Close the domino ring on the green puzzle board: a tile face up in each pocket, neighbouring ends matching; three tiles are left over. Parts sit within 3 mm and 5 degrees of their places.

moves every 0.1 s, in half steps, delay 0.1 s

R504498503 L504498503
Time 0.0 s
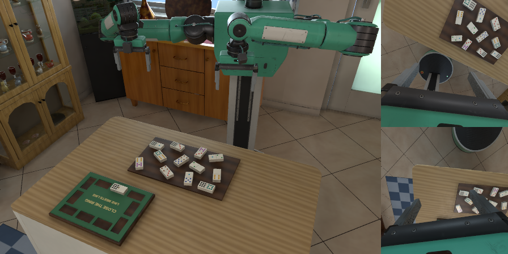C536 R442629532500600499599500485110e406613609 L537629487500600500401500516110e629584485

B500498504
B501493515
B503486530
L500500500 B505479545
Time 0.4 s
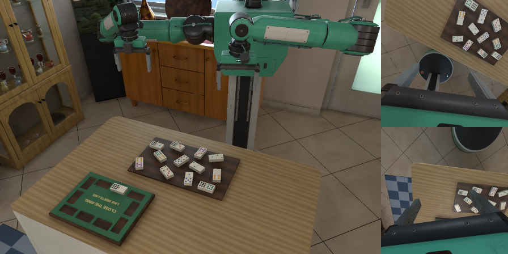C536 R443629527500600499599500489110e403613602 L540629486500600500401500512110e631584487

B507474557
B508470566
B509467572
B509466574
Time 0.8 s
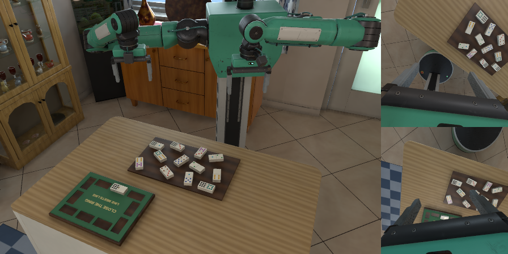C536 R447630503500600500600500507110e395613569 L549629481501600500400501493110e640585499

B509467573
B508469568
B507473560
B505478548
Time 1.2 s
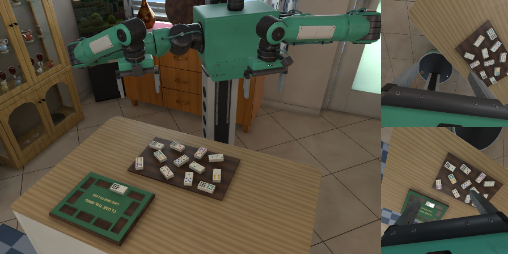C536 R457630479500600500596500527110e392613534 L562629477500600500403501474110e647584513

B503484535
B502491520
hold
hold
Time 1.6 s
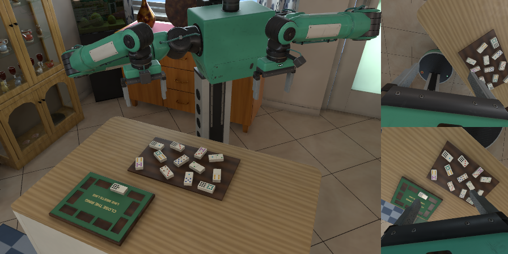C536 R461629472500600500594500533110e393613522 L566629477500600500406501467110e649584518

hold
hold
R498500501
hold
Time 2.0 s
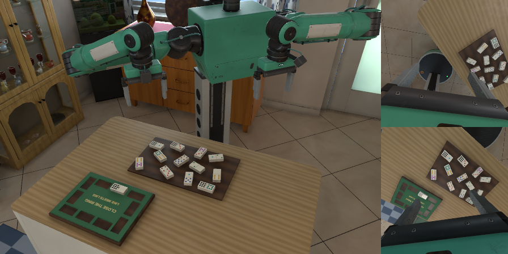C536 R461629472500600499594500533110e393613522 L566629477500600500405501467110e649584518

hold
hold
R505504502500498500460 L507498506
R512512501500496500460 L517498508
R527530496500490500460e516538468 L538498515
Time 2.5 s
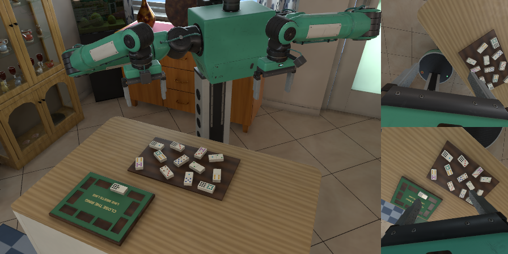C536 R462630471500600499594500534096e393614521 L566629477500600500405501467110e649584518

R545546492500484500466e521542459 L561498522
R557560489500478500500e527540454 L576498526
R561566489500478500500e523530460 L582498530
R563568488500478500500e528530456 L583498532
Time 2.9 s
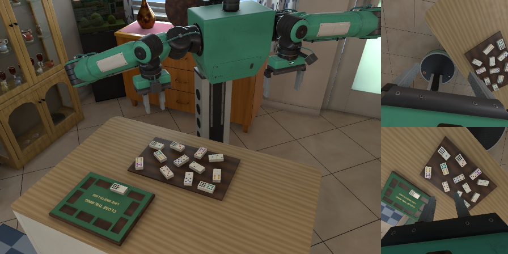C536 R470639469500600500590500544040e397621514 L577629481500600500405500467110e659586524

R563568488500476500500e530526455 L582498530
R562570486500476500500e532538456 L582498530
R562574486500476500500e539546455 L582498530
R562588486500476500500 L582500530
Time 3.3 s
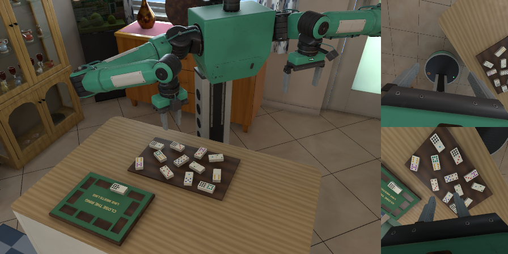C536 R485656466500600500580500560040e405630503 L597629487500600500405500467110e676588538

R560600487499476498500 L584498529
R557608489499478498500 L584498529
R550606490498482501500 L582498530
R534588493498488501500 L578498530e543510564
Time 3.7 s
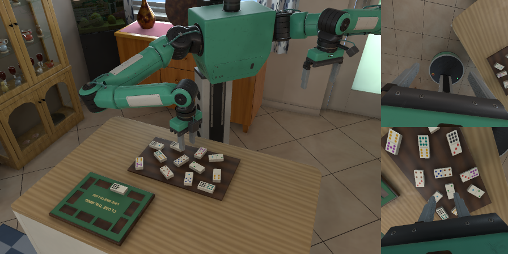C536 R496675463500600501570500571040e411639499 L612629492500600500405500467110e684591548

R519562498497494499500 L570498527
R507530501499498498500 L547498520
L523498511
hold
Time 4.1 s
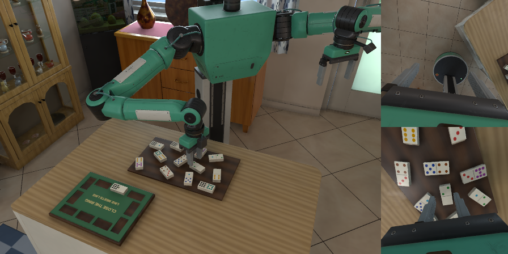C536 R501689463500600500566500576040e415646498 L626629497500600500405500467110e691593560

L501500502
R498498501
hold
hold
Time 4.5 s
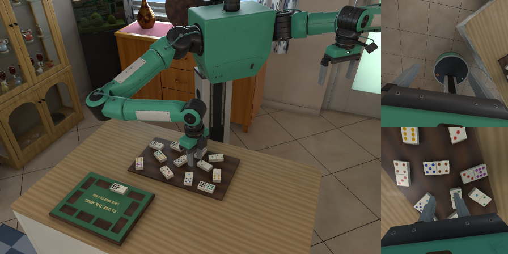C536 R501689462500600500565500576040e415645498 L627629498500600500405501467110e692593561

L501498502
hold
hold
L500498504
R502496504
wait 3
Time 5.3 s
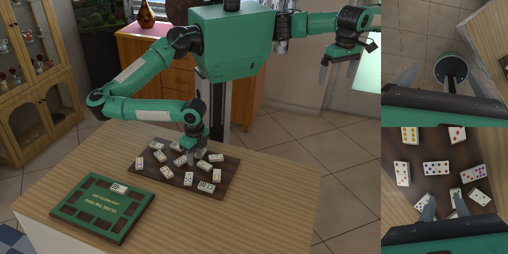C536 R501689462500600500566500576040e415645498 L627629498501600500405501467110e692593561

R506494504500498500497
R516492506
R532494507
R544500508e536518472
R539506508498498501500e529506473
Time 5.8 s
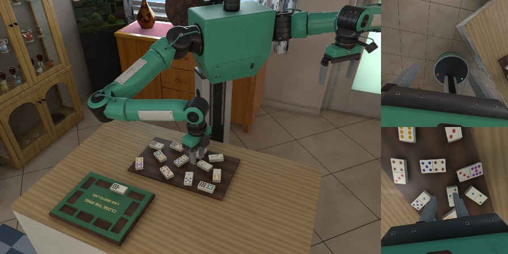C536 R504688463500600500565500576037e418647496 L627629498501600500405501467110e692593561

R525510506e517498481
R511506504500500500500
hold
hold
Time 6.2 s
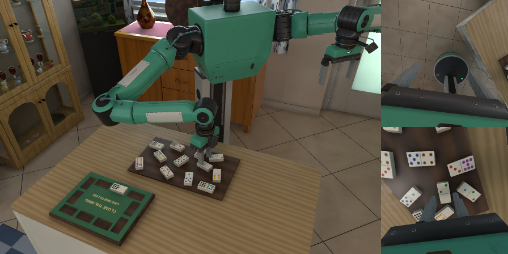C536 R510690464500600500564500577037e422648492 L627629498500600500405501467110e692594561

hold
hold
R499508503
R496516502
R496526502
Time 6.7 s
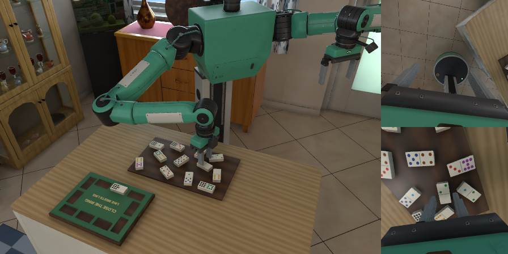C536 R510691464500600500564500577037e422648492 L627629498500600500405501467110e692594561

R498528501500502500500
R501524502
R501516502
hold
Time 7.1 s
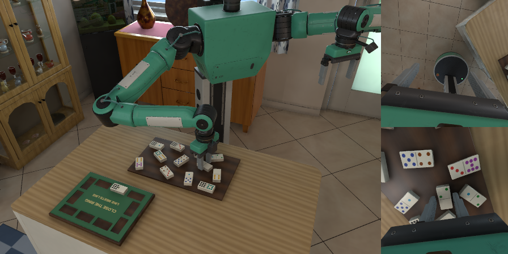C536 R510696464500600500565500576037e422649493 L627629498501600500405501467110e692594561

R499502503
R499500503500500500483
hold
hold
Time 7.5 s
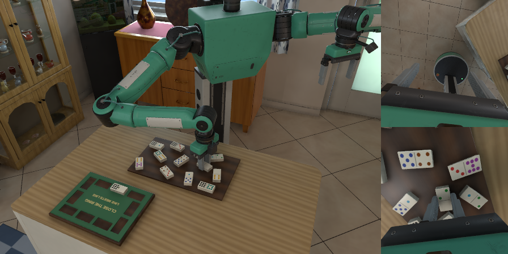C536 R510697464500600500565500576027e421650494 L627629498501600500405501467110e692594561

hold
hold
R501498502498500501504
hold
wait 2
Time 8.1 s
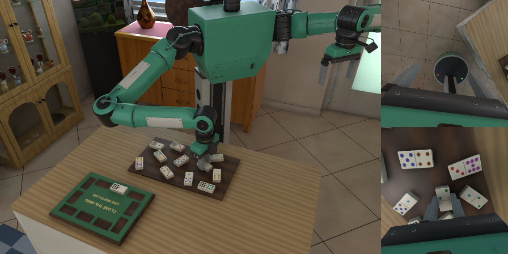C536 R510697464499600500565501576027e422650493 L627629498500600500405501467110e692594561

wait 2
R499482503
R499466503
R496454500499506498500
R489450496502514499500
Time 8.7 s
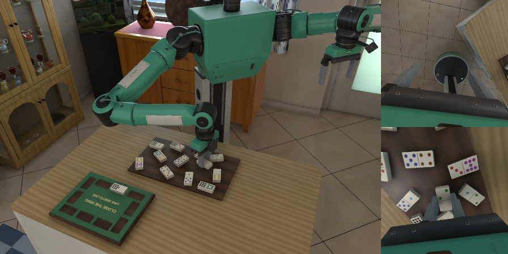C536 R510693464500600500565501576027e422649493 L627629498501600500405501467110e692594561

R474454486500534500500
R460464477500554500500
R449480471500568500500
R443492469500576500500
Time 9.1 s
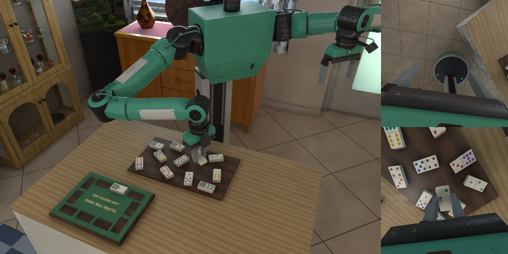C536 R504685460500600500584500554027e418644494 L627629498500600500405501467110e692594561

R441498468500578500500
R443498467500578500500
R443496467499578503500
R443498467499578503500
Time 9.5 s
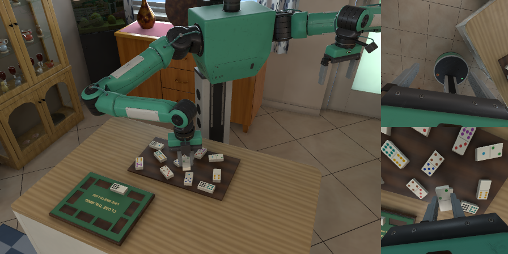C536 R491685453500600500600500500027e412640499 L627629498500600500405501467110e692594561

R443498467498578501500
R443498469500578500500
R443496469500578500500
R443498467500578500500
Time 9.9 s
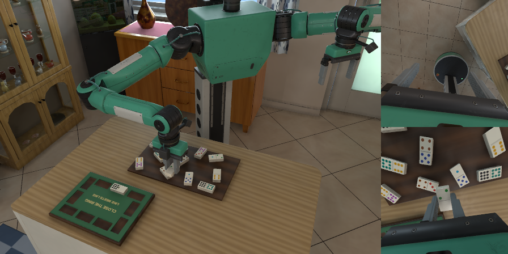C536 R479685445500600501584500445027e407637504 L627629498501600500405501467110e692594561

R443498467498578501500
R443498467498578501500
R443498469501578502500
R443498469501578502500
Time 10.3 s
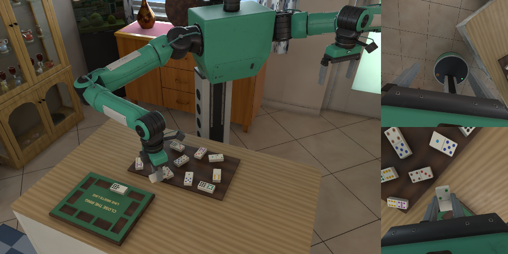C536 R465685437500600500534500406027e404634507 L627629498501600500405501467110e692594561

R445502468500578500500
R444508466498578501500
R446512470498572501500
R452512474500564500500 L502498504
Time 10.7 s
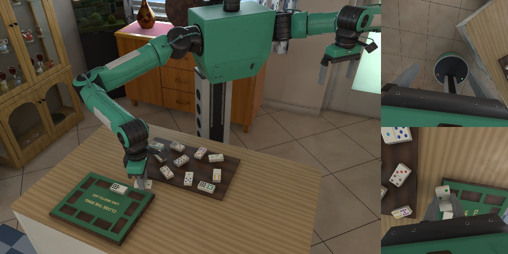C536 R455686430501600500485500401027e403633508 L627629498501600500405501467110e692594561

R468512484500544500500
R486510493499524503500
R496504500499510503500
hold
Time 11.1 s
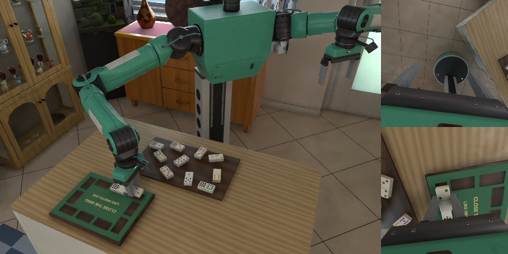C536 R449689427500600500458500409027e403633509 L627629498501600500405501467110e692594561

hold
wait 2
R502498504
R503502507
R504508509500498500500
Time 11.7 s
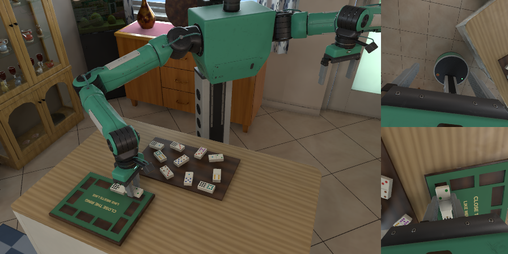C536 R449690427500600500458500409027e403633509 L627629498501600500405501467110e692594561

R503514507
R503518505
R502518504
R501514502
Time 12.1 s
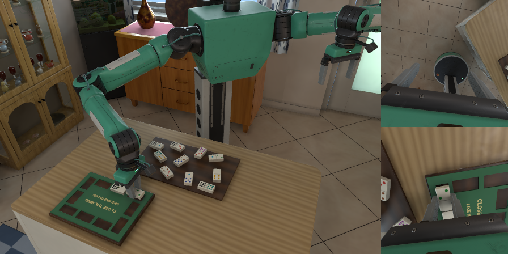C536 R450694428500600500459500409027e403634509 L627629498501600500405501467110e692594561

R501510502
R502506504
R502504504
hold
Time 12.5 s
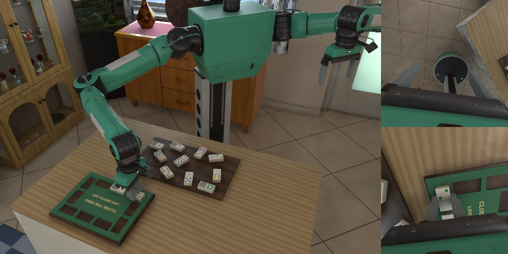C536 R450696428500600500459500409027e403635509 L627629498501600500405501467110e692594561

hold
R501500502500500500513
hold
hold
R501498502
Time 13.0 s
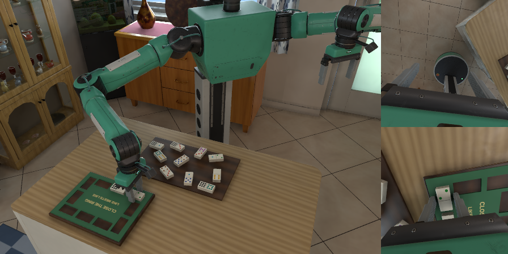C536 R450696428500600500459500409040e403635509 L627629498501600500405501467110e692594561

R501496502
R501484502
R502468504
R508454507500498500500
R520450515500496500500
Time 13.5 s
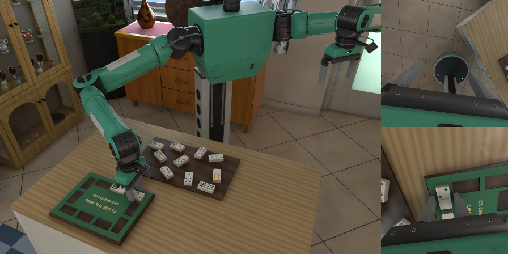C536 R450693428500600500459500409040e403634509 L627629498501600501405501467110e692594561

R545456530500490500500
R568466545500486500500
R587480558500482500500
R596490563500480500500
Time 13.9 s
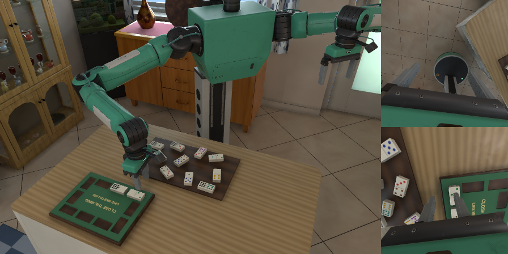C536 R460684435500600500466500406040e403633508 L627629498501600501405501467110e692594561

R599496564500480500500
R598498562502480499500
R597500565502480499500
R599500566500480500500
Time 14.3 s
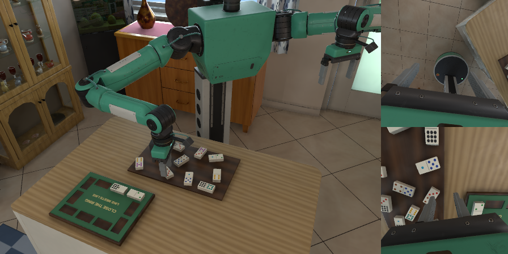C536 R481683448500600500480500402040e407639504 L627629498501600501405501467110e692594561

R599500564500480500500
R599500564500478500500
R597506565502480499500
R596512563502480499500e562532453
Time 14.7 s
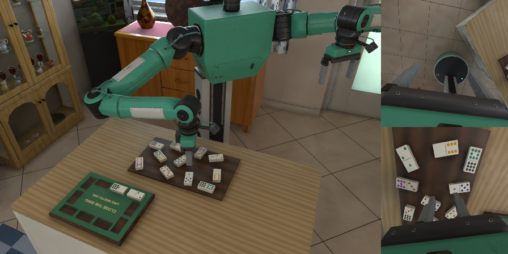C536 R501684462500600500495500400040e418648496 L627629498501600501405501467110e692594561

R590518559500482500500e560522454
R580520553500484500500e555508457
R553520537500488500500e539504471
R528516522
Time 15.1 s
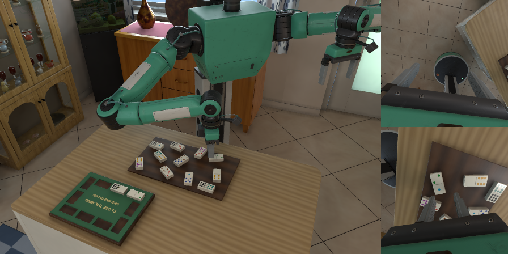C536 R519688473500600500508500400040e429650487 L627629498501600500405501467110e692593561

R510510511
hold
hold
hold
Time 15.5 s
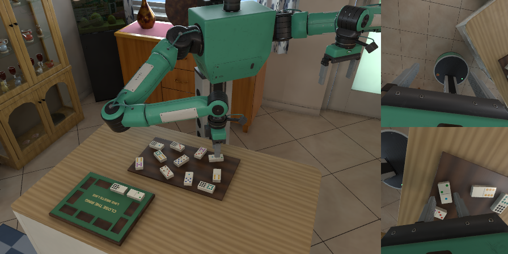C536 R521690475500600500509500400040e430651487 L627629498501600500405501467110e692593561

hold
R500506500
R499516498
R500526500
R500530500500502500500
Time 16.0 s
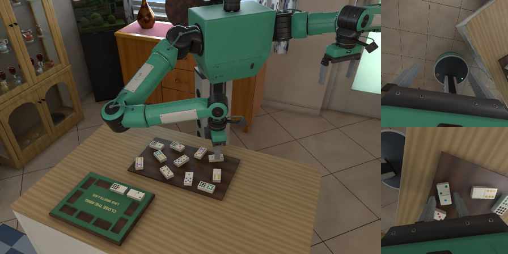C536 R521692474500600500509500400040e430652488 L627629498500600500405501467110e692593561

R500524500
R499516503
R499508503
hold
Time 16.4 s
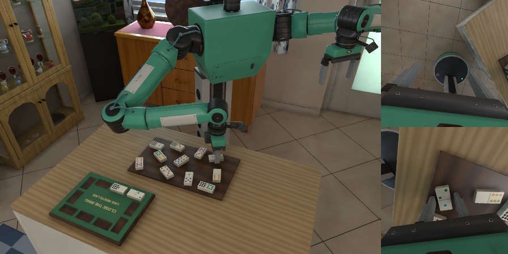C536 R521697475500600500508500400040e430654489 L627629498500600500405501467110e692593561

hold
R501498502500500500480
hold
hold
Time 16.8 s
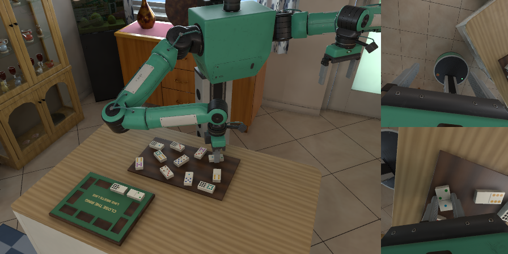C536 R521697474500600500508500400027e430654489 L627629498500600500405501467110e692593561

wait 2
R499498503499500498504
hold
R498498501500500500500
hold
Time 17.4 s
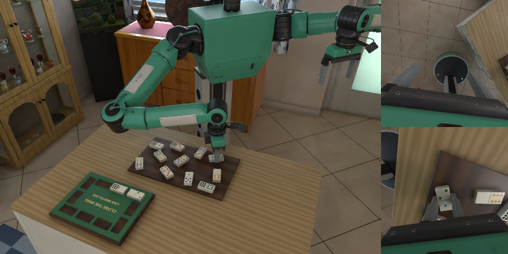C536 R521697475501600500508500400027e429654489 L627629498500600500405501467110e692593561

hold
hold
R501486502
R499472503
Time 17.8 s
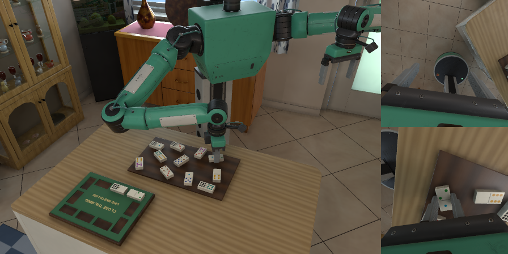C536 R521696474500600500508500400027e430654489 L627629498500600500405501467110e692593561

R492460497500496500500
R481458489500492500500
R456462468500482500500
R431470446500472500500
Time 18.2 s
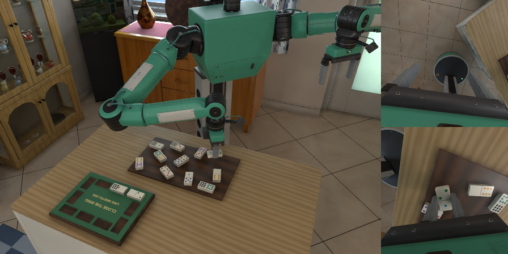C536 R517689471500600500515500401027e426649489 L627629498500600500405501467110e692593561

R410482432500464500500
R403490424499462498500
R399496421499460498500
R400498423500458500500
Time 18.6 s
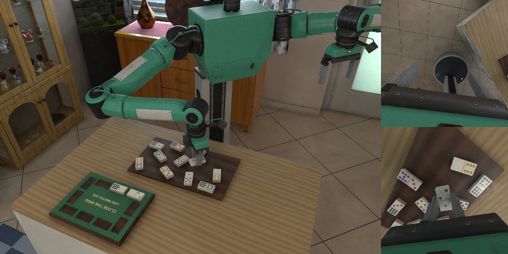C536 R500686457501600500538500407027e416641494 L627629498500600500405501467110e692593561

R402498422498458501500
R402496422497460499500
R402496422497458499500
R400498423498458501500
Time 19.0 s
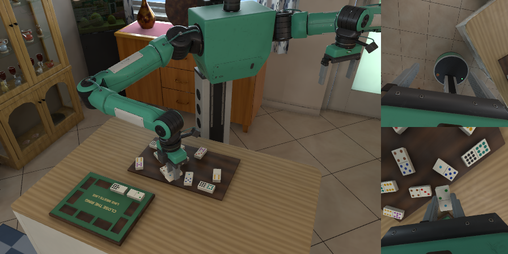C536 R479686440501600500563500423027e409634501 L627629498500600500405501467110e692593561

R402502422498458501500
R403508424498460501500
R409512428498462501500
R420514438498466501500
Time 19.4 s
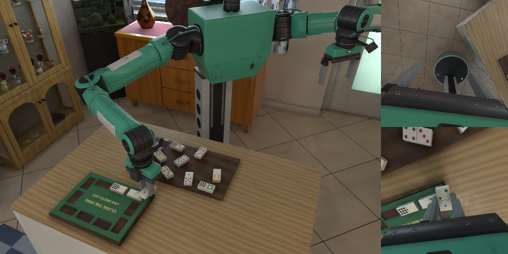C536 R458688423500600500583500445027e407632502 L627629498501600500405501467110e692593561

R446512459498476501500
R472510478498486501500
R492504493
R500500500
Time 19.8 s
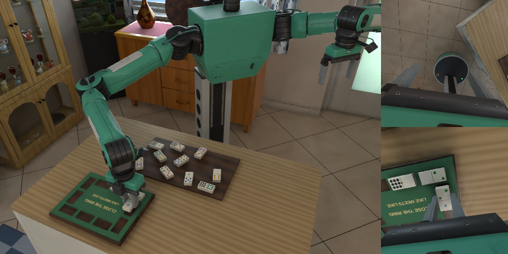C536 R448691415500600500591500458027e408633500 L627629498501600500405501467110e692593561

hold
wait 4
R504496503
hold
hold
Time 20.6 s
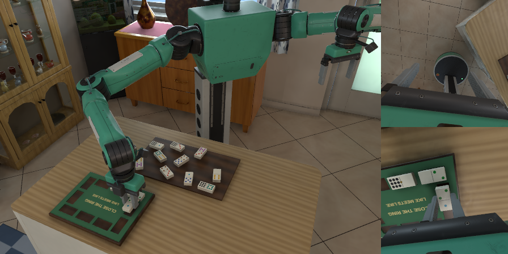C536 R448691415500600500591500458027e409633500 L627629498501600500405501467110e692593561

hold
R501504502
R501510502500498500500
R501514502
R501512502
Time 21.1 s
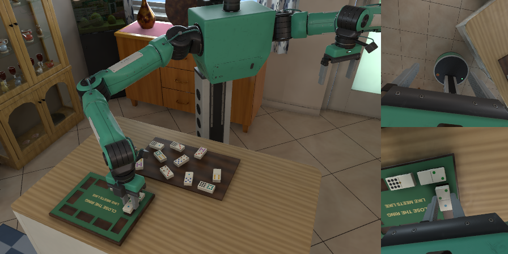C536 R448693415500600500591500459027e409633500 L627629498501600500405501467110e692593561

R501510502
R501506502
R500504504
R500502504
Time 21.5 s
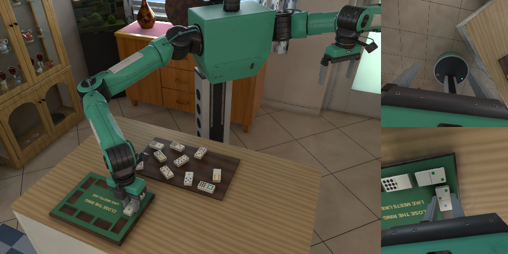C536 R448695414500600500591500459027e409634500 L627629498501600500405501467110e692593561

R501500502
hold
hold
hold
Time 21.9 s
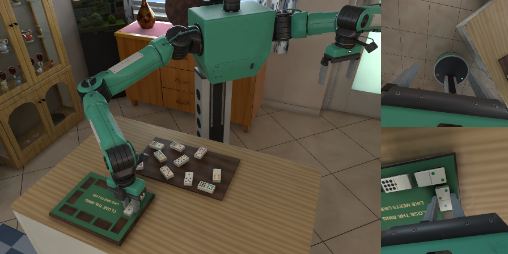C536 R448696414500600500591500459027e409634500 L627629498501600500405501467110e692593561

R502500504500500500513
hold
hold
hold
R499490503
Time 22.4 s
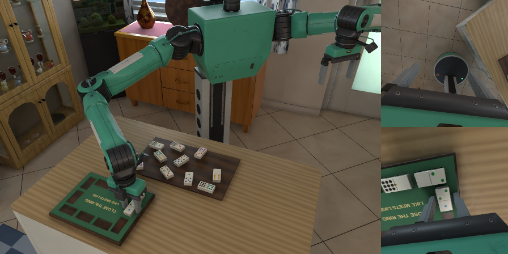C536 R449696415500600500591500459040e409634500 L627629498501600500405501467110e692593561

R499476503
R502460504500504500500
R507452506500508500500
R517452512500524500500
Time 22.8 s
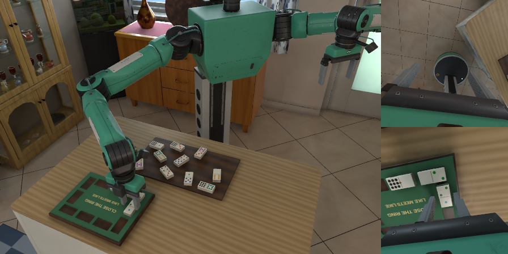C536 R449689415500600500590500456040e409632500 L627629498501600501405501467110e692593561

R527460520500544500500
R537472527500560500500
R543486531500570500500
R547494533501576502500
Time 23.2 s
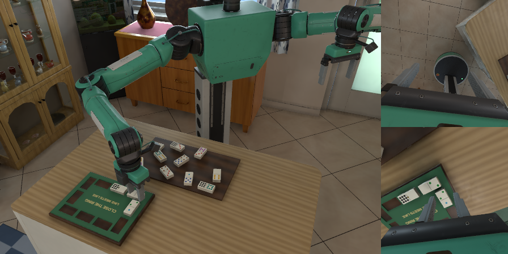C536 R456684419500600500566500425040e408631501 L627629498501600500405501467110e692593561

R547498533503578501500
R545498534502578499500
R545498534500578500500
R547498533500578500500
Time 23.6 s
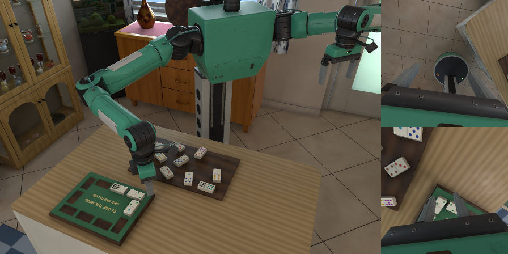C536 R464684425500600500522500402040e408632501 L627629498501600501405501467110e692593561

R547498533500576500500
R547498533500578500500e509506491
R546498532501578502500e507506492
R546498532501578502500
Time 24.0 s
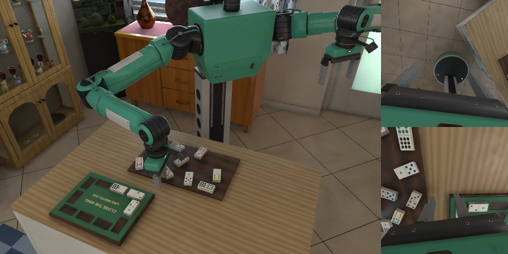C536 R473684432500600500466500406040e409634500 L627629498501600501405501467110e692593561

R544498532500576500500
R545498534500578500500
R545500534500578500500
R546504532500576500500
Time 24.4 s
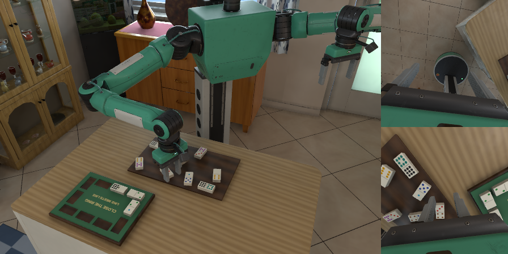C536 R483684439500600500421500439040e410636499 L627629498501600501405501467110e692593561

R544508532501576502500
R544514532501574502500
R540520530500570500500
R531520523500554500500
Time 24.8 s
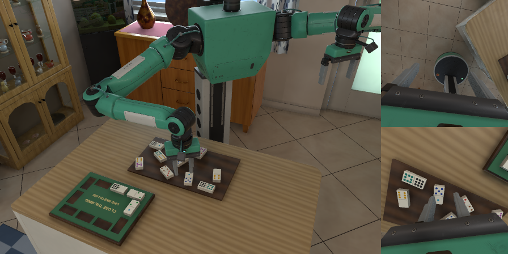C536 R493687446500600500400500494040e414641496 L627629498501600500405501467110e692593561

R518518516500534500500
R509512509500516500500
R504506505500506500500
hold
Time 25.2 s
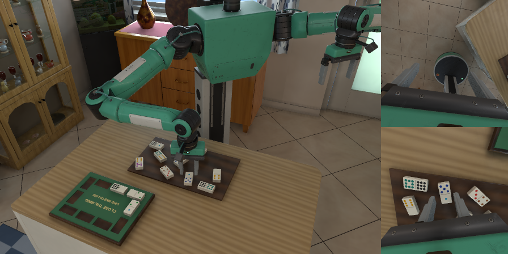C536 R495690448500600500401500510040e416643496 L627629498501600500405501467110e692593561

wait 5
R496498502
hold
hold
hold
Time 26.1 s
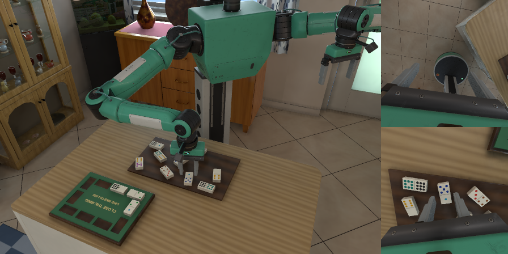C536 R495690447500600500401500510040e415643496 L627629498501600500405501467110e692593561

R502506504
R500516504500502500500
R500524504
R499528503
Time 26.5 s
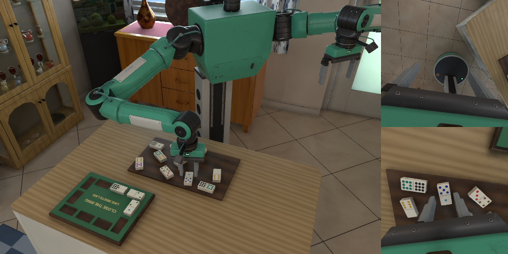C536 R495693448500600500401500511040e415644497 L627629498501600500405501467110e692593561

R501524502
R501516502
hold
hold
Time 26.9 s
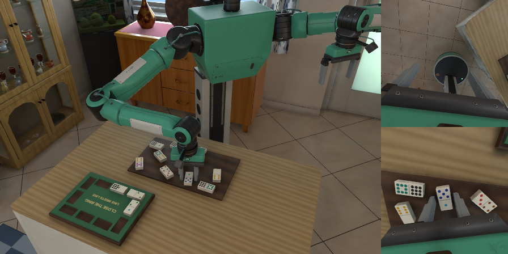C536 R495697448500600500401500511040e415645497 L627629498501600500405501467110e692593561

R499498503500500500480
hold
hold
R501498502
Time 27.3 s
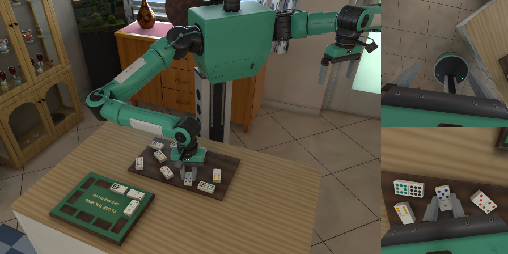C536 R495697448500600500401500511027e415645497 L627629498501600500405501467110e692593561

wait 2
R501486502500500500504
R500472500
R494460496500502500500
R484456490500504500500
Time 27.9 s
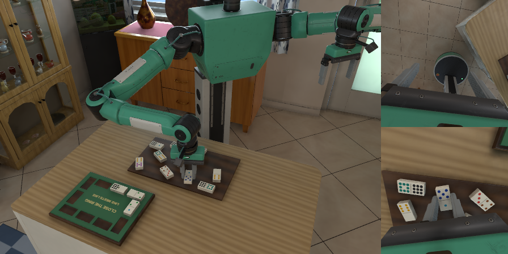C536 R494693447500600500401500512027e415644497 L627629498501600500405501467110e692593561

R461460470500506500500
R441470450500510500500
R423480435500514500500
R418490428500514500500
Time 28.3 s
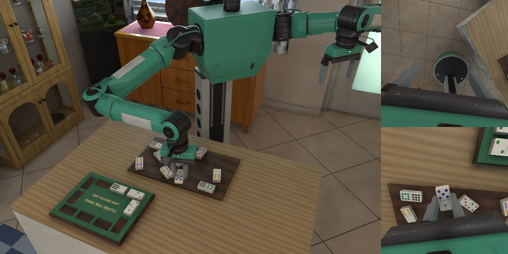C536 R484686437500600501402500519027e413640498 L627629498501600500405501467110e692593561

R414496425498514501500
R415498427497514499500
R414498425497514499500
R414498425498514501500
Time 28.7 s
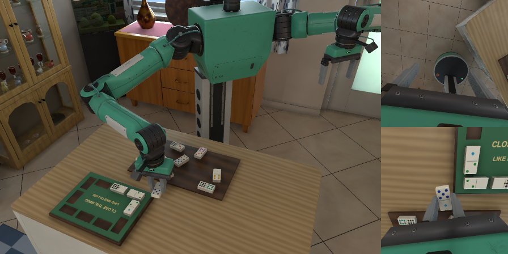C536 R468686423501600501404501527027e412638498 L627629498501600500405501467110e692593561

R414502425498514501500
R417508426498514501500
R421512431498514501500
R432514439497512504500
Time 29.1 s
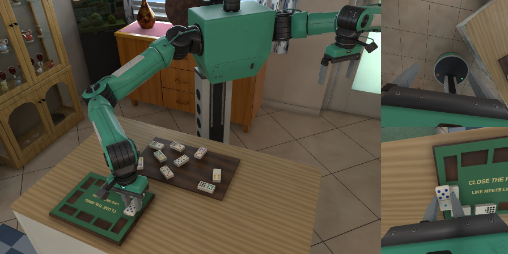C536 R448688405501600501408501538027e416638493 L627629498501600500405501467110e692593561

R453512460497508504500
R475510479498504501500
R490506494498502501500
hold
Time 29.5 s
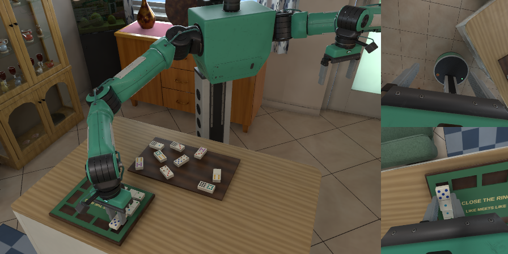C536 R441691399501600500409500542027e419638491 L627629498501600500405501467110e692593561

hold
hold
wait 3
R504496503
hold
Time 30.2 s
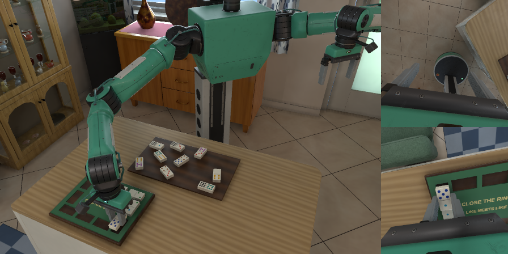C536 R441691399500600500409500542027e419639491 L627629498501600500405501467110e692593561

hold
hold
R501502502
R504508503500498500500
R504512503
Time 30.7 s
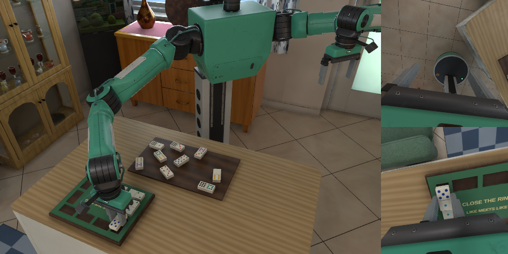C536 R441692399500600500409500542027e420639490 L627629498501600500405501467110e692593561

R501510502
R499508503
R502506504
R502504504
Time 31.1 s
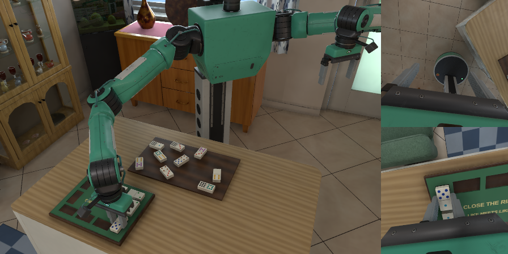C536 R441695399500600500409500541027e420640490 L627629498501600501405501467110e692593561

R501502502
R501500502
hold
hold
R501498502500500500513
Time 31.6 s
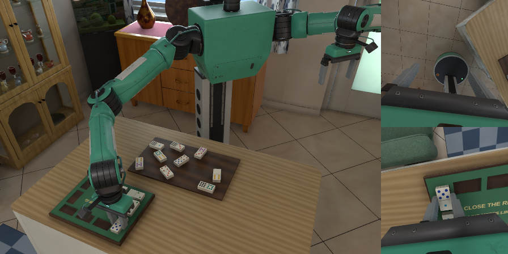C536 R441695399500600500409500541027e420640490 L627629498501600500405501467110e692593561

hold
hold
hold
R500488504
R500476504
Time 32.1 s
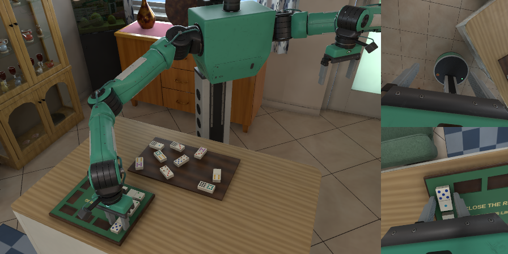C536 R441696399500600500409500541040e420640490 L627629498501600501405501467110e692593561

R503462507
R510454513
R522454532500504500500
R539460559500510500500
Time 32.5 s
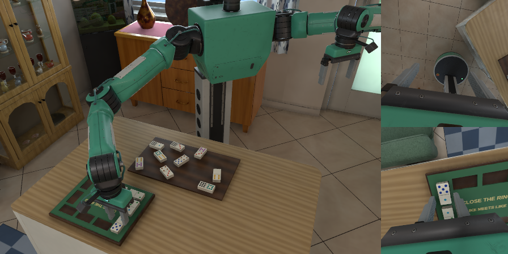C536 R442688400500600500409500542040e417637492 L627629498501600501405501467110e692593561

R552474582500512500500
R560486595500514500500
R565494600502516499500
R566498602502516499500
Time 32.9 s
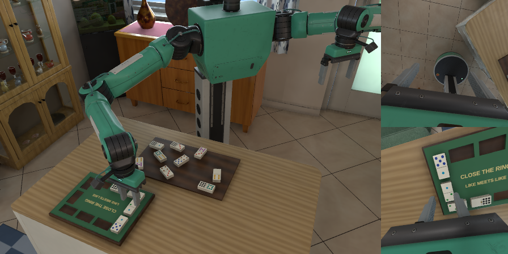C536 R451684415500600499413500549040e410635499 L627629498501600501405501467110e692593561

R566500602503516501500
R567500601503516501500
R566500599502514499500
R566502602502514499500
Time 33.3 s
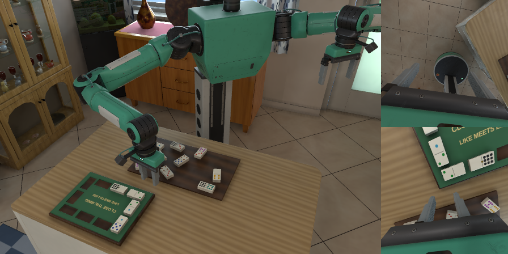C536 R466683438499600499420500559040e403632508 L627629498501600501405501467110e692593561

R564504603502516499500
R566510602502516499500
R563516596502514499500
R560522591502514499500
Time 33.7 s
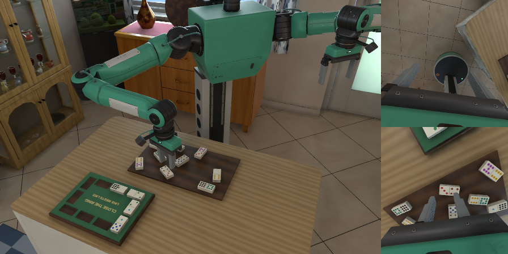C536 R479685459500600499426500568040e401631510 L627629498501600501405501467110e692593561

R547522571502512499500
R530520545
R513512523500502500500
R504506509
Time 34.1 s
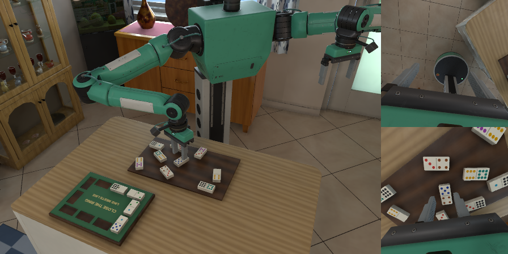C536 R488689471500600500431500572040e402634510 L627629498501600500405501467110e692593561

hold
hold
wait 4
R499500503
hold
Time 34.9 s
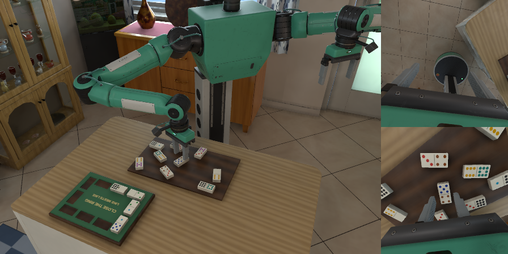C536 R488690471500600500431500573040e402635510 L627629498501600500405501467110e692593561

hold
hold
R501506502500502500500
R501514502500504500500
R501524502
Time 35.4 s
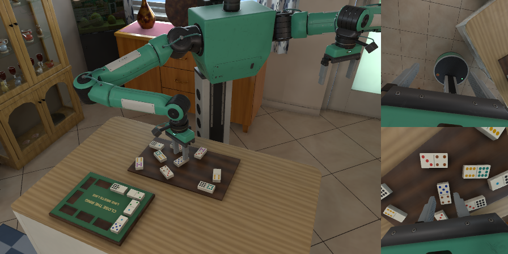C536 R488691471500600500432500573040e402635510 L627629498501600500405501467110e692593561

R501528502500502500500
R502522504
R502514504
R501506502
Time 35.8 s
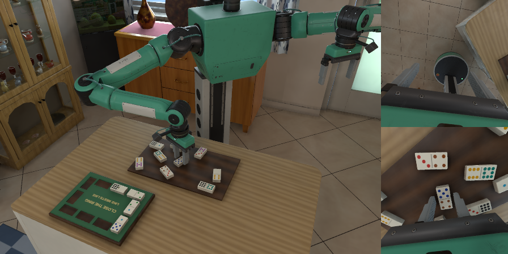C536 R488696471500600500433500574040e403637510 L627629498501600500405501467110e692593561

R501502502
hold
R501500502500500500480
hold
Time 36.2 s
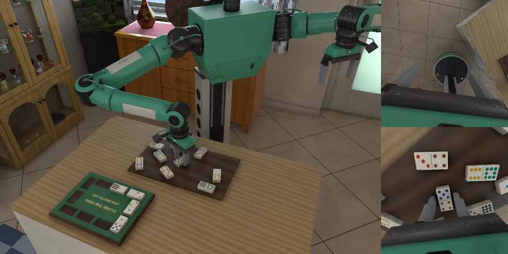C536 R488697471500600500433500574040e403637510 L627629498501600500405501467110e692593561

hold
hold
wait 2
R500484504500500500504
R499470503
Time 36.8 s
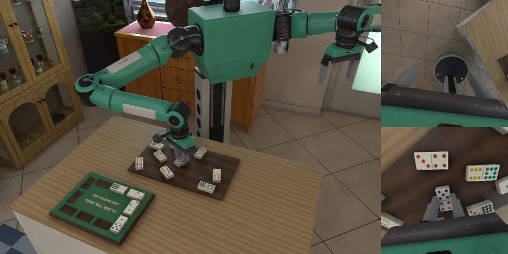C536 R488697471500600500433500574027e403637510 L627629498501600500405501467110e692593561

R494460496500494500500
R486456484500486500500
R463460460500466500500
R443470436499446498500
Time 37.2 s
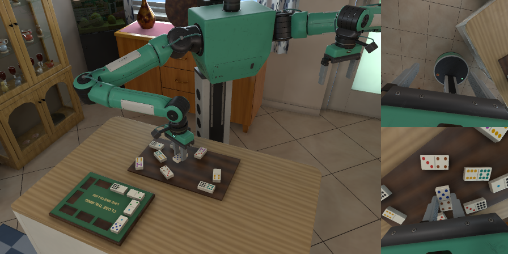C536 R486690470500600500429500571027e402634510 L627629498501600500405501467110e692593561

R428482417499434498500
R420490409497426499500
R419494408497422499500
R417496409497422499500
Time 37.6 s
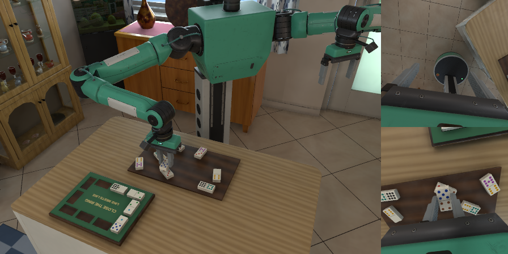C536 R470686451500600500403500526027e399628512 L627629498501600500405501467110e692593561

R416496407498422501500e511502481
R418498406498422501500
R417498404497422499500
R419500408497422499500
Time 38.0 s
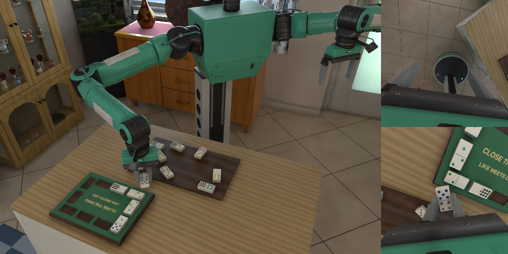C536 R455686433500600501403500477027e401629510 L627629498501600500405501467110e692593561

R416502407496422502500
R420508409496424502500
R426512413498428501500
R436514424498436501500
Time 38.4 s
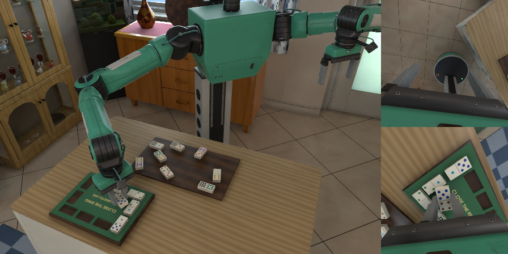C536 R436688411501600501434501425027e410634499 L627629498501600500405501467110e692593561

R456512448496454502500
R476510473496476502500
R491504491499490503500
hold
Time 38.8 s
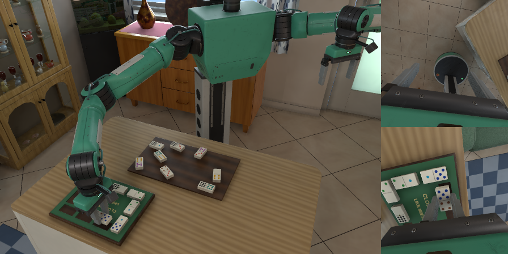C536 R428691401500600500458500409027e415635494 L627629498501600501405501467110e692593561

hold
hold
hold
hold
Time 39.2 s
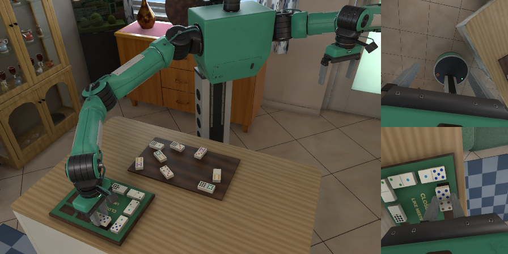C536 R428691400500600501459500409027e415636493 L627629498501600500405501467110e692593561

hold
hold
R502496504
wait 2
R501502502
R501510502
R501514502
R501514502
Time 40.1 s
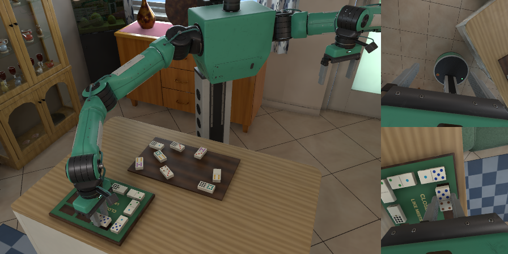C536 R428692400500600501458500409027e415636493 L627629498501600500405501467110e692593561

R501510502
R502506504
R502504504
R502504504
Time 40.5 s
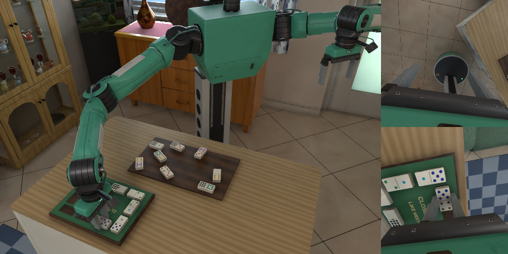C536 R428695400500600501459501409027e416637493 L627629498501600501405501467110e692593561

R501500502
hold
hold
hold
R502498504497500499513
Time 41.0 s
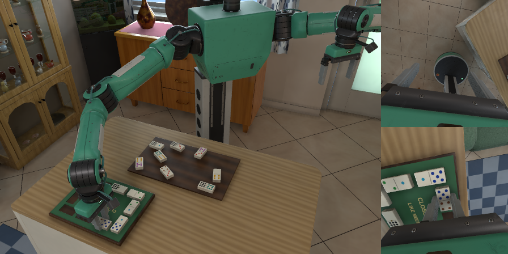C536 R428696400500600501459500409027e416637493 L627629498501600500405501467110e692593561

R502494504
R502482504
R502468504
R507456510500502500500
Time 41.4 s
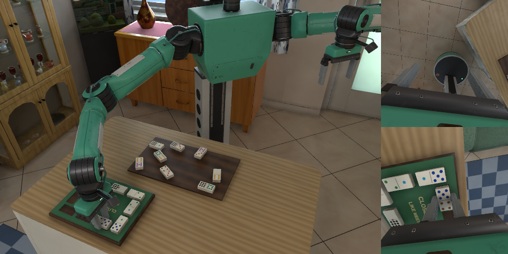C536 R428693400500600500459500409040e415636494 L627629498501600501405501467110e692593561

R516452519500506500500
R535456541500512500500
R552466564500516500500
R567480581500520500500
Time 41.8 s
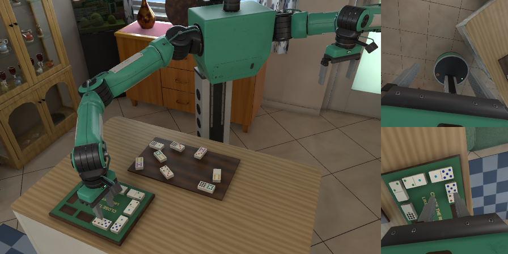C536 R433685406500600499453499412040e412634497 L627629498501600501405501467110e692593561

R574490587502524499500
R577498590502526499500
R577500590502526499500
R578500591502526499500
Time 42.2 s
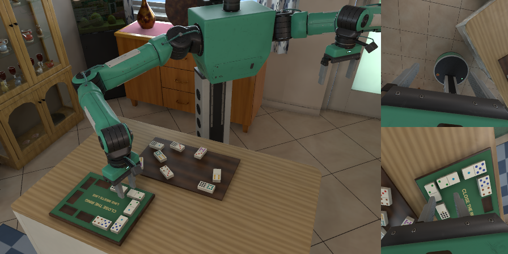C536 R447683424500600499439499421040e404630506 L627629498501600501405501467110e692593561

R578502591502526499500
R578508591502526499500
R577514590502524499500
R572518583500522500500
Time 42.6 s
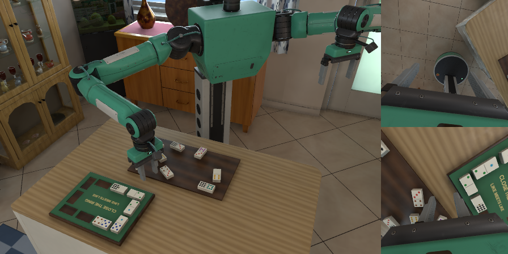C536 R463685442500600499425499433040e400627511 L627629498501600501405501467110e692593561

R564522574500520500500
R544520552502516499500
R524516528
R510510513
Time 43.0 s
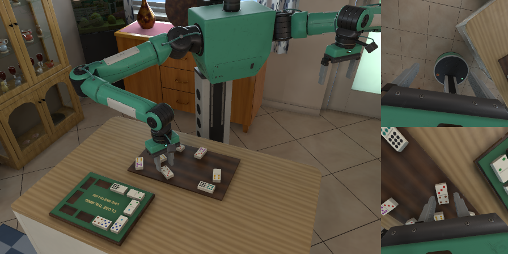C536 R474689455500600499417499444040e399628512 L627629498501600500405501467110e692593561

hold
hold
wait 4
R498498501
hold
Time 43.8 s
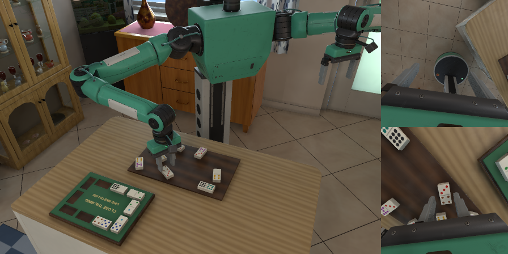C536 R475690456500600500417500444040e400629512 L627629498501600500405501467110e692593561

hold
hold
R500508504500502500500
R501518506500504500500
R500526504
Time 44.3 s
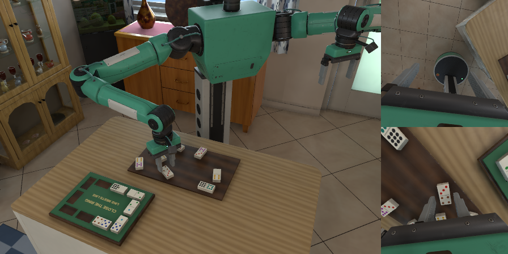C536 R474691456500600500417500444040e399629512 L627629498501600500405501467110e692593561

R500528504498502501500
R499522503
R499514503
R499506503
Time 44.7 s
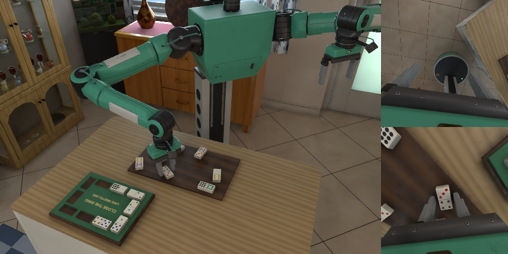C536 R474697456500600499416499445040e400630513 L627629498501600500405501467110e692593561

R502502504
hold
R501498502500500500480
R501498502
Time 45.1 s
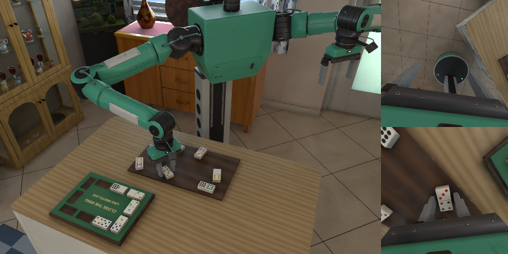C536 R474698457500600499416499445039e400630513 L627629498501600500405501467110e692593561

hold
hold
hold
R501498502500500500504
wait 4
R501484502
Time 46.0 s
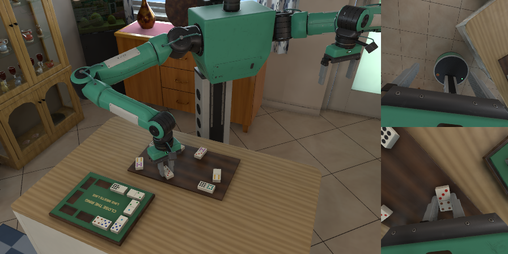C536 R474698456500600499416500445027e400630512 L627629498501600500405501467110e692593561

R499470503
R496458500500506500500
R488456493500514500500
R471460481500534500500
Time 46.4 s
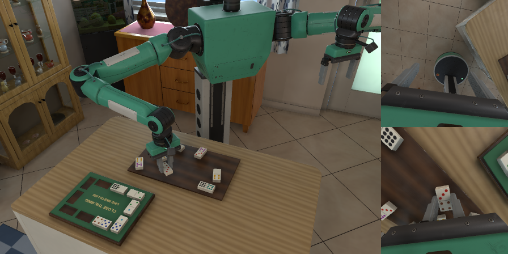C536 R474691456500600499415500448027e399629513 L627629498501600500405501467110e692593561

R454468468500554500500
R443480458500568500500
R436490453500574500500
R435496451500578500500
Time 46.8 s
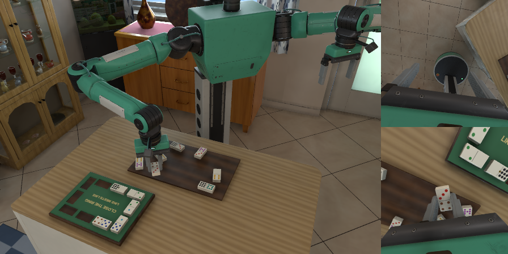C536 R464686448500600500401500486027e398625515 L627629498501600500405501467110e692593561

R435498451500578500500
R433498452500578500500
R434498454501578502500
R436496453501578502500
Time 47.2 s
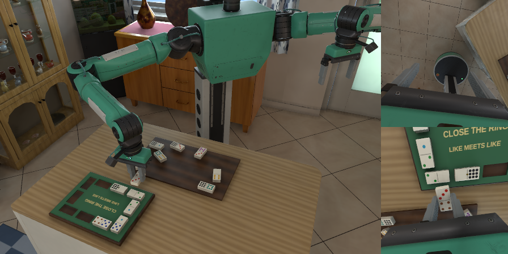C536 R448686436501600500413500549027e397624515 L627629498501600500405501467110e692593561

R435496451499578503500
R435496451498578501500
R435498451498578501500e511508481
R436498453500576500500e515510475
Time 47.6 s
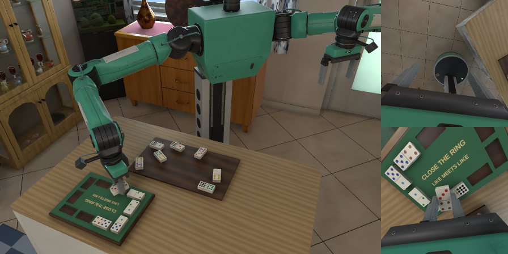C536 R434687425501600500453500588027e399626512 L627629498501600500405501467110e692594561

R436498453501576502500e520522473
R436502453501578502500e525528468
R436506453501578502500e528524465
R439510456498572501500e528522465
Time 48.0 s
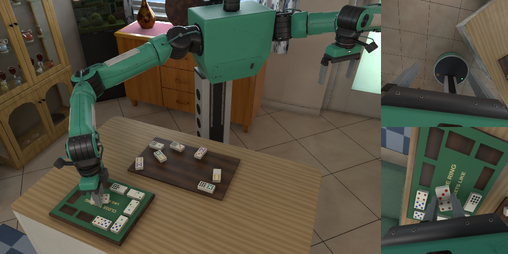C536 R422687416501600501501499600027e402629508 L627629498501600500405501467110e692593561

R446514461498562501500
R466512474499544503500
R483508488499524503500
R494504496
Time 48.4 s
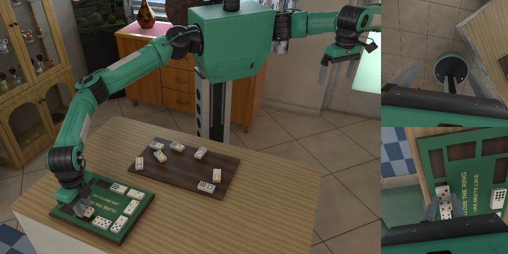C536 R412691408500600500541500591027e407633502 L627629498501600500405501467110e692593561

R498500501500502500500
hold
hold
hold
hold
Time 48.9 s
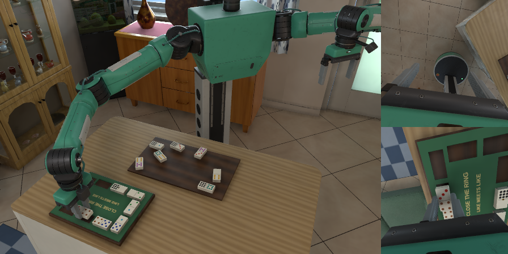C536 R412691408500600500542500591027e408634501 L627629498501600501405501467110e692593561

hold
R504494503
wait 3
R500504504
R499510503
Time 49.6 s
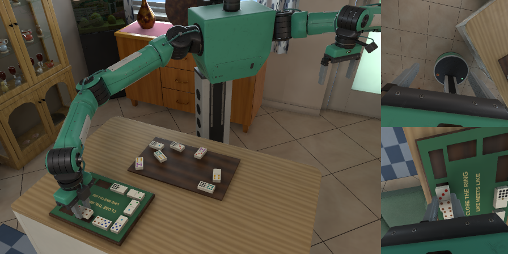C536 R412691408500600500542500591027e408634501 L627629498501600500405501467110e692593561

R499514503
R501514502
R502510504
R502506504
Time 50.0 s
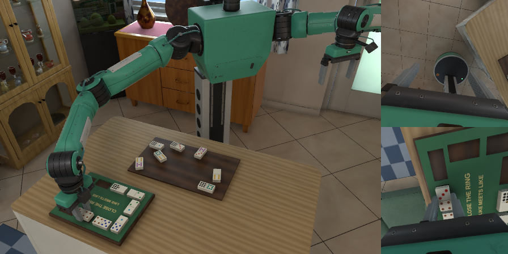C536 R412695408500600501542499591027e408635501 L627629498501600501405501467110e692593561

R502504504
R501504502
hold
hold
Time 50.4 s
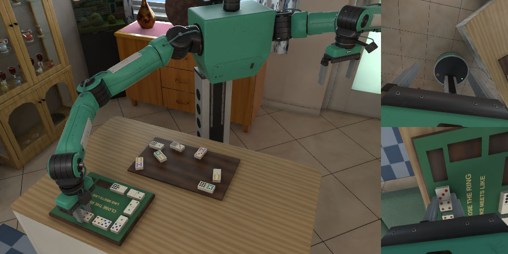C536 R412696408500600500542500591027e408635501 L627629498501600500405501467110e692593561

hold
R502498504500500500513
hold
hold
hold
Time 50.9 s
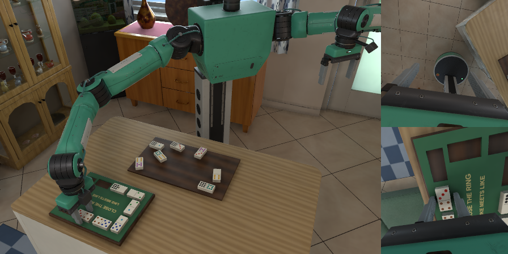C536 R412696408500600501542500591040e408635501 L627629498501600500405501467110e692593561

R501490502
R501476502
R505460506498498501500
R513450514498496501500
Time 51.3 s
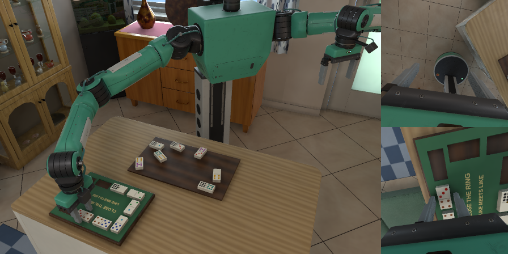C536 R412692408500600500541500591040e408634502 L627629498501600501405501467110e692593561

R531450529500486500500
R558458548500474500500
R583474565500464500500
R596486577502458499500
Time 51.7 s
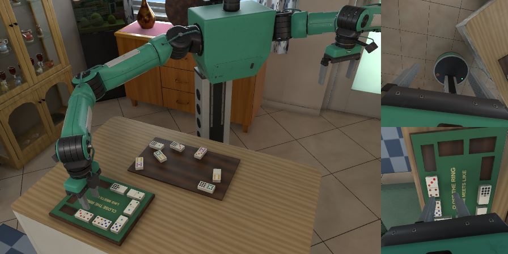C536 R420684415499600499529501596040e404630506 L627629498501600501405501467110e692593561

R602494580502456499500
R604498581501454497500
R604500581501454497500
R602500580502454499500
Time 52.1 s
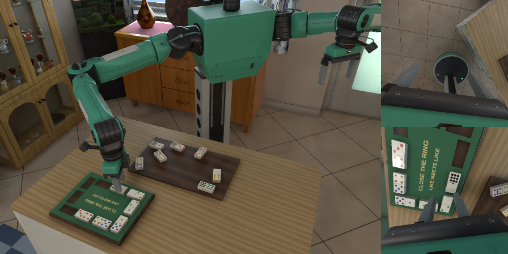C536 R441683431500600500497500600040e398625514 L627629498501600501405501467110e692593561

R602500580502454499500
R604500581500454500500
R602500580500456500500
R603500582502456499500
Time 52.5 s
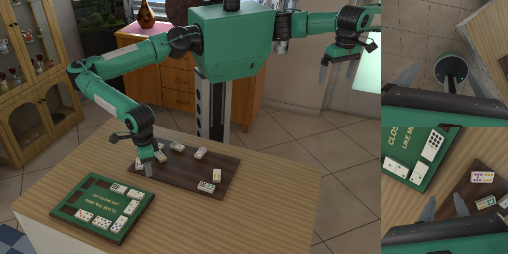C536 R462684447499600499465500594040e397624515 L627629498501600501405501467110e692593561

R603500582502454499500
R604502581502454499500
R603506578502454499500
R601510579502454499500e543552451
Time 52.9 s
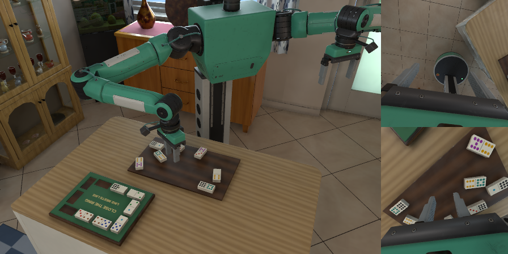C536 R486684466500600500434500575040e403633509 L627629498501600501405501467110e692593561

R598516578500456500500e550554448
R591520572500460500500e557562451
R570520555502470499500
R543518535502482499500
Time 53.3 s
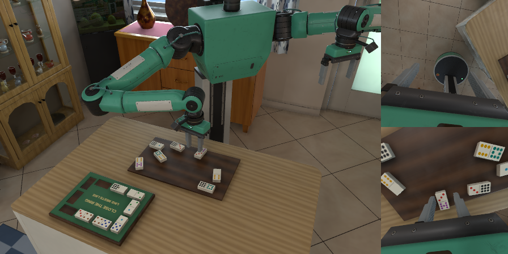C536 R503688480500600500416500555040e411642501 L627629498501600500405501467110e692593561

R520514519499490498500
R506506508499496498500
hold
hold
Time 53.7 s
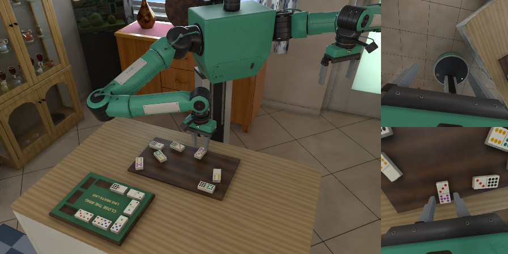C536 R507690483500600500413500549040e415647498 L627629498501600500405501467110e692593561

hold
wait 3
R498500501
hold
R498500501
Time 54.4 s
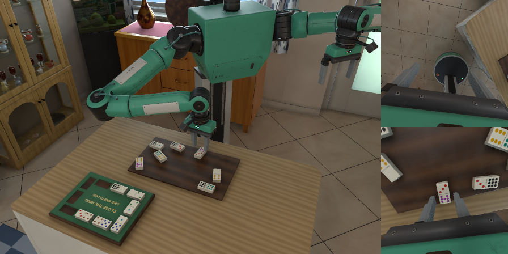C536 R506690483500600500413500549040e415647499 L627629498501600500405501467110e692593561

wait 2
R501506502500502500500
R503514501
R503524501500502500500
R503526501500502500500
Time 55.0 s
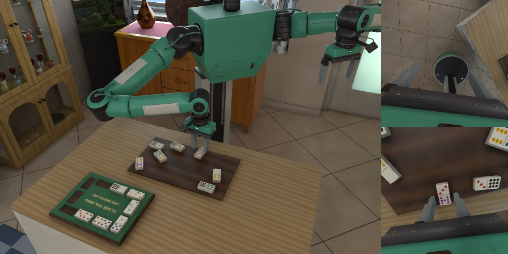C536 R507692482500600500414500550040e415648499 L627629498501600500405501467110e692593561

R501522502
R501514502
R499506503
R499502503
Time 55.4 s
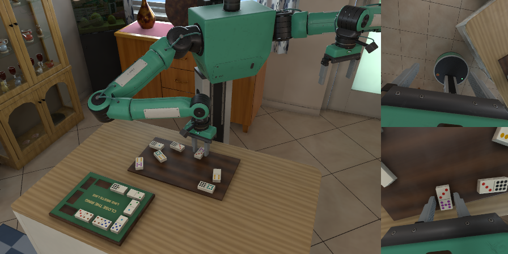C536 R507697482500600500414500551040e415649500 L627629498501600500405501467110e692593561

hold
hold
R501498502500500500480
hold
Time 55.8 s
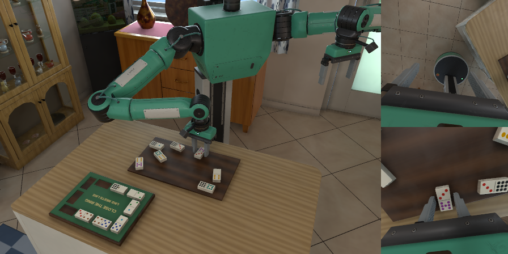C536 R507697482500600500414500551030e415649500 L627629498501600500405501467110e692593561

hold
hold
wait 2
R501486502500500500504
R498472501
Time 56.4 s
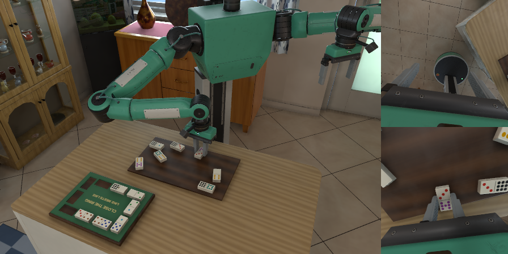C536 R507697482500600500414500551027e415649500 L627629498501600500405501467110e692593561

R492460497500498500500
R481458491500492500500
R453464476500480500500
R428470459500468500500
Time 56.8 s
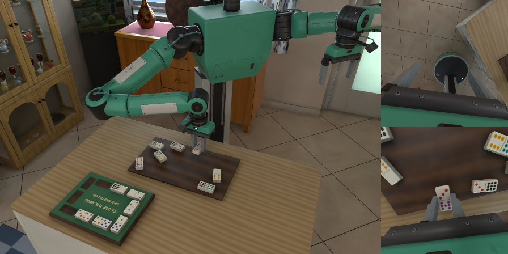C536 R504689481500600500412500547027e414646499 L627629498500600500405501467110e692593561

R406480447499460498500
R398490442499458498500
R395496441499456498500
R394498439500454500500
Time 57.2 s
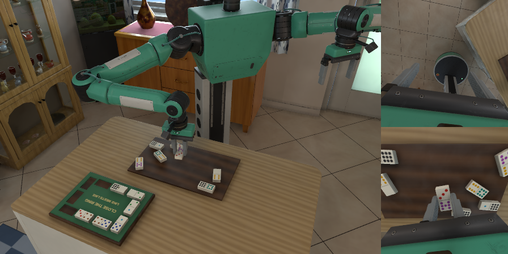C536 R482686467501600500401501516027e399628512 L627629498501600500405501467110e692593561

R396498438498454501500
R394496439497454499500
R395496441497454499500
R395496441498454501500
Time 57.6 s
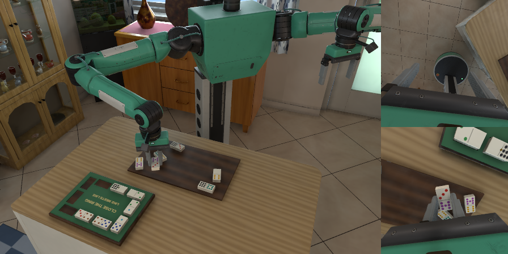C536 R459686454501600500402501483027e394618520 L627629498501600500405501467110e692593561

R397496440498454501500
R394496439498454501500
R397496440497454499500
R397496440497454499500
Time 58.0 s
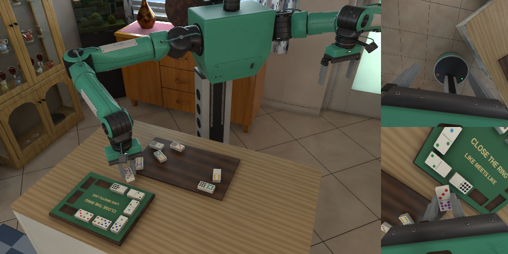C536 R440686442500600500411500455027e393615522 L627629498501600500405501467110e692593561

R397498440498452501500
R395500441498452501500
R396502438498454501500
R399506439498454501500
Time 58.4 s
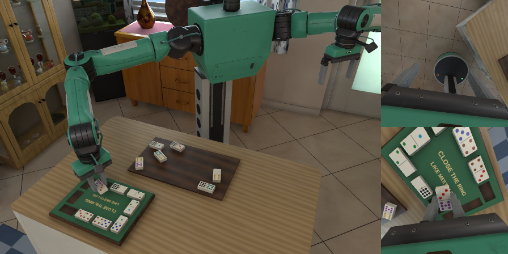C536 R417687429501600500431501428027e394618520 L627629498501600500405501467110e692593561

R405510443499456503500
R415514451499462503500e532534454
R443512467498474501500
R472508482498486501500
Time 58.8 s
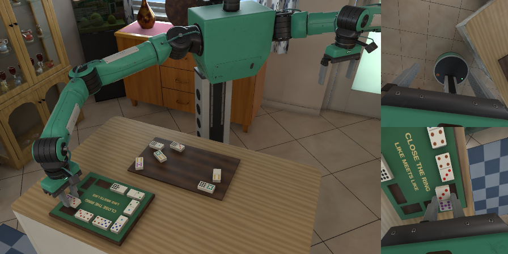C536 R397690416501600501455501411027e401627510 L627629498501600501405501467110e692594561

R491504495499494503500
hold
hold
hold
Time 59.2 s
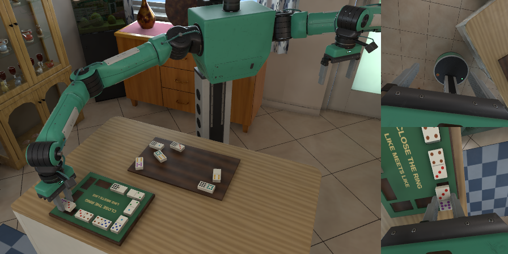C536 R396691415500600500458500409027e402628508 L627629498501600500405501467110e692594561

hold
hold
hold
R504494503
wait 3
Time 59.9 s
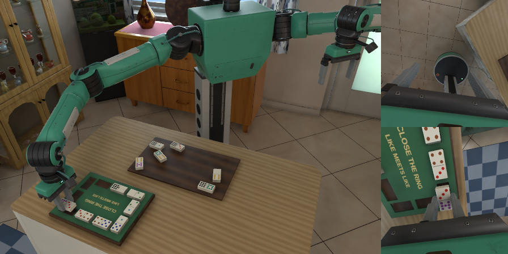C536 R396691415500600500458500409027e402628508 L627629498501600500405501467110e692594561

R501504502500498500500
R501510502
R501514502498498501500
R499514503
R500510504
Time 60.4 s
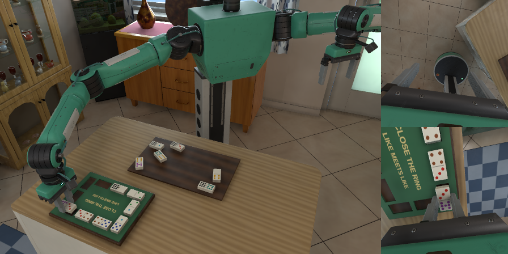C536 R396694415500600500459500409027e402629508 L627629498501600501405501467110e692594561

R502508504
R501504502
R501504502
hold
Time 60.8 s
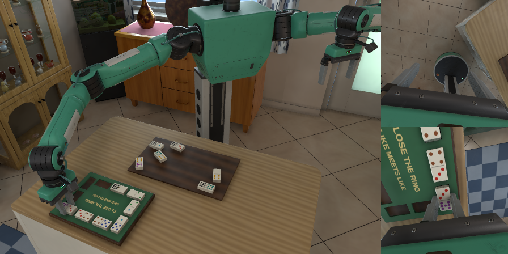C536 R396695415500600500459500409027e402629508 L627629498501600500405501467110e692594561

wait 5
R502500504
hold
hold
R501496502
hold
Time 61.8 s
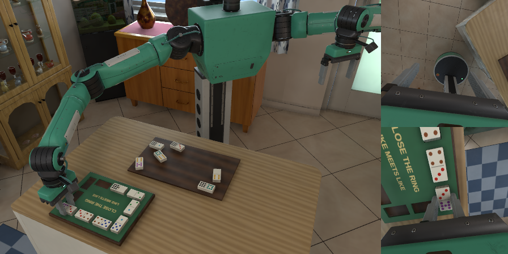C536 R396696415500600500459500409027e402629508 L627629498501600500405501467110e692594561

hold
hold
R502498504500500500513
hold
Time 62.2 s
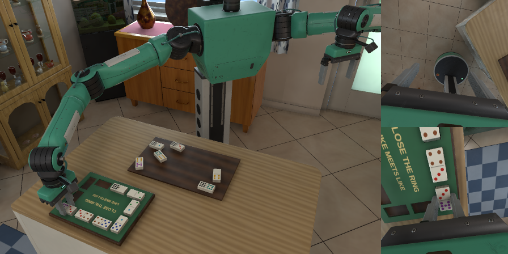C536 R396696415500600500459500409032e402629508 L627629498501600501405501467110e692594561

hold
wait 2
R502486504
R502472504
R506460508500502500500
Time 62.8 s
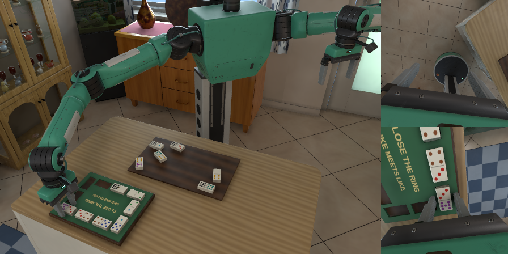C536 R396695415500600500459500409040e402629508 L627629498501600501405501467110e692594561

R511452515500506500500
R531454532500516500500
R552460555500528500500
R570472573500538500500
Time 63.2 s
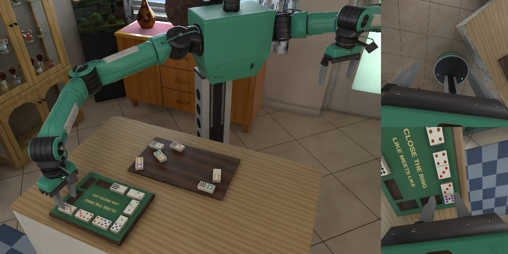C536 R399687418500600500454500411040e399625512 L627629498501600501405501467110e692594561

R579484582502544499500
R585496586502546499500
R586500588502548499500
R586500588502548499500
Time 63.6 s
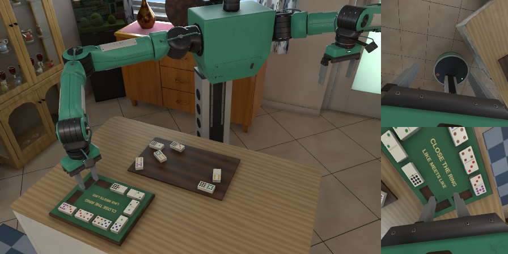C536 R414684434499600500430499429040e392613524 L627629498501600500405501467110e692594561

R584500589501548497500
R584504589501548497500
R584510589502548499500
R580516582502544499500
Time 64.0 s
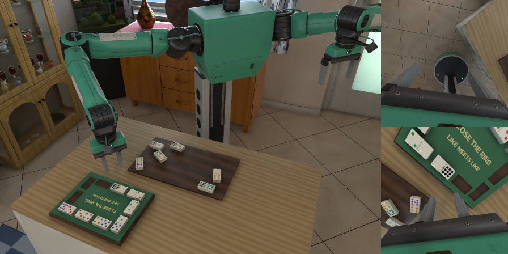C536 R433684454500600500408500460040e390600533 L627629498501600501405501467110e692594561

R575520575502540499500
R555520556500530500500
R532518536500518500500
R514512516500508500500
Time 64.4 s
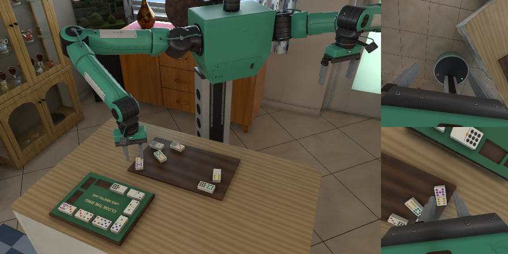C536 R446688468500600500401500485040e390599534 L627629498501600501405501467110e692594561

R505504506
hold
hold
hold
R500508504500502500500
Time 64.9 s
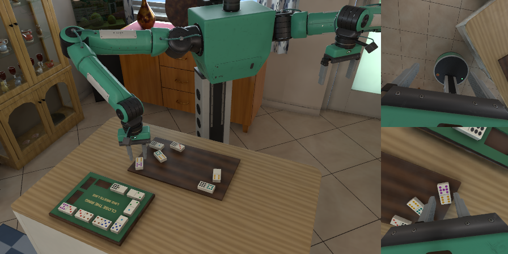C536 R447690469500600500401500487040e390599534 L627629498501600501405501467110e692594561

R501518506
R501526506500502500500
R500528504
R500524504
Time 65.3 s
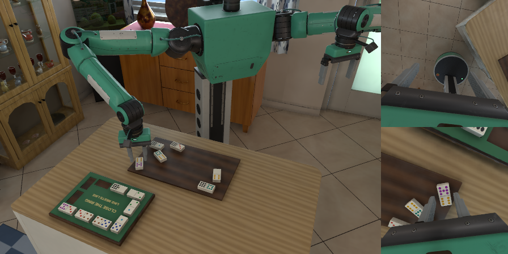C536 R447694469500600500401500488040e390601533 L627629498501600500405501467110e692594561

R502516504
R501508502
hold
hold
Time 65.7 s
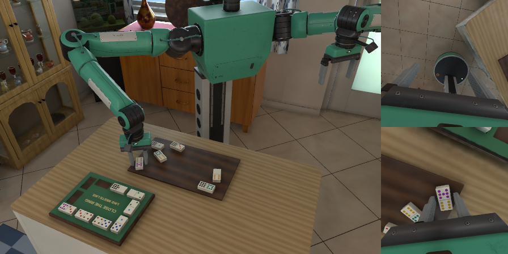C536 R447698469500600500401500488040e390602532 L627629498501600500405501467110e692594561

R502498504500500500480
hold
hold
R501498502
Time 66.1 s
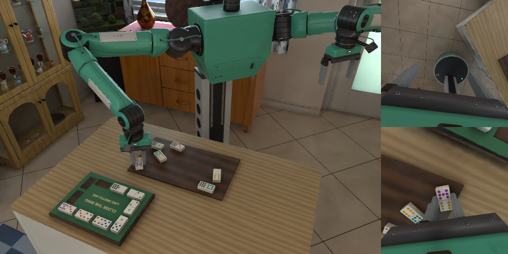C536 R447698470500600500401500488027e390602532 L627629498501600500405501467110e692594561

hold
R501498502500500500504
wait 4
R501486502
R499472503
R494458496500502500500
R484454490500506500500e496494515
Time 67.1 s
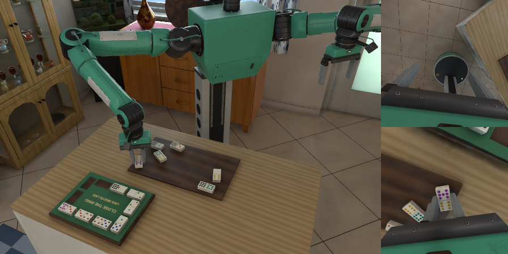C536 R447693469500600500401500489027e390600533 L627629498501600501405501467110e692594561

R459460469500514500500
R436470448500520500500
R417482435500526500500
R409490428498528501500
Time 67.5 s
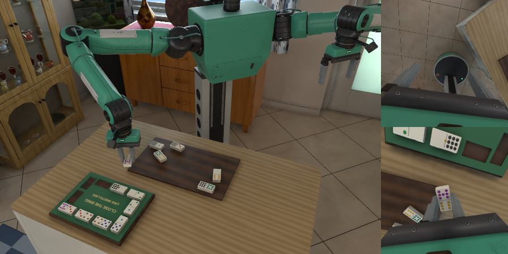C536 R434687459500600501400500502027e390599535 L627629498501600500405501467110e692594561

R406496427498530501500
R406498427498530501500
R405502425498530501500
R406508427498530501500
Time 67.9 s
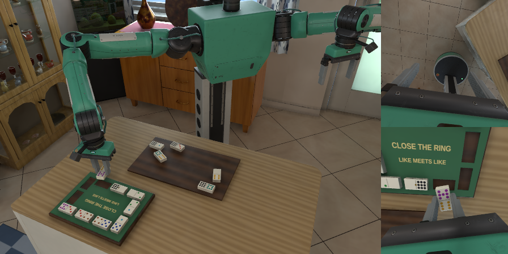C536 R417687445501600500402501521027e390603532 L627629498501600500405501467110e692594561

R413512433498528501500
R423514439499524503500
R447512458499516503500
R473510480499508503500
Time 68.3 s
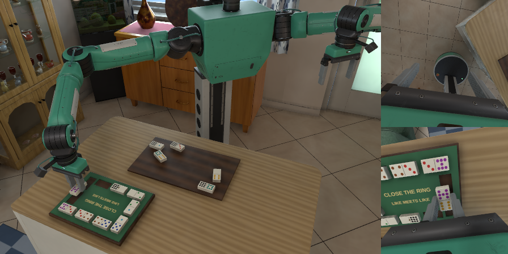C536 R399690430501600501408501540027e393616522 L627629498501600500405501467110e692594561

R489502494499504503500
hold
hold
hold
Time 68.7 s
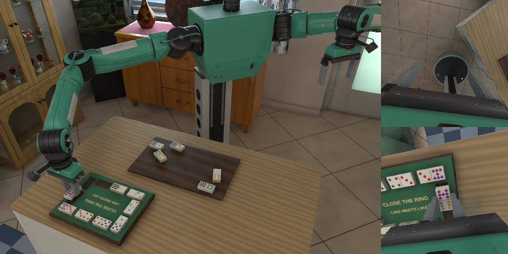C536 R397691429500600500409500542027e394617521 L627629498501600500405501467110e692594561

hold
R503504501
R504510500
R503514501500498500500
R500512500
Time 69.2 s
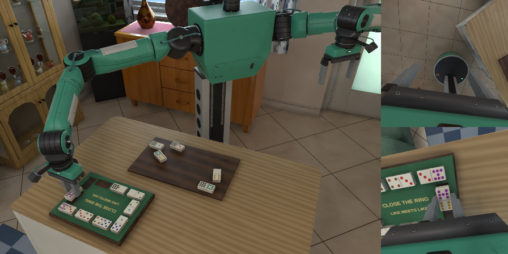C536 R398692429500600500409500542027e394618520 L627629498501600500405501467110e692594561

R501510502
R503508501
R504506503
R502504504
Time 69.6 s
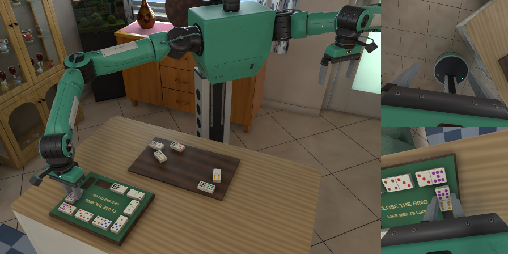C536 R398695428500600500409500541027e394619520 L627629498501600500405501467110e692593561

hold
hold
hold
R501498502500500500513
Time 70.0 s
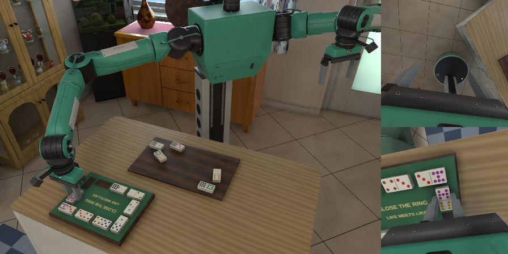C536 R398696428500600500409500541027e394619520 L627629498501600500405501467110e692594561

hold
hold
hold
R502494504
R502482504
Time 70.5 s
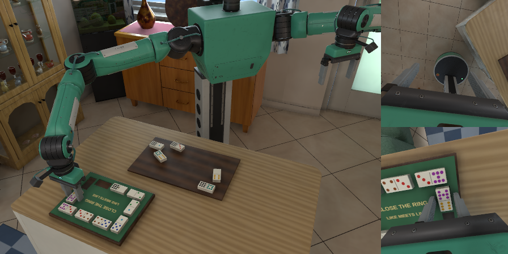C536 R398696428500600501409500541040e394619520 L627629498501600501405501467110e692594561

R502468504
R508456507497498499500
R518450516497492499500
R542454533500482500500
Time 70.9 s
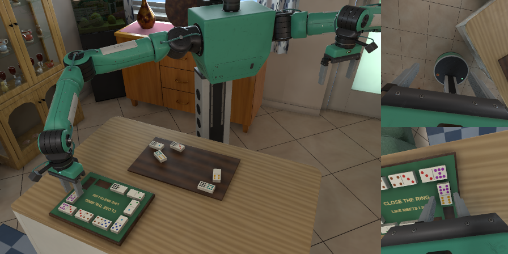C536 R399688430500600499408501539040e393615522 L627629498501600501405501467110e692594561

R568466550500472500500
R584480562500464500500
R591490568500462500500
R595498570500460500500
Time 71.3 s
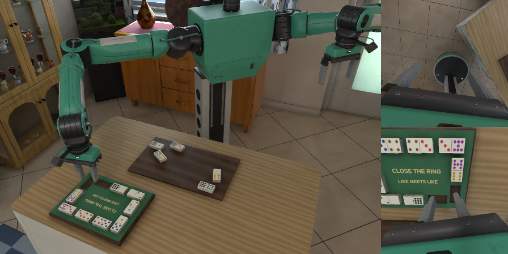C536 R413684439500600499402500520040e391608528 L627629498501600501405501467110e692594561

R597500569500460500500e495478522
R598500571502460499500e495488518
R595500570502460499500
R595500570500458500500
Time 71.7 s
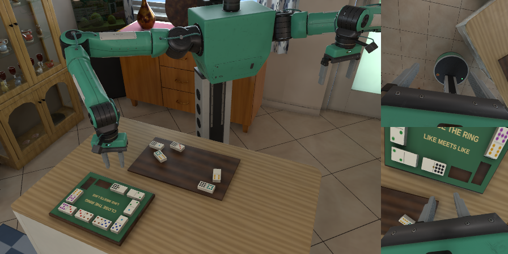C536 R432684454500600499400500491040e390602533 L627629498501600501405501467110e692594561

R595502570500458500500
R597506569502460499500
R596514568502460499500
R590520564502462499500
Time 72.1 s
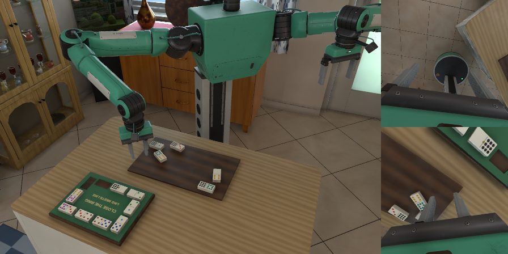C536 R454685470499600499409499459040e390602532 L627629498501600501405501467110e692593561

R577522556500466500500
R553520542500478500500
R529514524499488498500
R511508510
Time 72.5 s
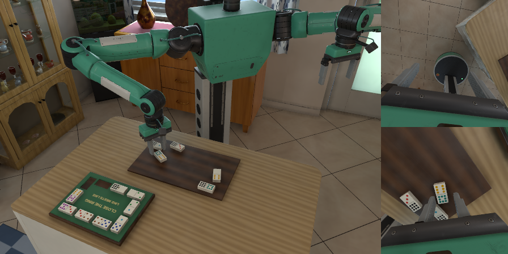C536 R466690478500600499418499443040e391608528 L627629498501600501405501467110e692593561

hold
hold
R501498502
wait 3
R500506504
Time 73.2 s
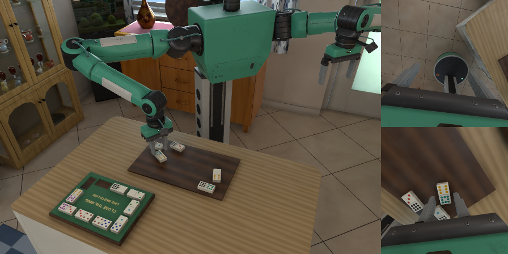C536 R467690479500600499418500443040e391608528 L627629498501600500405501467110e692593561

R500516504
R500524504
R501528502500502500500
R501522502
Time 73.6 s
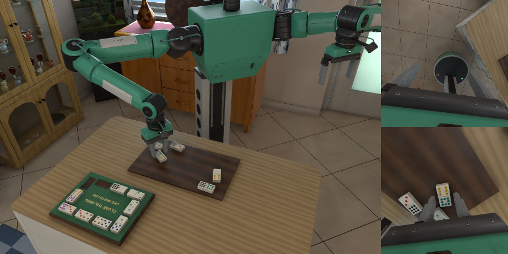C536 R466695479500600499418500443040e391610527 L627629498501600500405501467110e692593561

R502516504
hold
hold
R501498502
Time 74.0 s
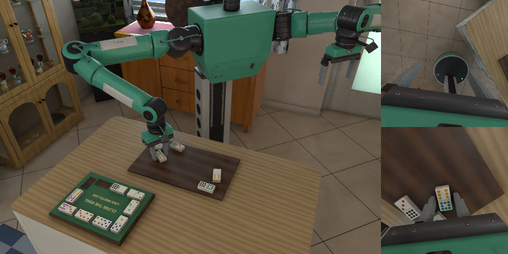C536 R467697479500600499417500444040e392611526 L627629498501600500405501467110e692593561

R501498502500500500480
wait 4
R499498503500500500504
hold
hold
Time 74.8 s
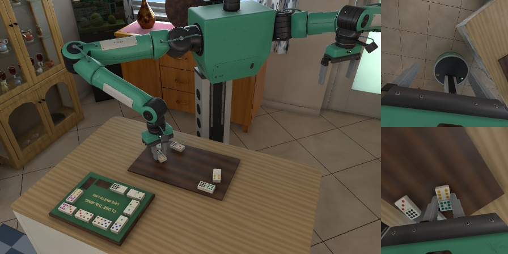C536 R466697479500600500417500444027e392610526 L627629498501600500405501467110e692593561

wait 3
R501486502
R501472502
R493460499500504500500
R481458491500510500500
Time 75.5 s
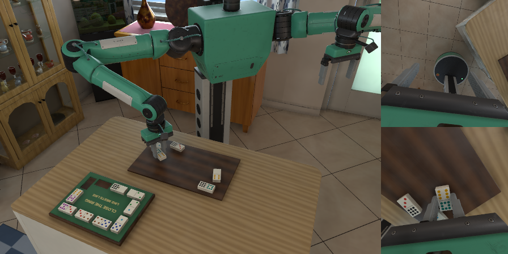C536 R466694479500600499417500444027e391609527 L627629498501600501405501467110e692593561

R450462473500524500500
R421470458500538500500
R397480445500550500500
R388490440498554501500e498476523
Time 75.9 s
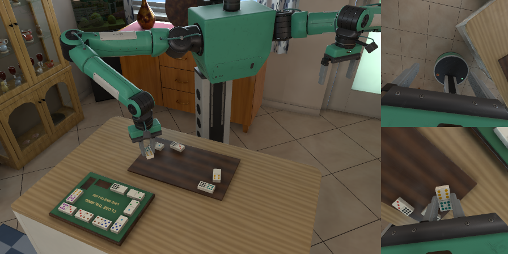C536 R451687470501600500406500467027e390599534 L627629498501600500405501467110e692593561

R384496437498556501500e497490517
R384498437498556501500
R382502436498556501500
R383506438500556500500
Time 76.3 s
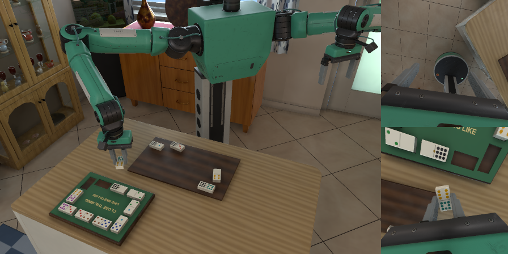C536 R426687456501600499400501507027e390598536 L627629498501600500405501467110e692593561

R391510443500552500500
R406512449499546503500
R437512465499532503500
R467510482498516501500
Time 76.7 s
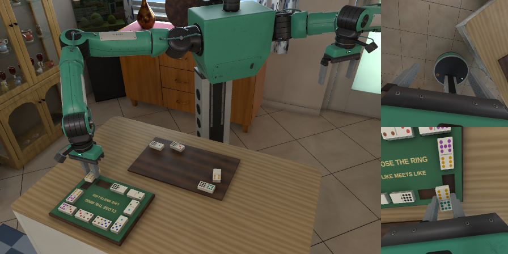C536 R407690445500600500408501539027e390602532 L627629498501600500405501467110e692594561

R489504496498506501500
R498500501
hold
hold
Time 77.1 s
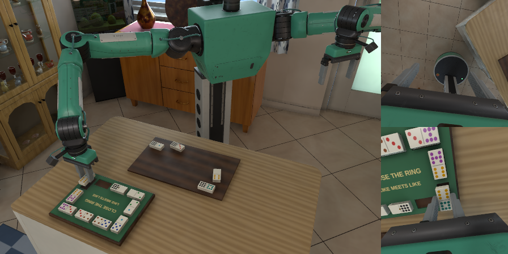C536 R405691444500600499409501541027e390603532 L627629498501600500405501467110e692594561

hold
R501504502
R499510503
R499512503
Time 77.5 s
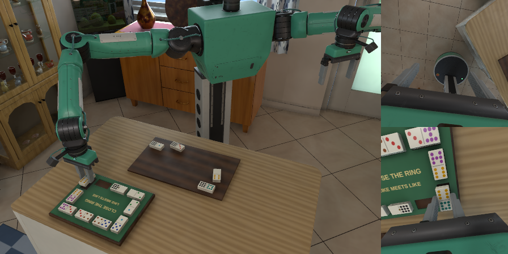C536 R405692444500600499409501541027e390603531 L627629498501600500405501467110e692594561

R502512504
R502510504
R501508502
R501504502
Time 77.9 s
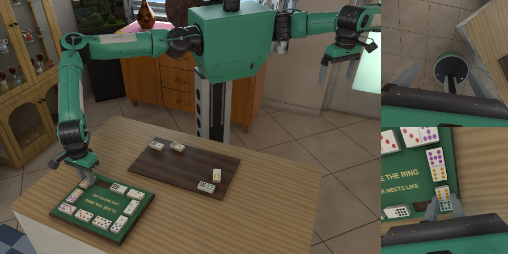C536 R405695444500600499409501541027e390604531 L627629498501600500405501467110e692594561

R501504502
hold
hold
hold
R501498502500500500513
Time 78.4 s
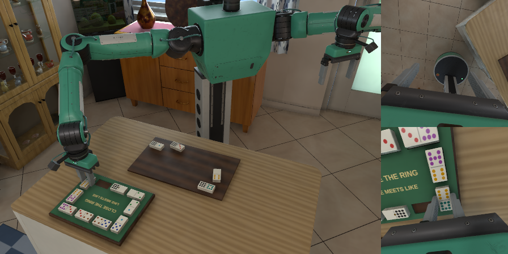C536 R405696444500600499409501541027e390605530 L627629498501600500405501467110e692594561

hold
hold
hold
R502488504
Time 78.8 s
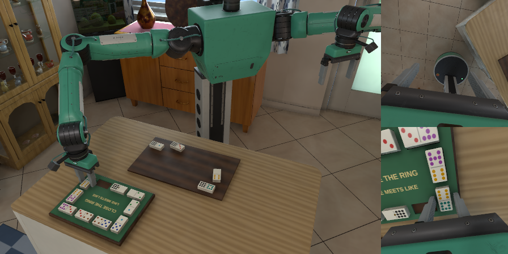C536 R405696444500600500409500541040e390605530 L627629498501600500405501467110e692594561

R502474504
R506460504500498500500
R516454501500494500500
R539454499500484500500
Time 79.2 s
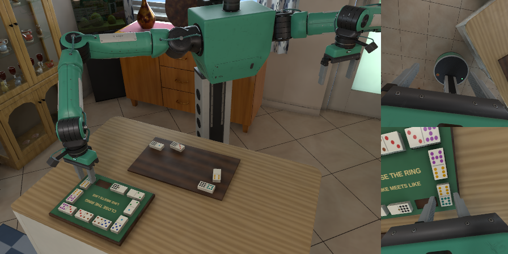C536 R406691444500600500409500540040e390603531 L627629498501600500405501467110e692594561

R572462499501470502500
R602474496501456502500
R620486492500450500500
R626494491502446499500
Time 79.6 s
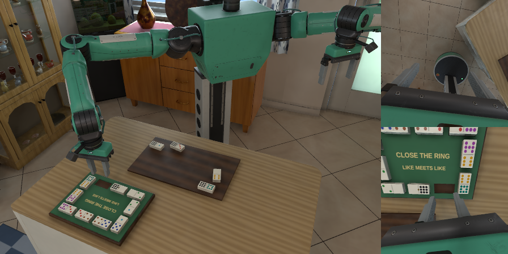C536 R422684443499600500401500517040e390605530 L627629498501600500405501467110e692594561

R627498493502446499500
R625500494500446500500
R625500494499446498500e534566436
R625498494500448500500e541568432
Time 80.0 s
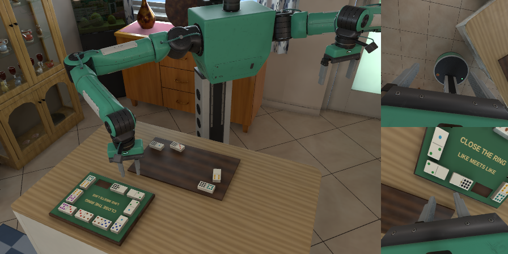C536 R451684441500600500404500473040e396621517 L627629498501600501405501467110e692593561

R627496493500448500500e553570424
R627500493500448500500e563568422
R627500493500446500500
R627504493500446500500
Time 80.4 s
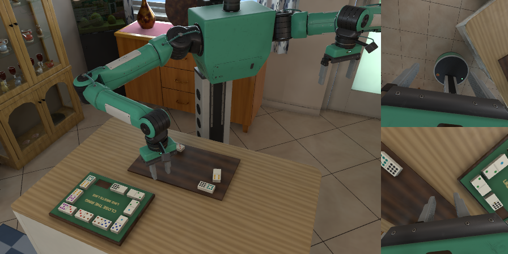C536 R478684440499600500421499439040e408635501 L627629498501600500405501467110e692593561

R625510494502446499500
R619516495502450499500
R612520494499452498500
R586520495499462498500
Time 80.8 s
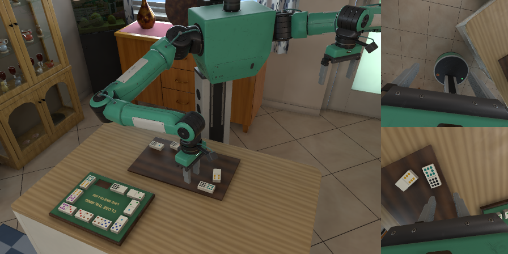C536 R504687438499600500449500414040e425645488 L627629498501600501405501467110e692593561

R555518499499478498500
R524510500499490498500
R507504501
hold
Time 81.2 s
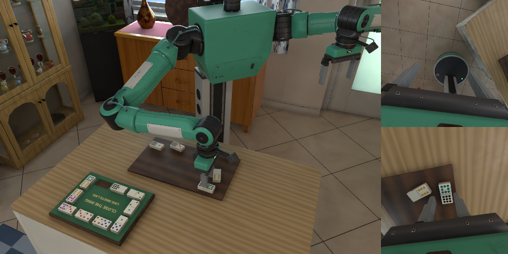C536 R511690438500600500459500409040e431647485 L627629498500600500405501467110e692593561

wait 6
R499498503
hold
R499498503
hold
hold
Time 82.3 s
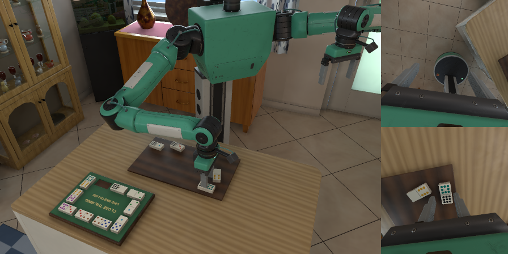C536 R511690438500600500458500409040e431647485 L627629498500600500405501467110e692593561

R496508502498502501500
R496516500
R496524500500502500500
R496528500
R498524501500502500500
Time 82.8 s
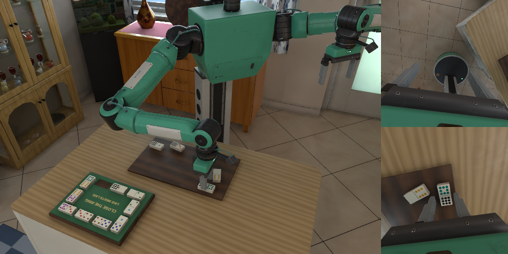C536 R510693437500600500457500410040e430648485 L627629498500600500405501467110e692593561

R498516501
hold
R501502502
hold
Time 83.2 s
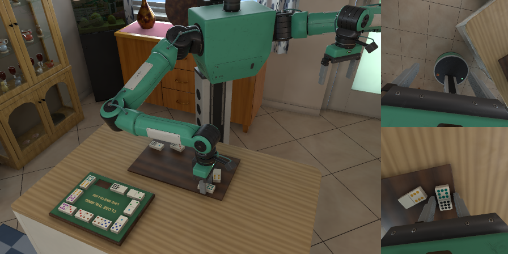C536 R510697437500600500457500410040e430649486 L627629498500600500405501467110e692593561

R501498502500500500480
hold
hold
hold
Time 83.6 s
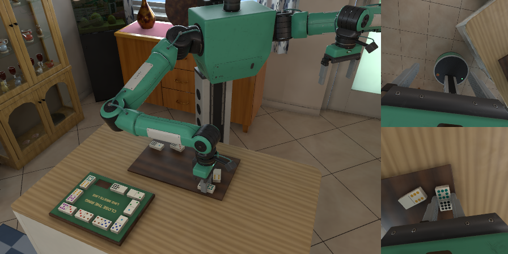C536 R510697437500600500457500410027e430649486 L627629498501600500405501467110e692593561

hold
R499498503500500500504
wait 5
R501484502
R499472503
R495460503500506500500
R486458504500514500500
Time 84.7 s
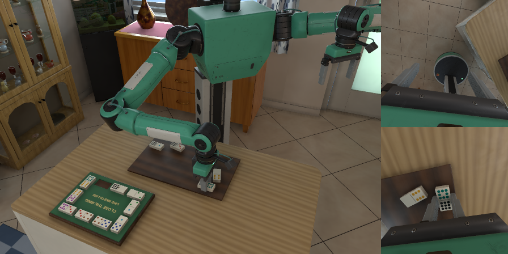C536 R510695437500600500457500410027e430648486 L627629498501600500405501467110e692593561

R467462505500532500500
R443470507501552502500
R429482509501568502500
R425492509500574500500
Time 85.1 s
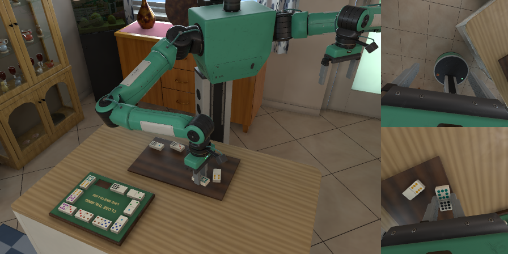C536 R501687438500600500432500426027e422644490 L627629498500600500405501467110e692593561

R422496508500576500500
R422496508499578503500
R422498508499578503500
R422498508501578502500
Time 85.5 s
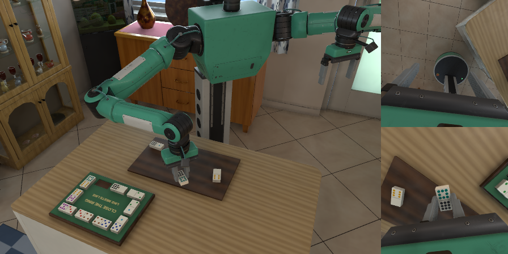C536 R487687439500600500406500467027e414641497 L627629498500600500405501467110e692593561

R422496508500576500500
R422496508500576500500
R422498508499576503500
R422498508499578503500
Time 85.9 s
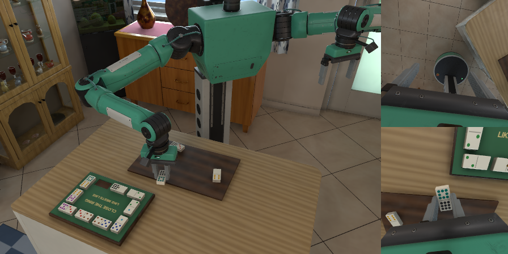C536 R468687440500600500404500529027e402632509 L627629498500600500405501467110e692593561

R424496507500578500500
R422496508500578500500
R422496508500578500500
R422496508501578502500
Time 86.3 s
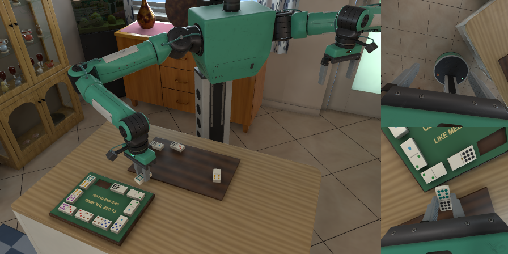C536 R451687441500600500435500576027e396622517 L627629498501600500405501467110e692593561

R422496508501576502500
R423500510500576500500
R422502508498578501500
R425506509499576503500
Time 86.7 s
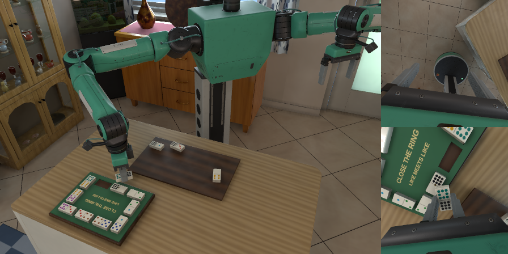C536 R435687442500600500486500599027e392612524 L627629498501600500405501467110e692593561

R428510507501572502500
R437512507500562500500
R456512505498544501500
R478510504498524501500
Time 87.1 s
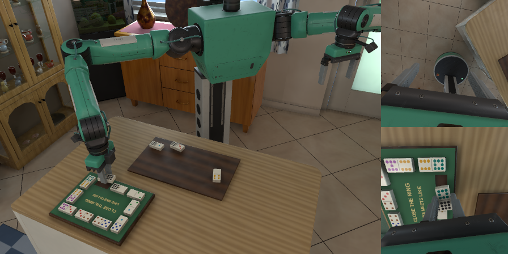C536 R422689442500600500531500595027e391608527 L627629498501600500405501467110e692593561

R493504503
R499498503500502500500
hold
hold
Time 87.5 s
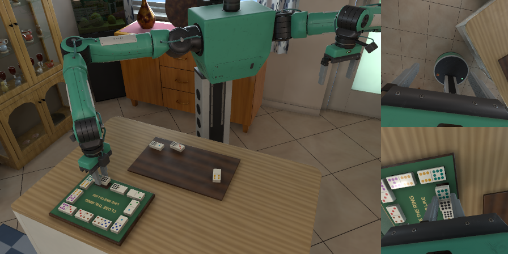C536 R418691443500600500541500591027e391606528 L627629498501600501405501467110e692593561

hold
hold
hold
R504496503
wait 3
R501504502
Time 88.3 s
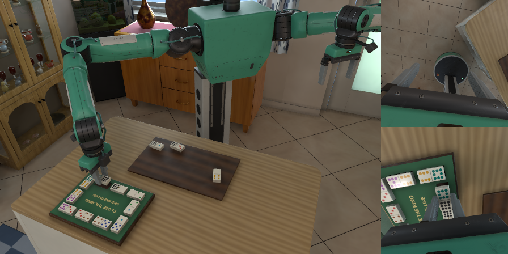C536 R419691443500600500541500591027e391607528 L627629498501600500405501467110e692593561

R501510502500502500500
R499512503
R498512501
R501510502
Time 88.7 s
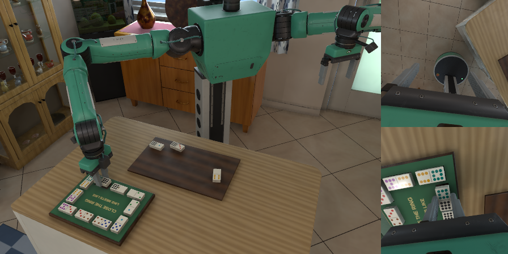C536 R418694443500600500542500591027e391608527 L627629498501600500405501467110e692593561

R501508502
R501504502
R502504504
hold
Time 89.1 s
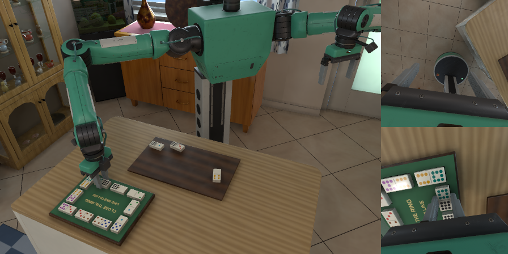C536 R418696442500600500542500591027e391608527 L627629498501600500405501467110e692593561

hold
hold
R501498502500500500513
hold
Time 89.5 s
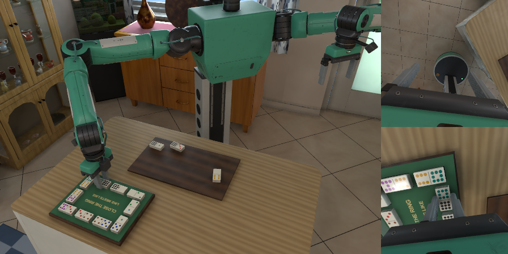C536 R419696443500600500542500591040e391609527 L627629498501600500405501467110e692593561

hold
hold
R502490504
R502476504
R504462503500500500540
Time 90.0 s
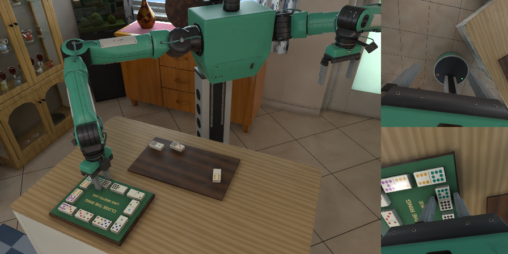C536 R419694443500600500542500591040e391608527 L627629498501600501405501467110e692593561

R511450504500496500500
R529440506500490500500
R555436509500482500500
R577436513500476500500
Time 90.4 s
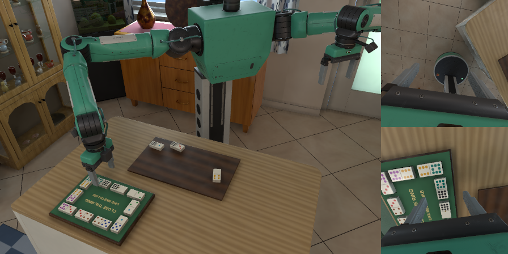C536 R424683443500600500535500594080e391606528 L627629498501600500405501467110e692593561

R590436513500472500500
R595440513500470500500
R595446513500470500500
R590452513502472499500
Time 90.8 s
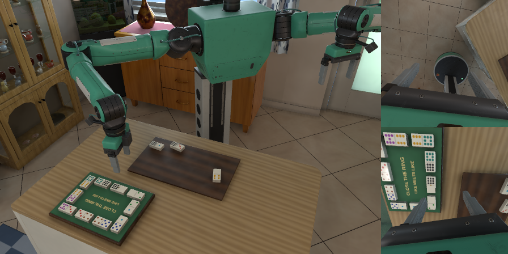C536 R443671446500600500515500599080e392611524 L627629498501600501405501467110e692593561

R586458513502474499500
R567468511500478500500
R541478507500486500500e515524471
R520486506
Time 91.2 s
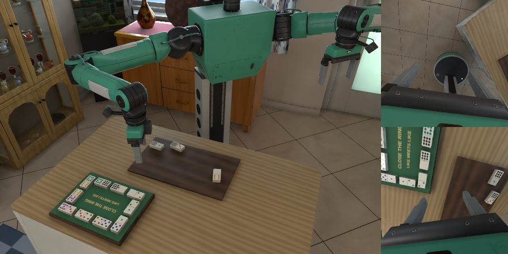C536 R457664447499600500501500600080e395619518 L627629498501600501405501467110e692593561

hold
hold
hold
R501498502
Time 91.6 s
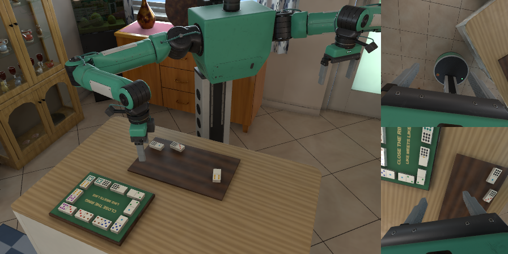C536 R458663448500600500500500600080e396620516 L627629498501600500405501467110e692593561

hold
hold
hold
hold
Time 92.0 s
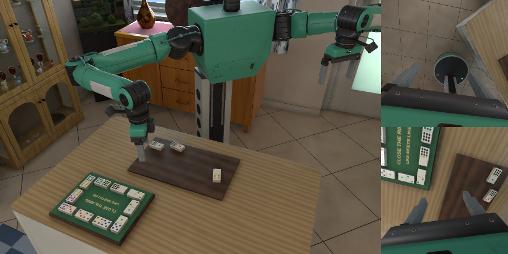C536 R458663447500600500500500600080e396620516 L627629498501600500405501467110e692593561

hold
hold
hold
hold
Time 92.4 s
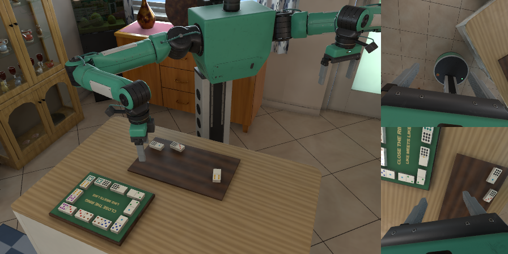C536 R458663447500600500500500600080e396620516 L627629498501600500405501467110e692593561

done
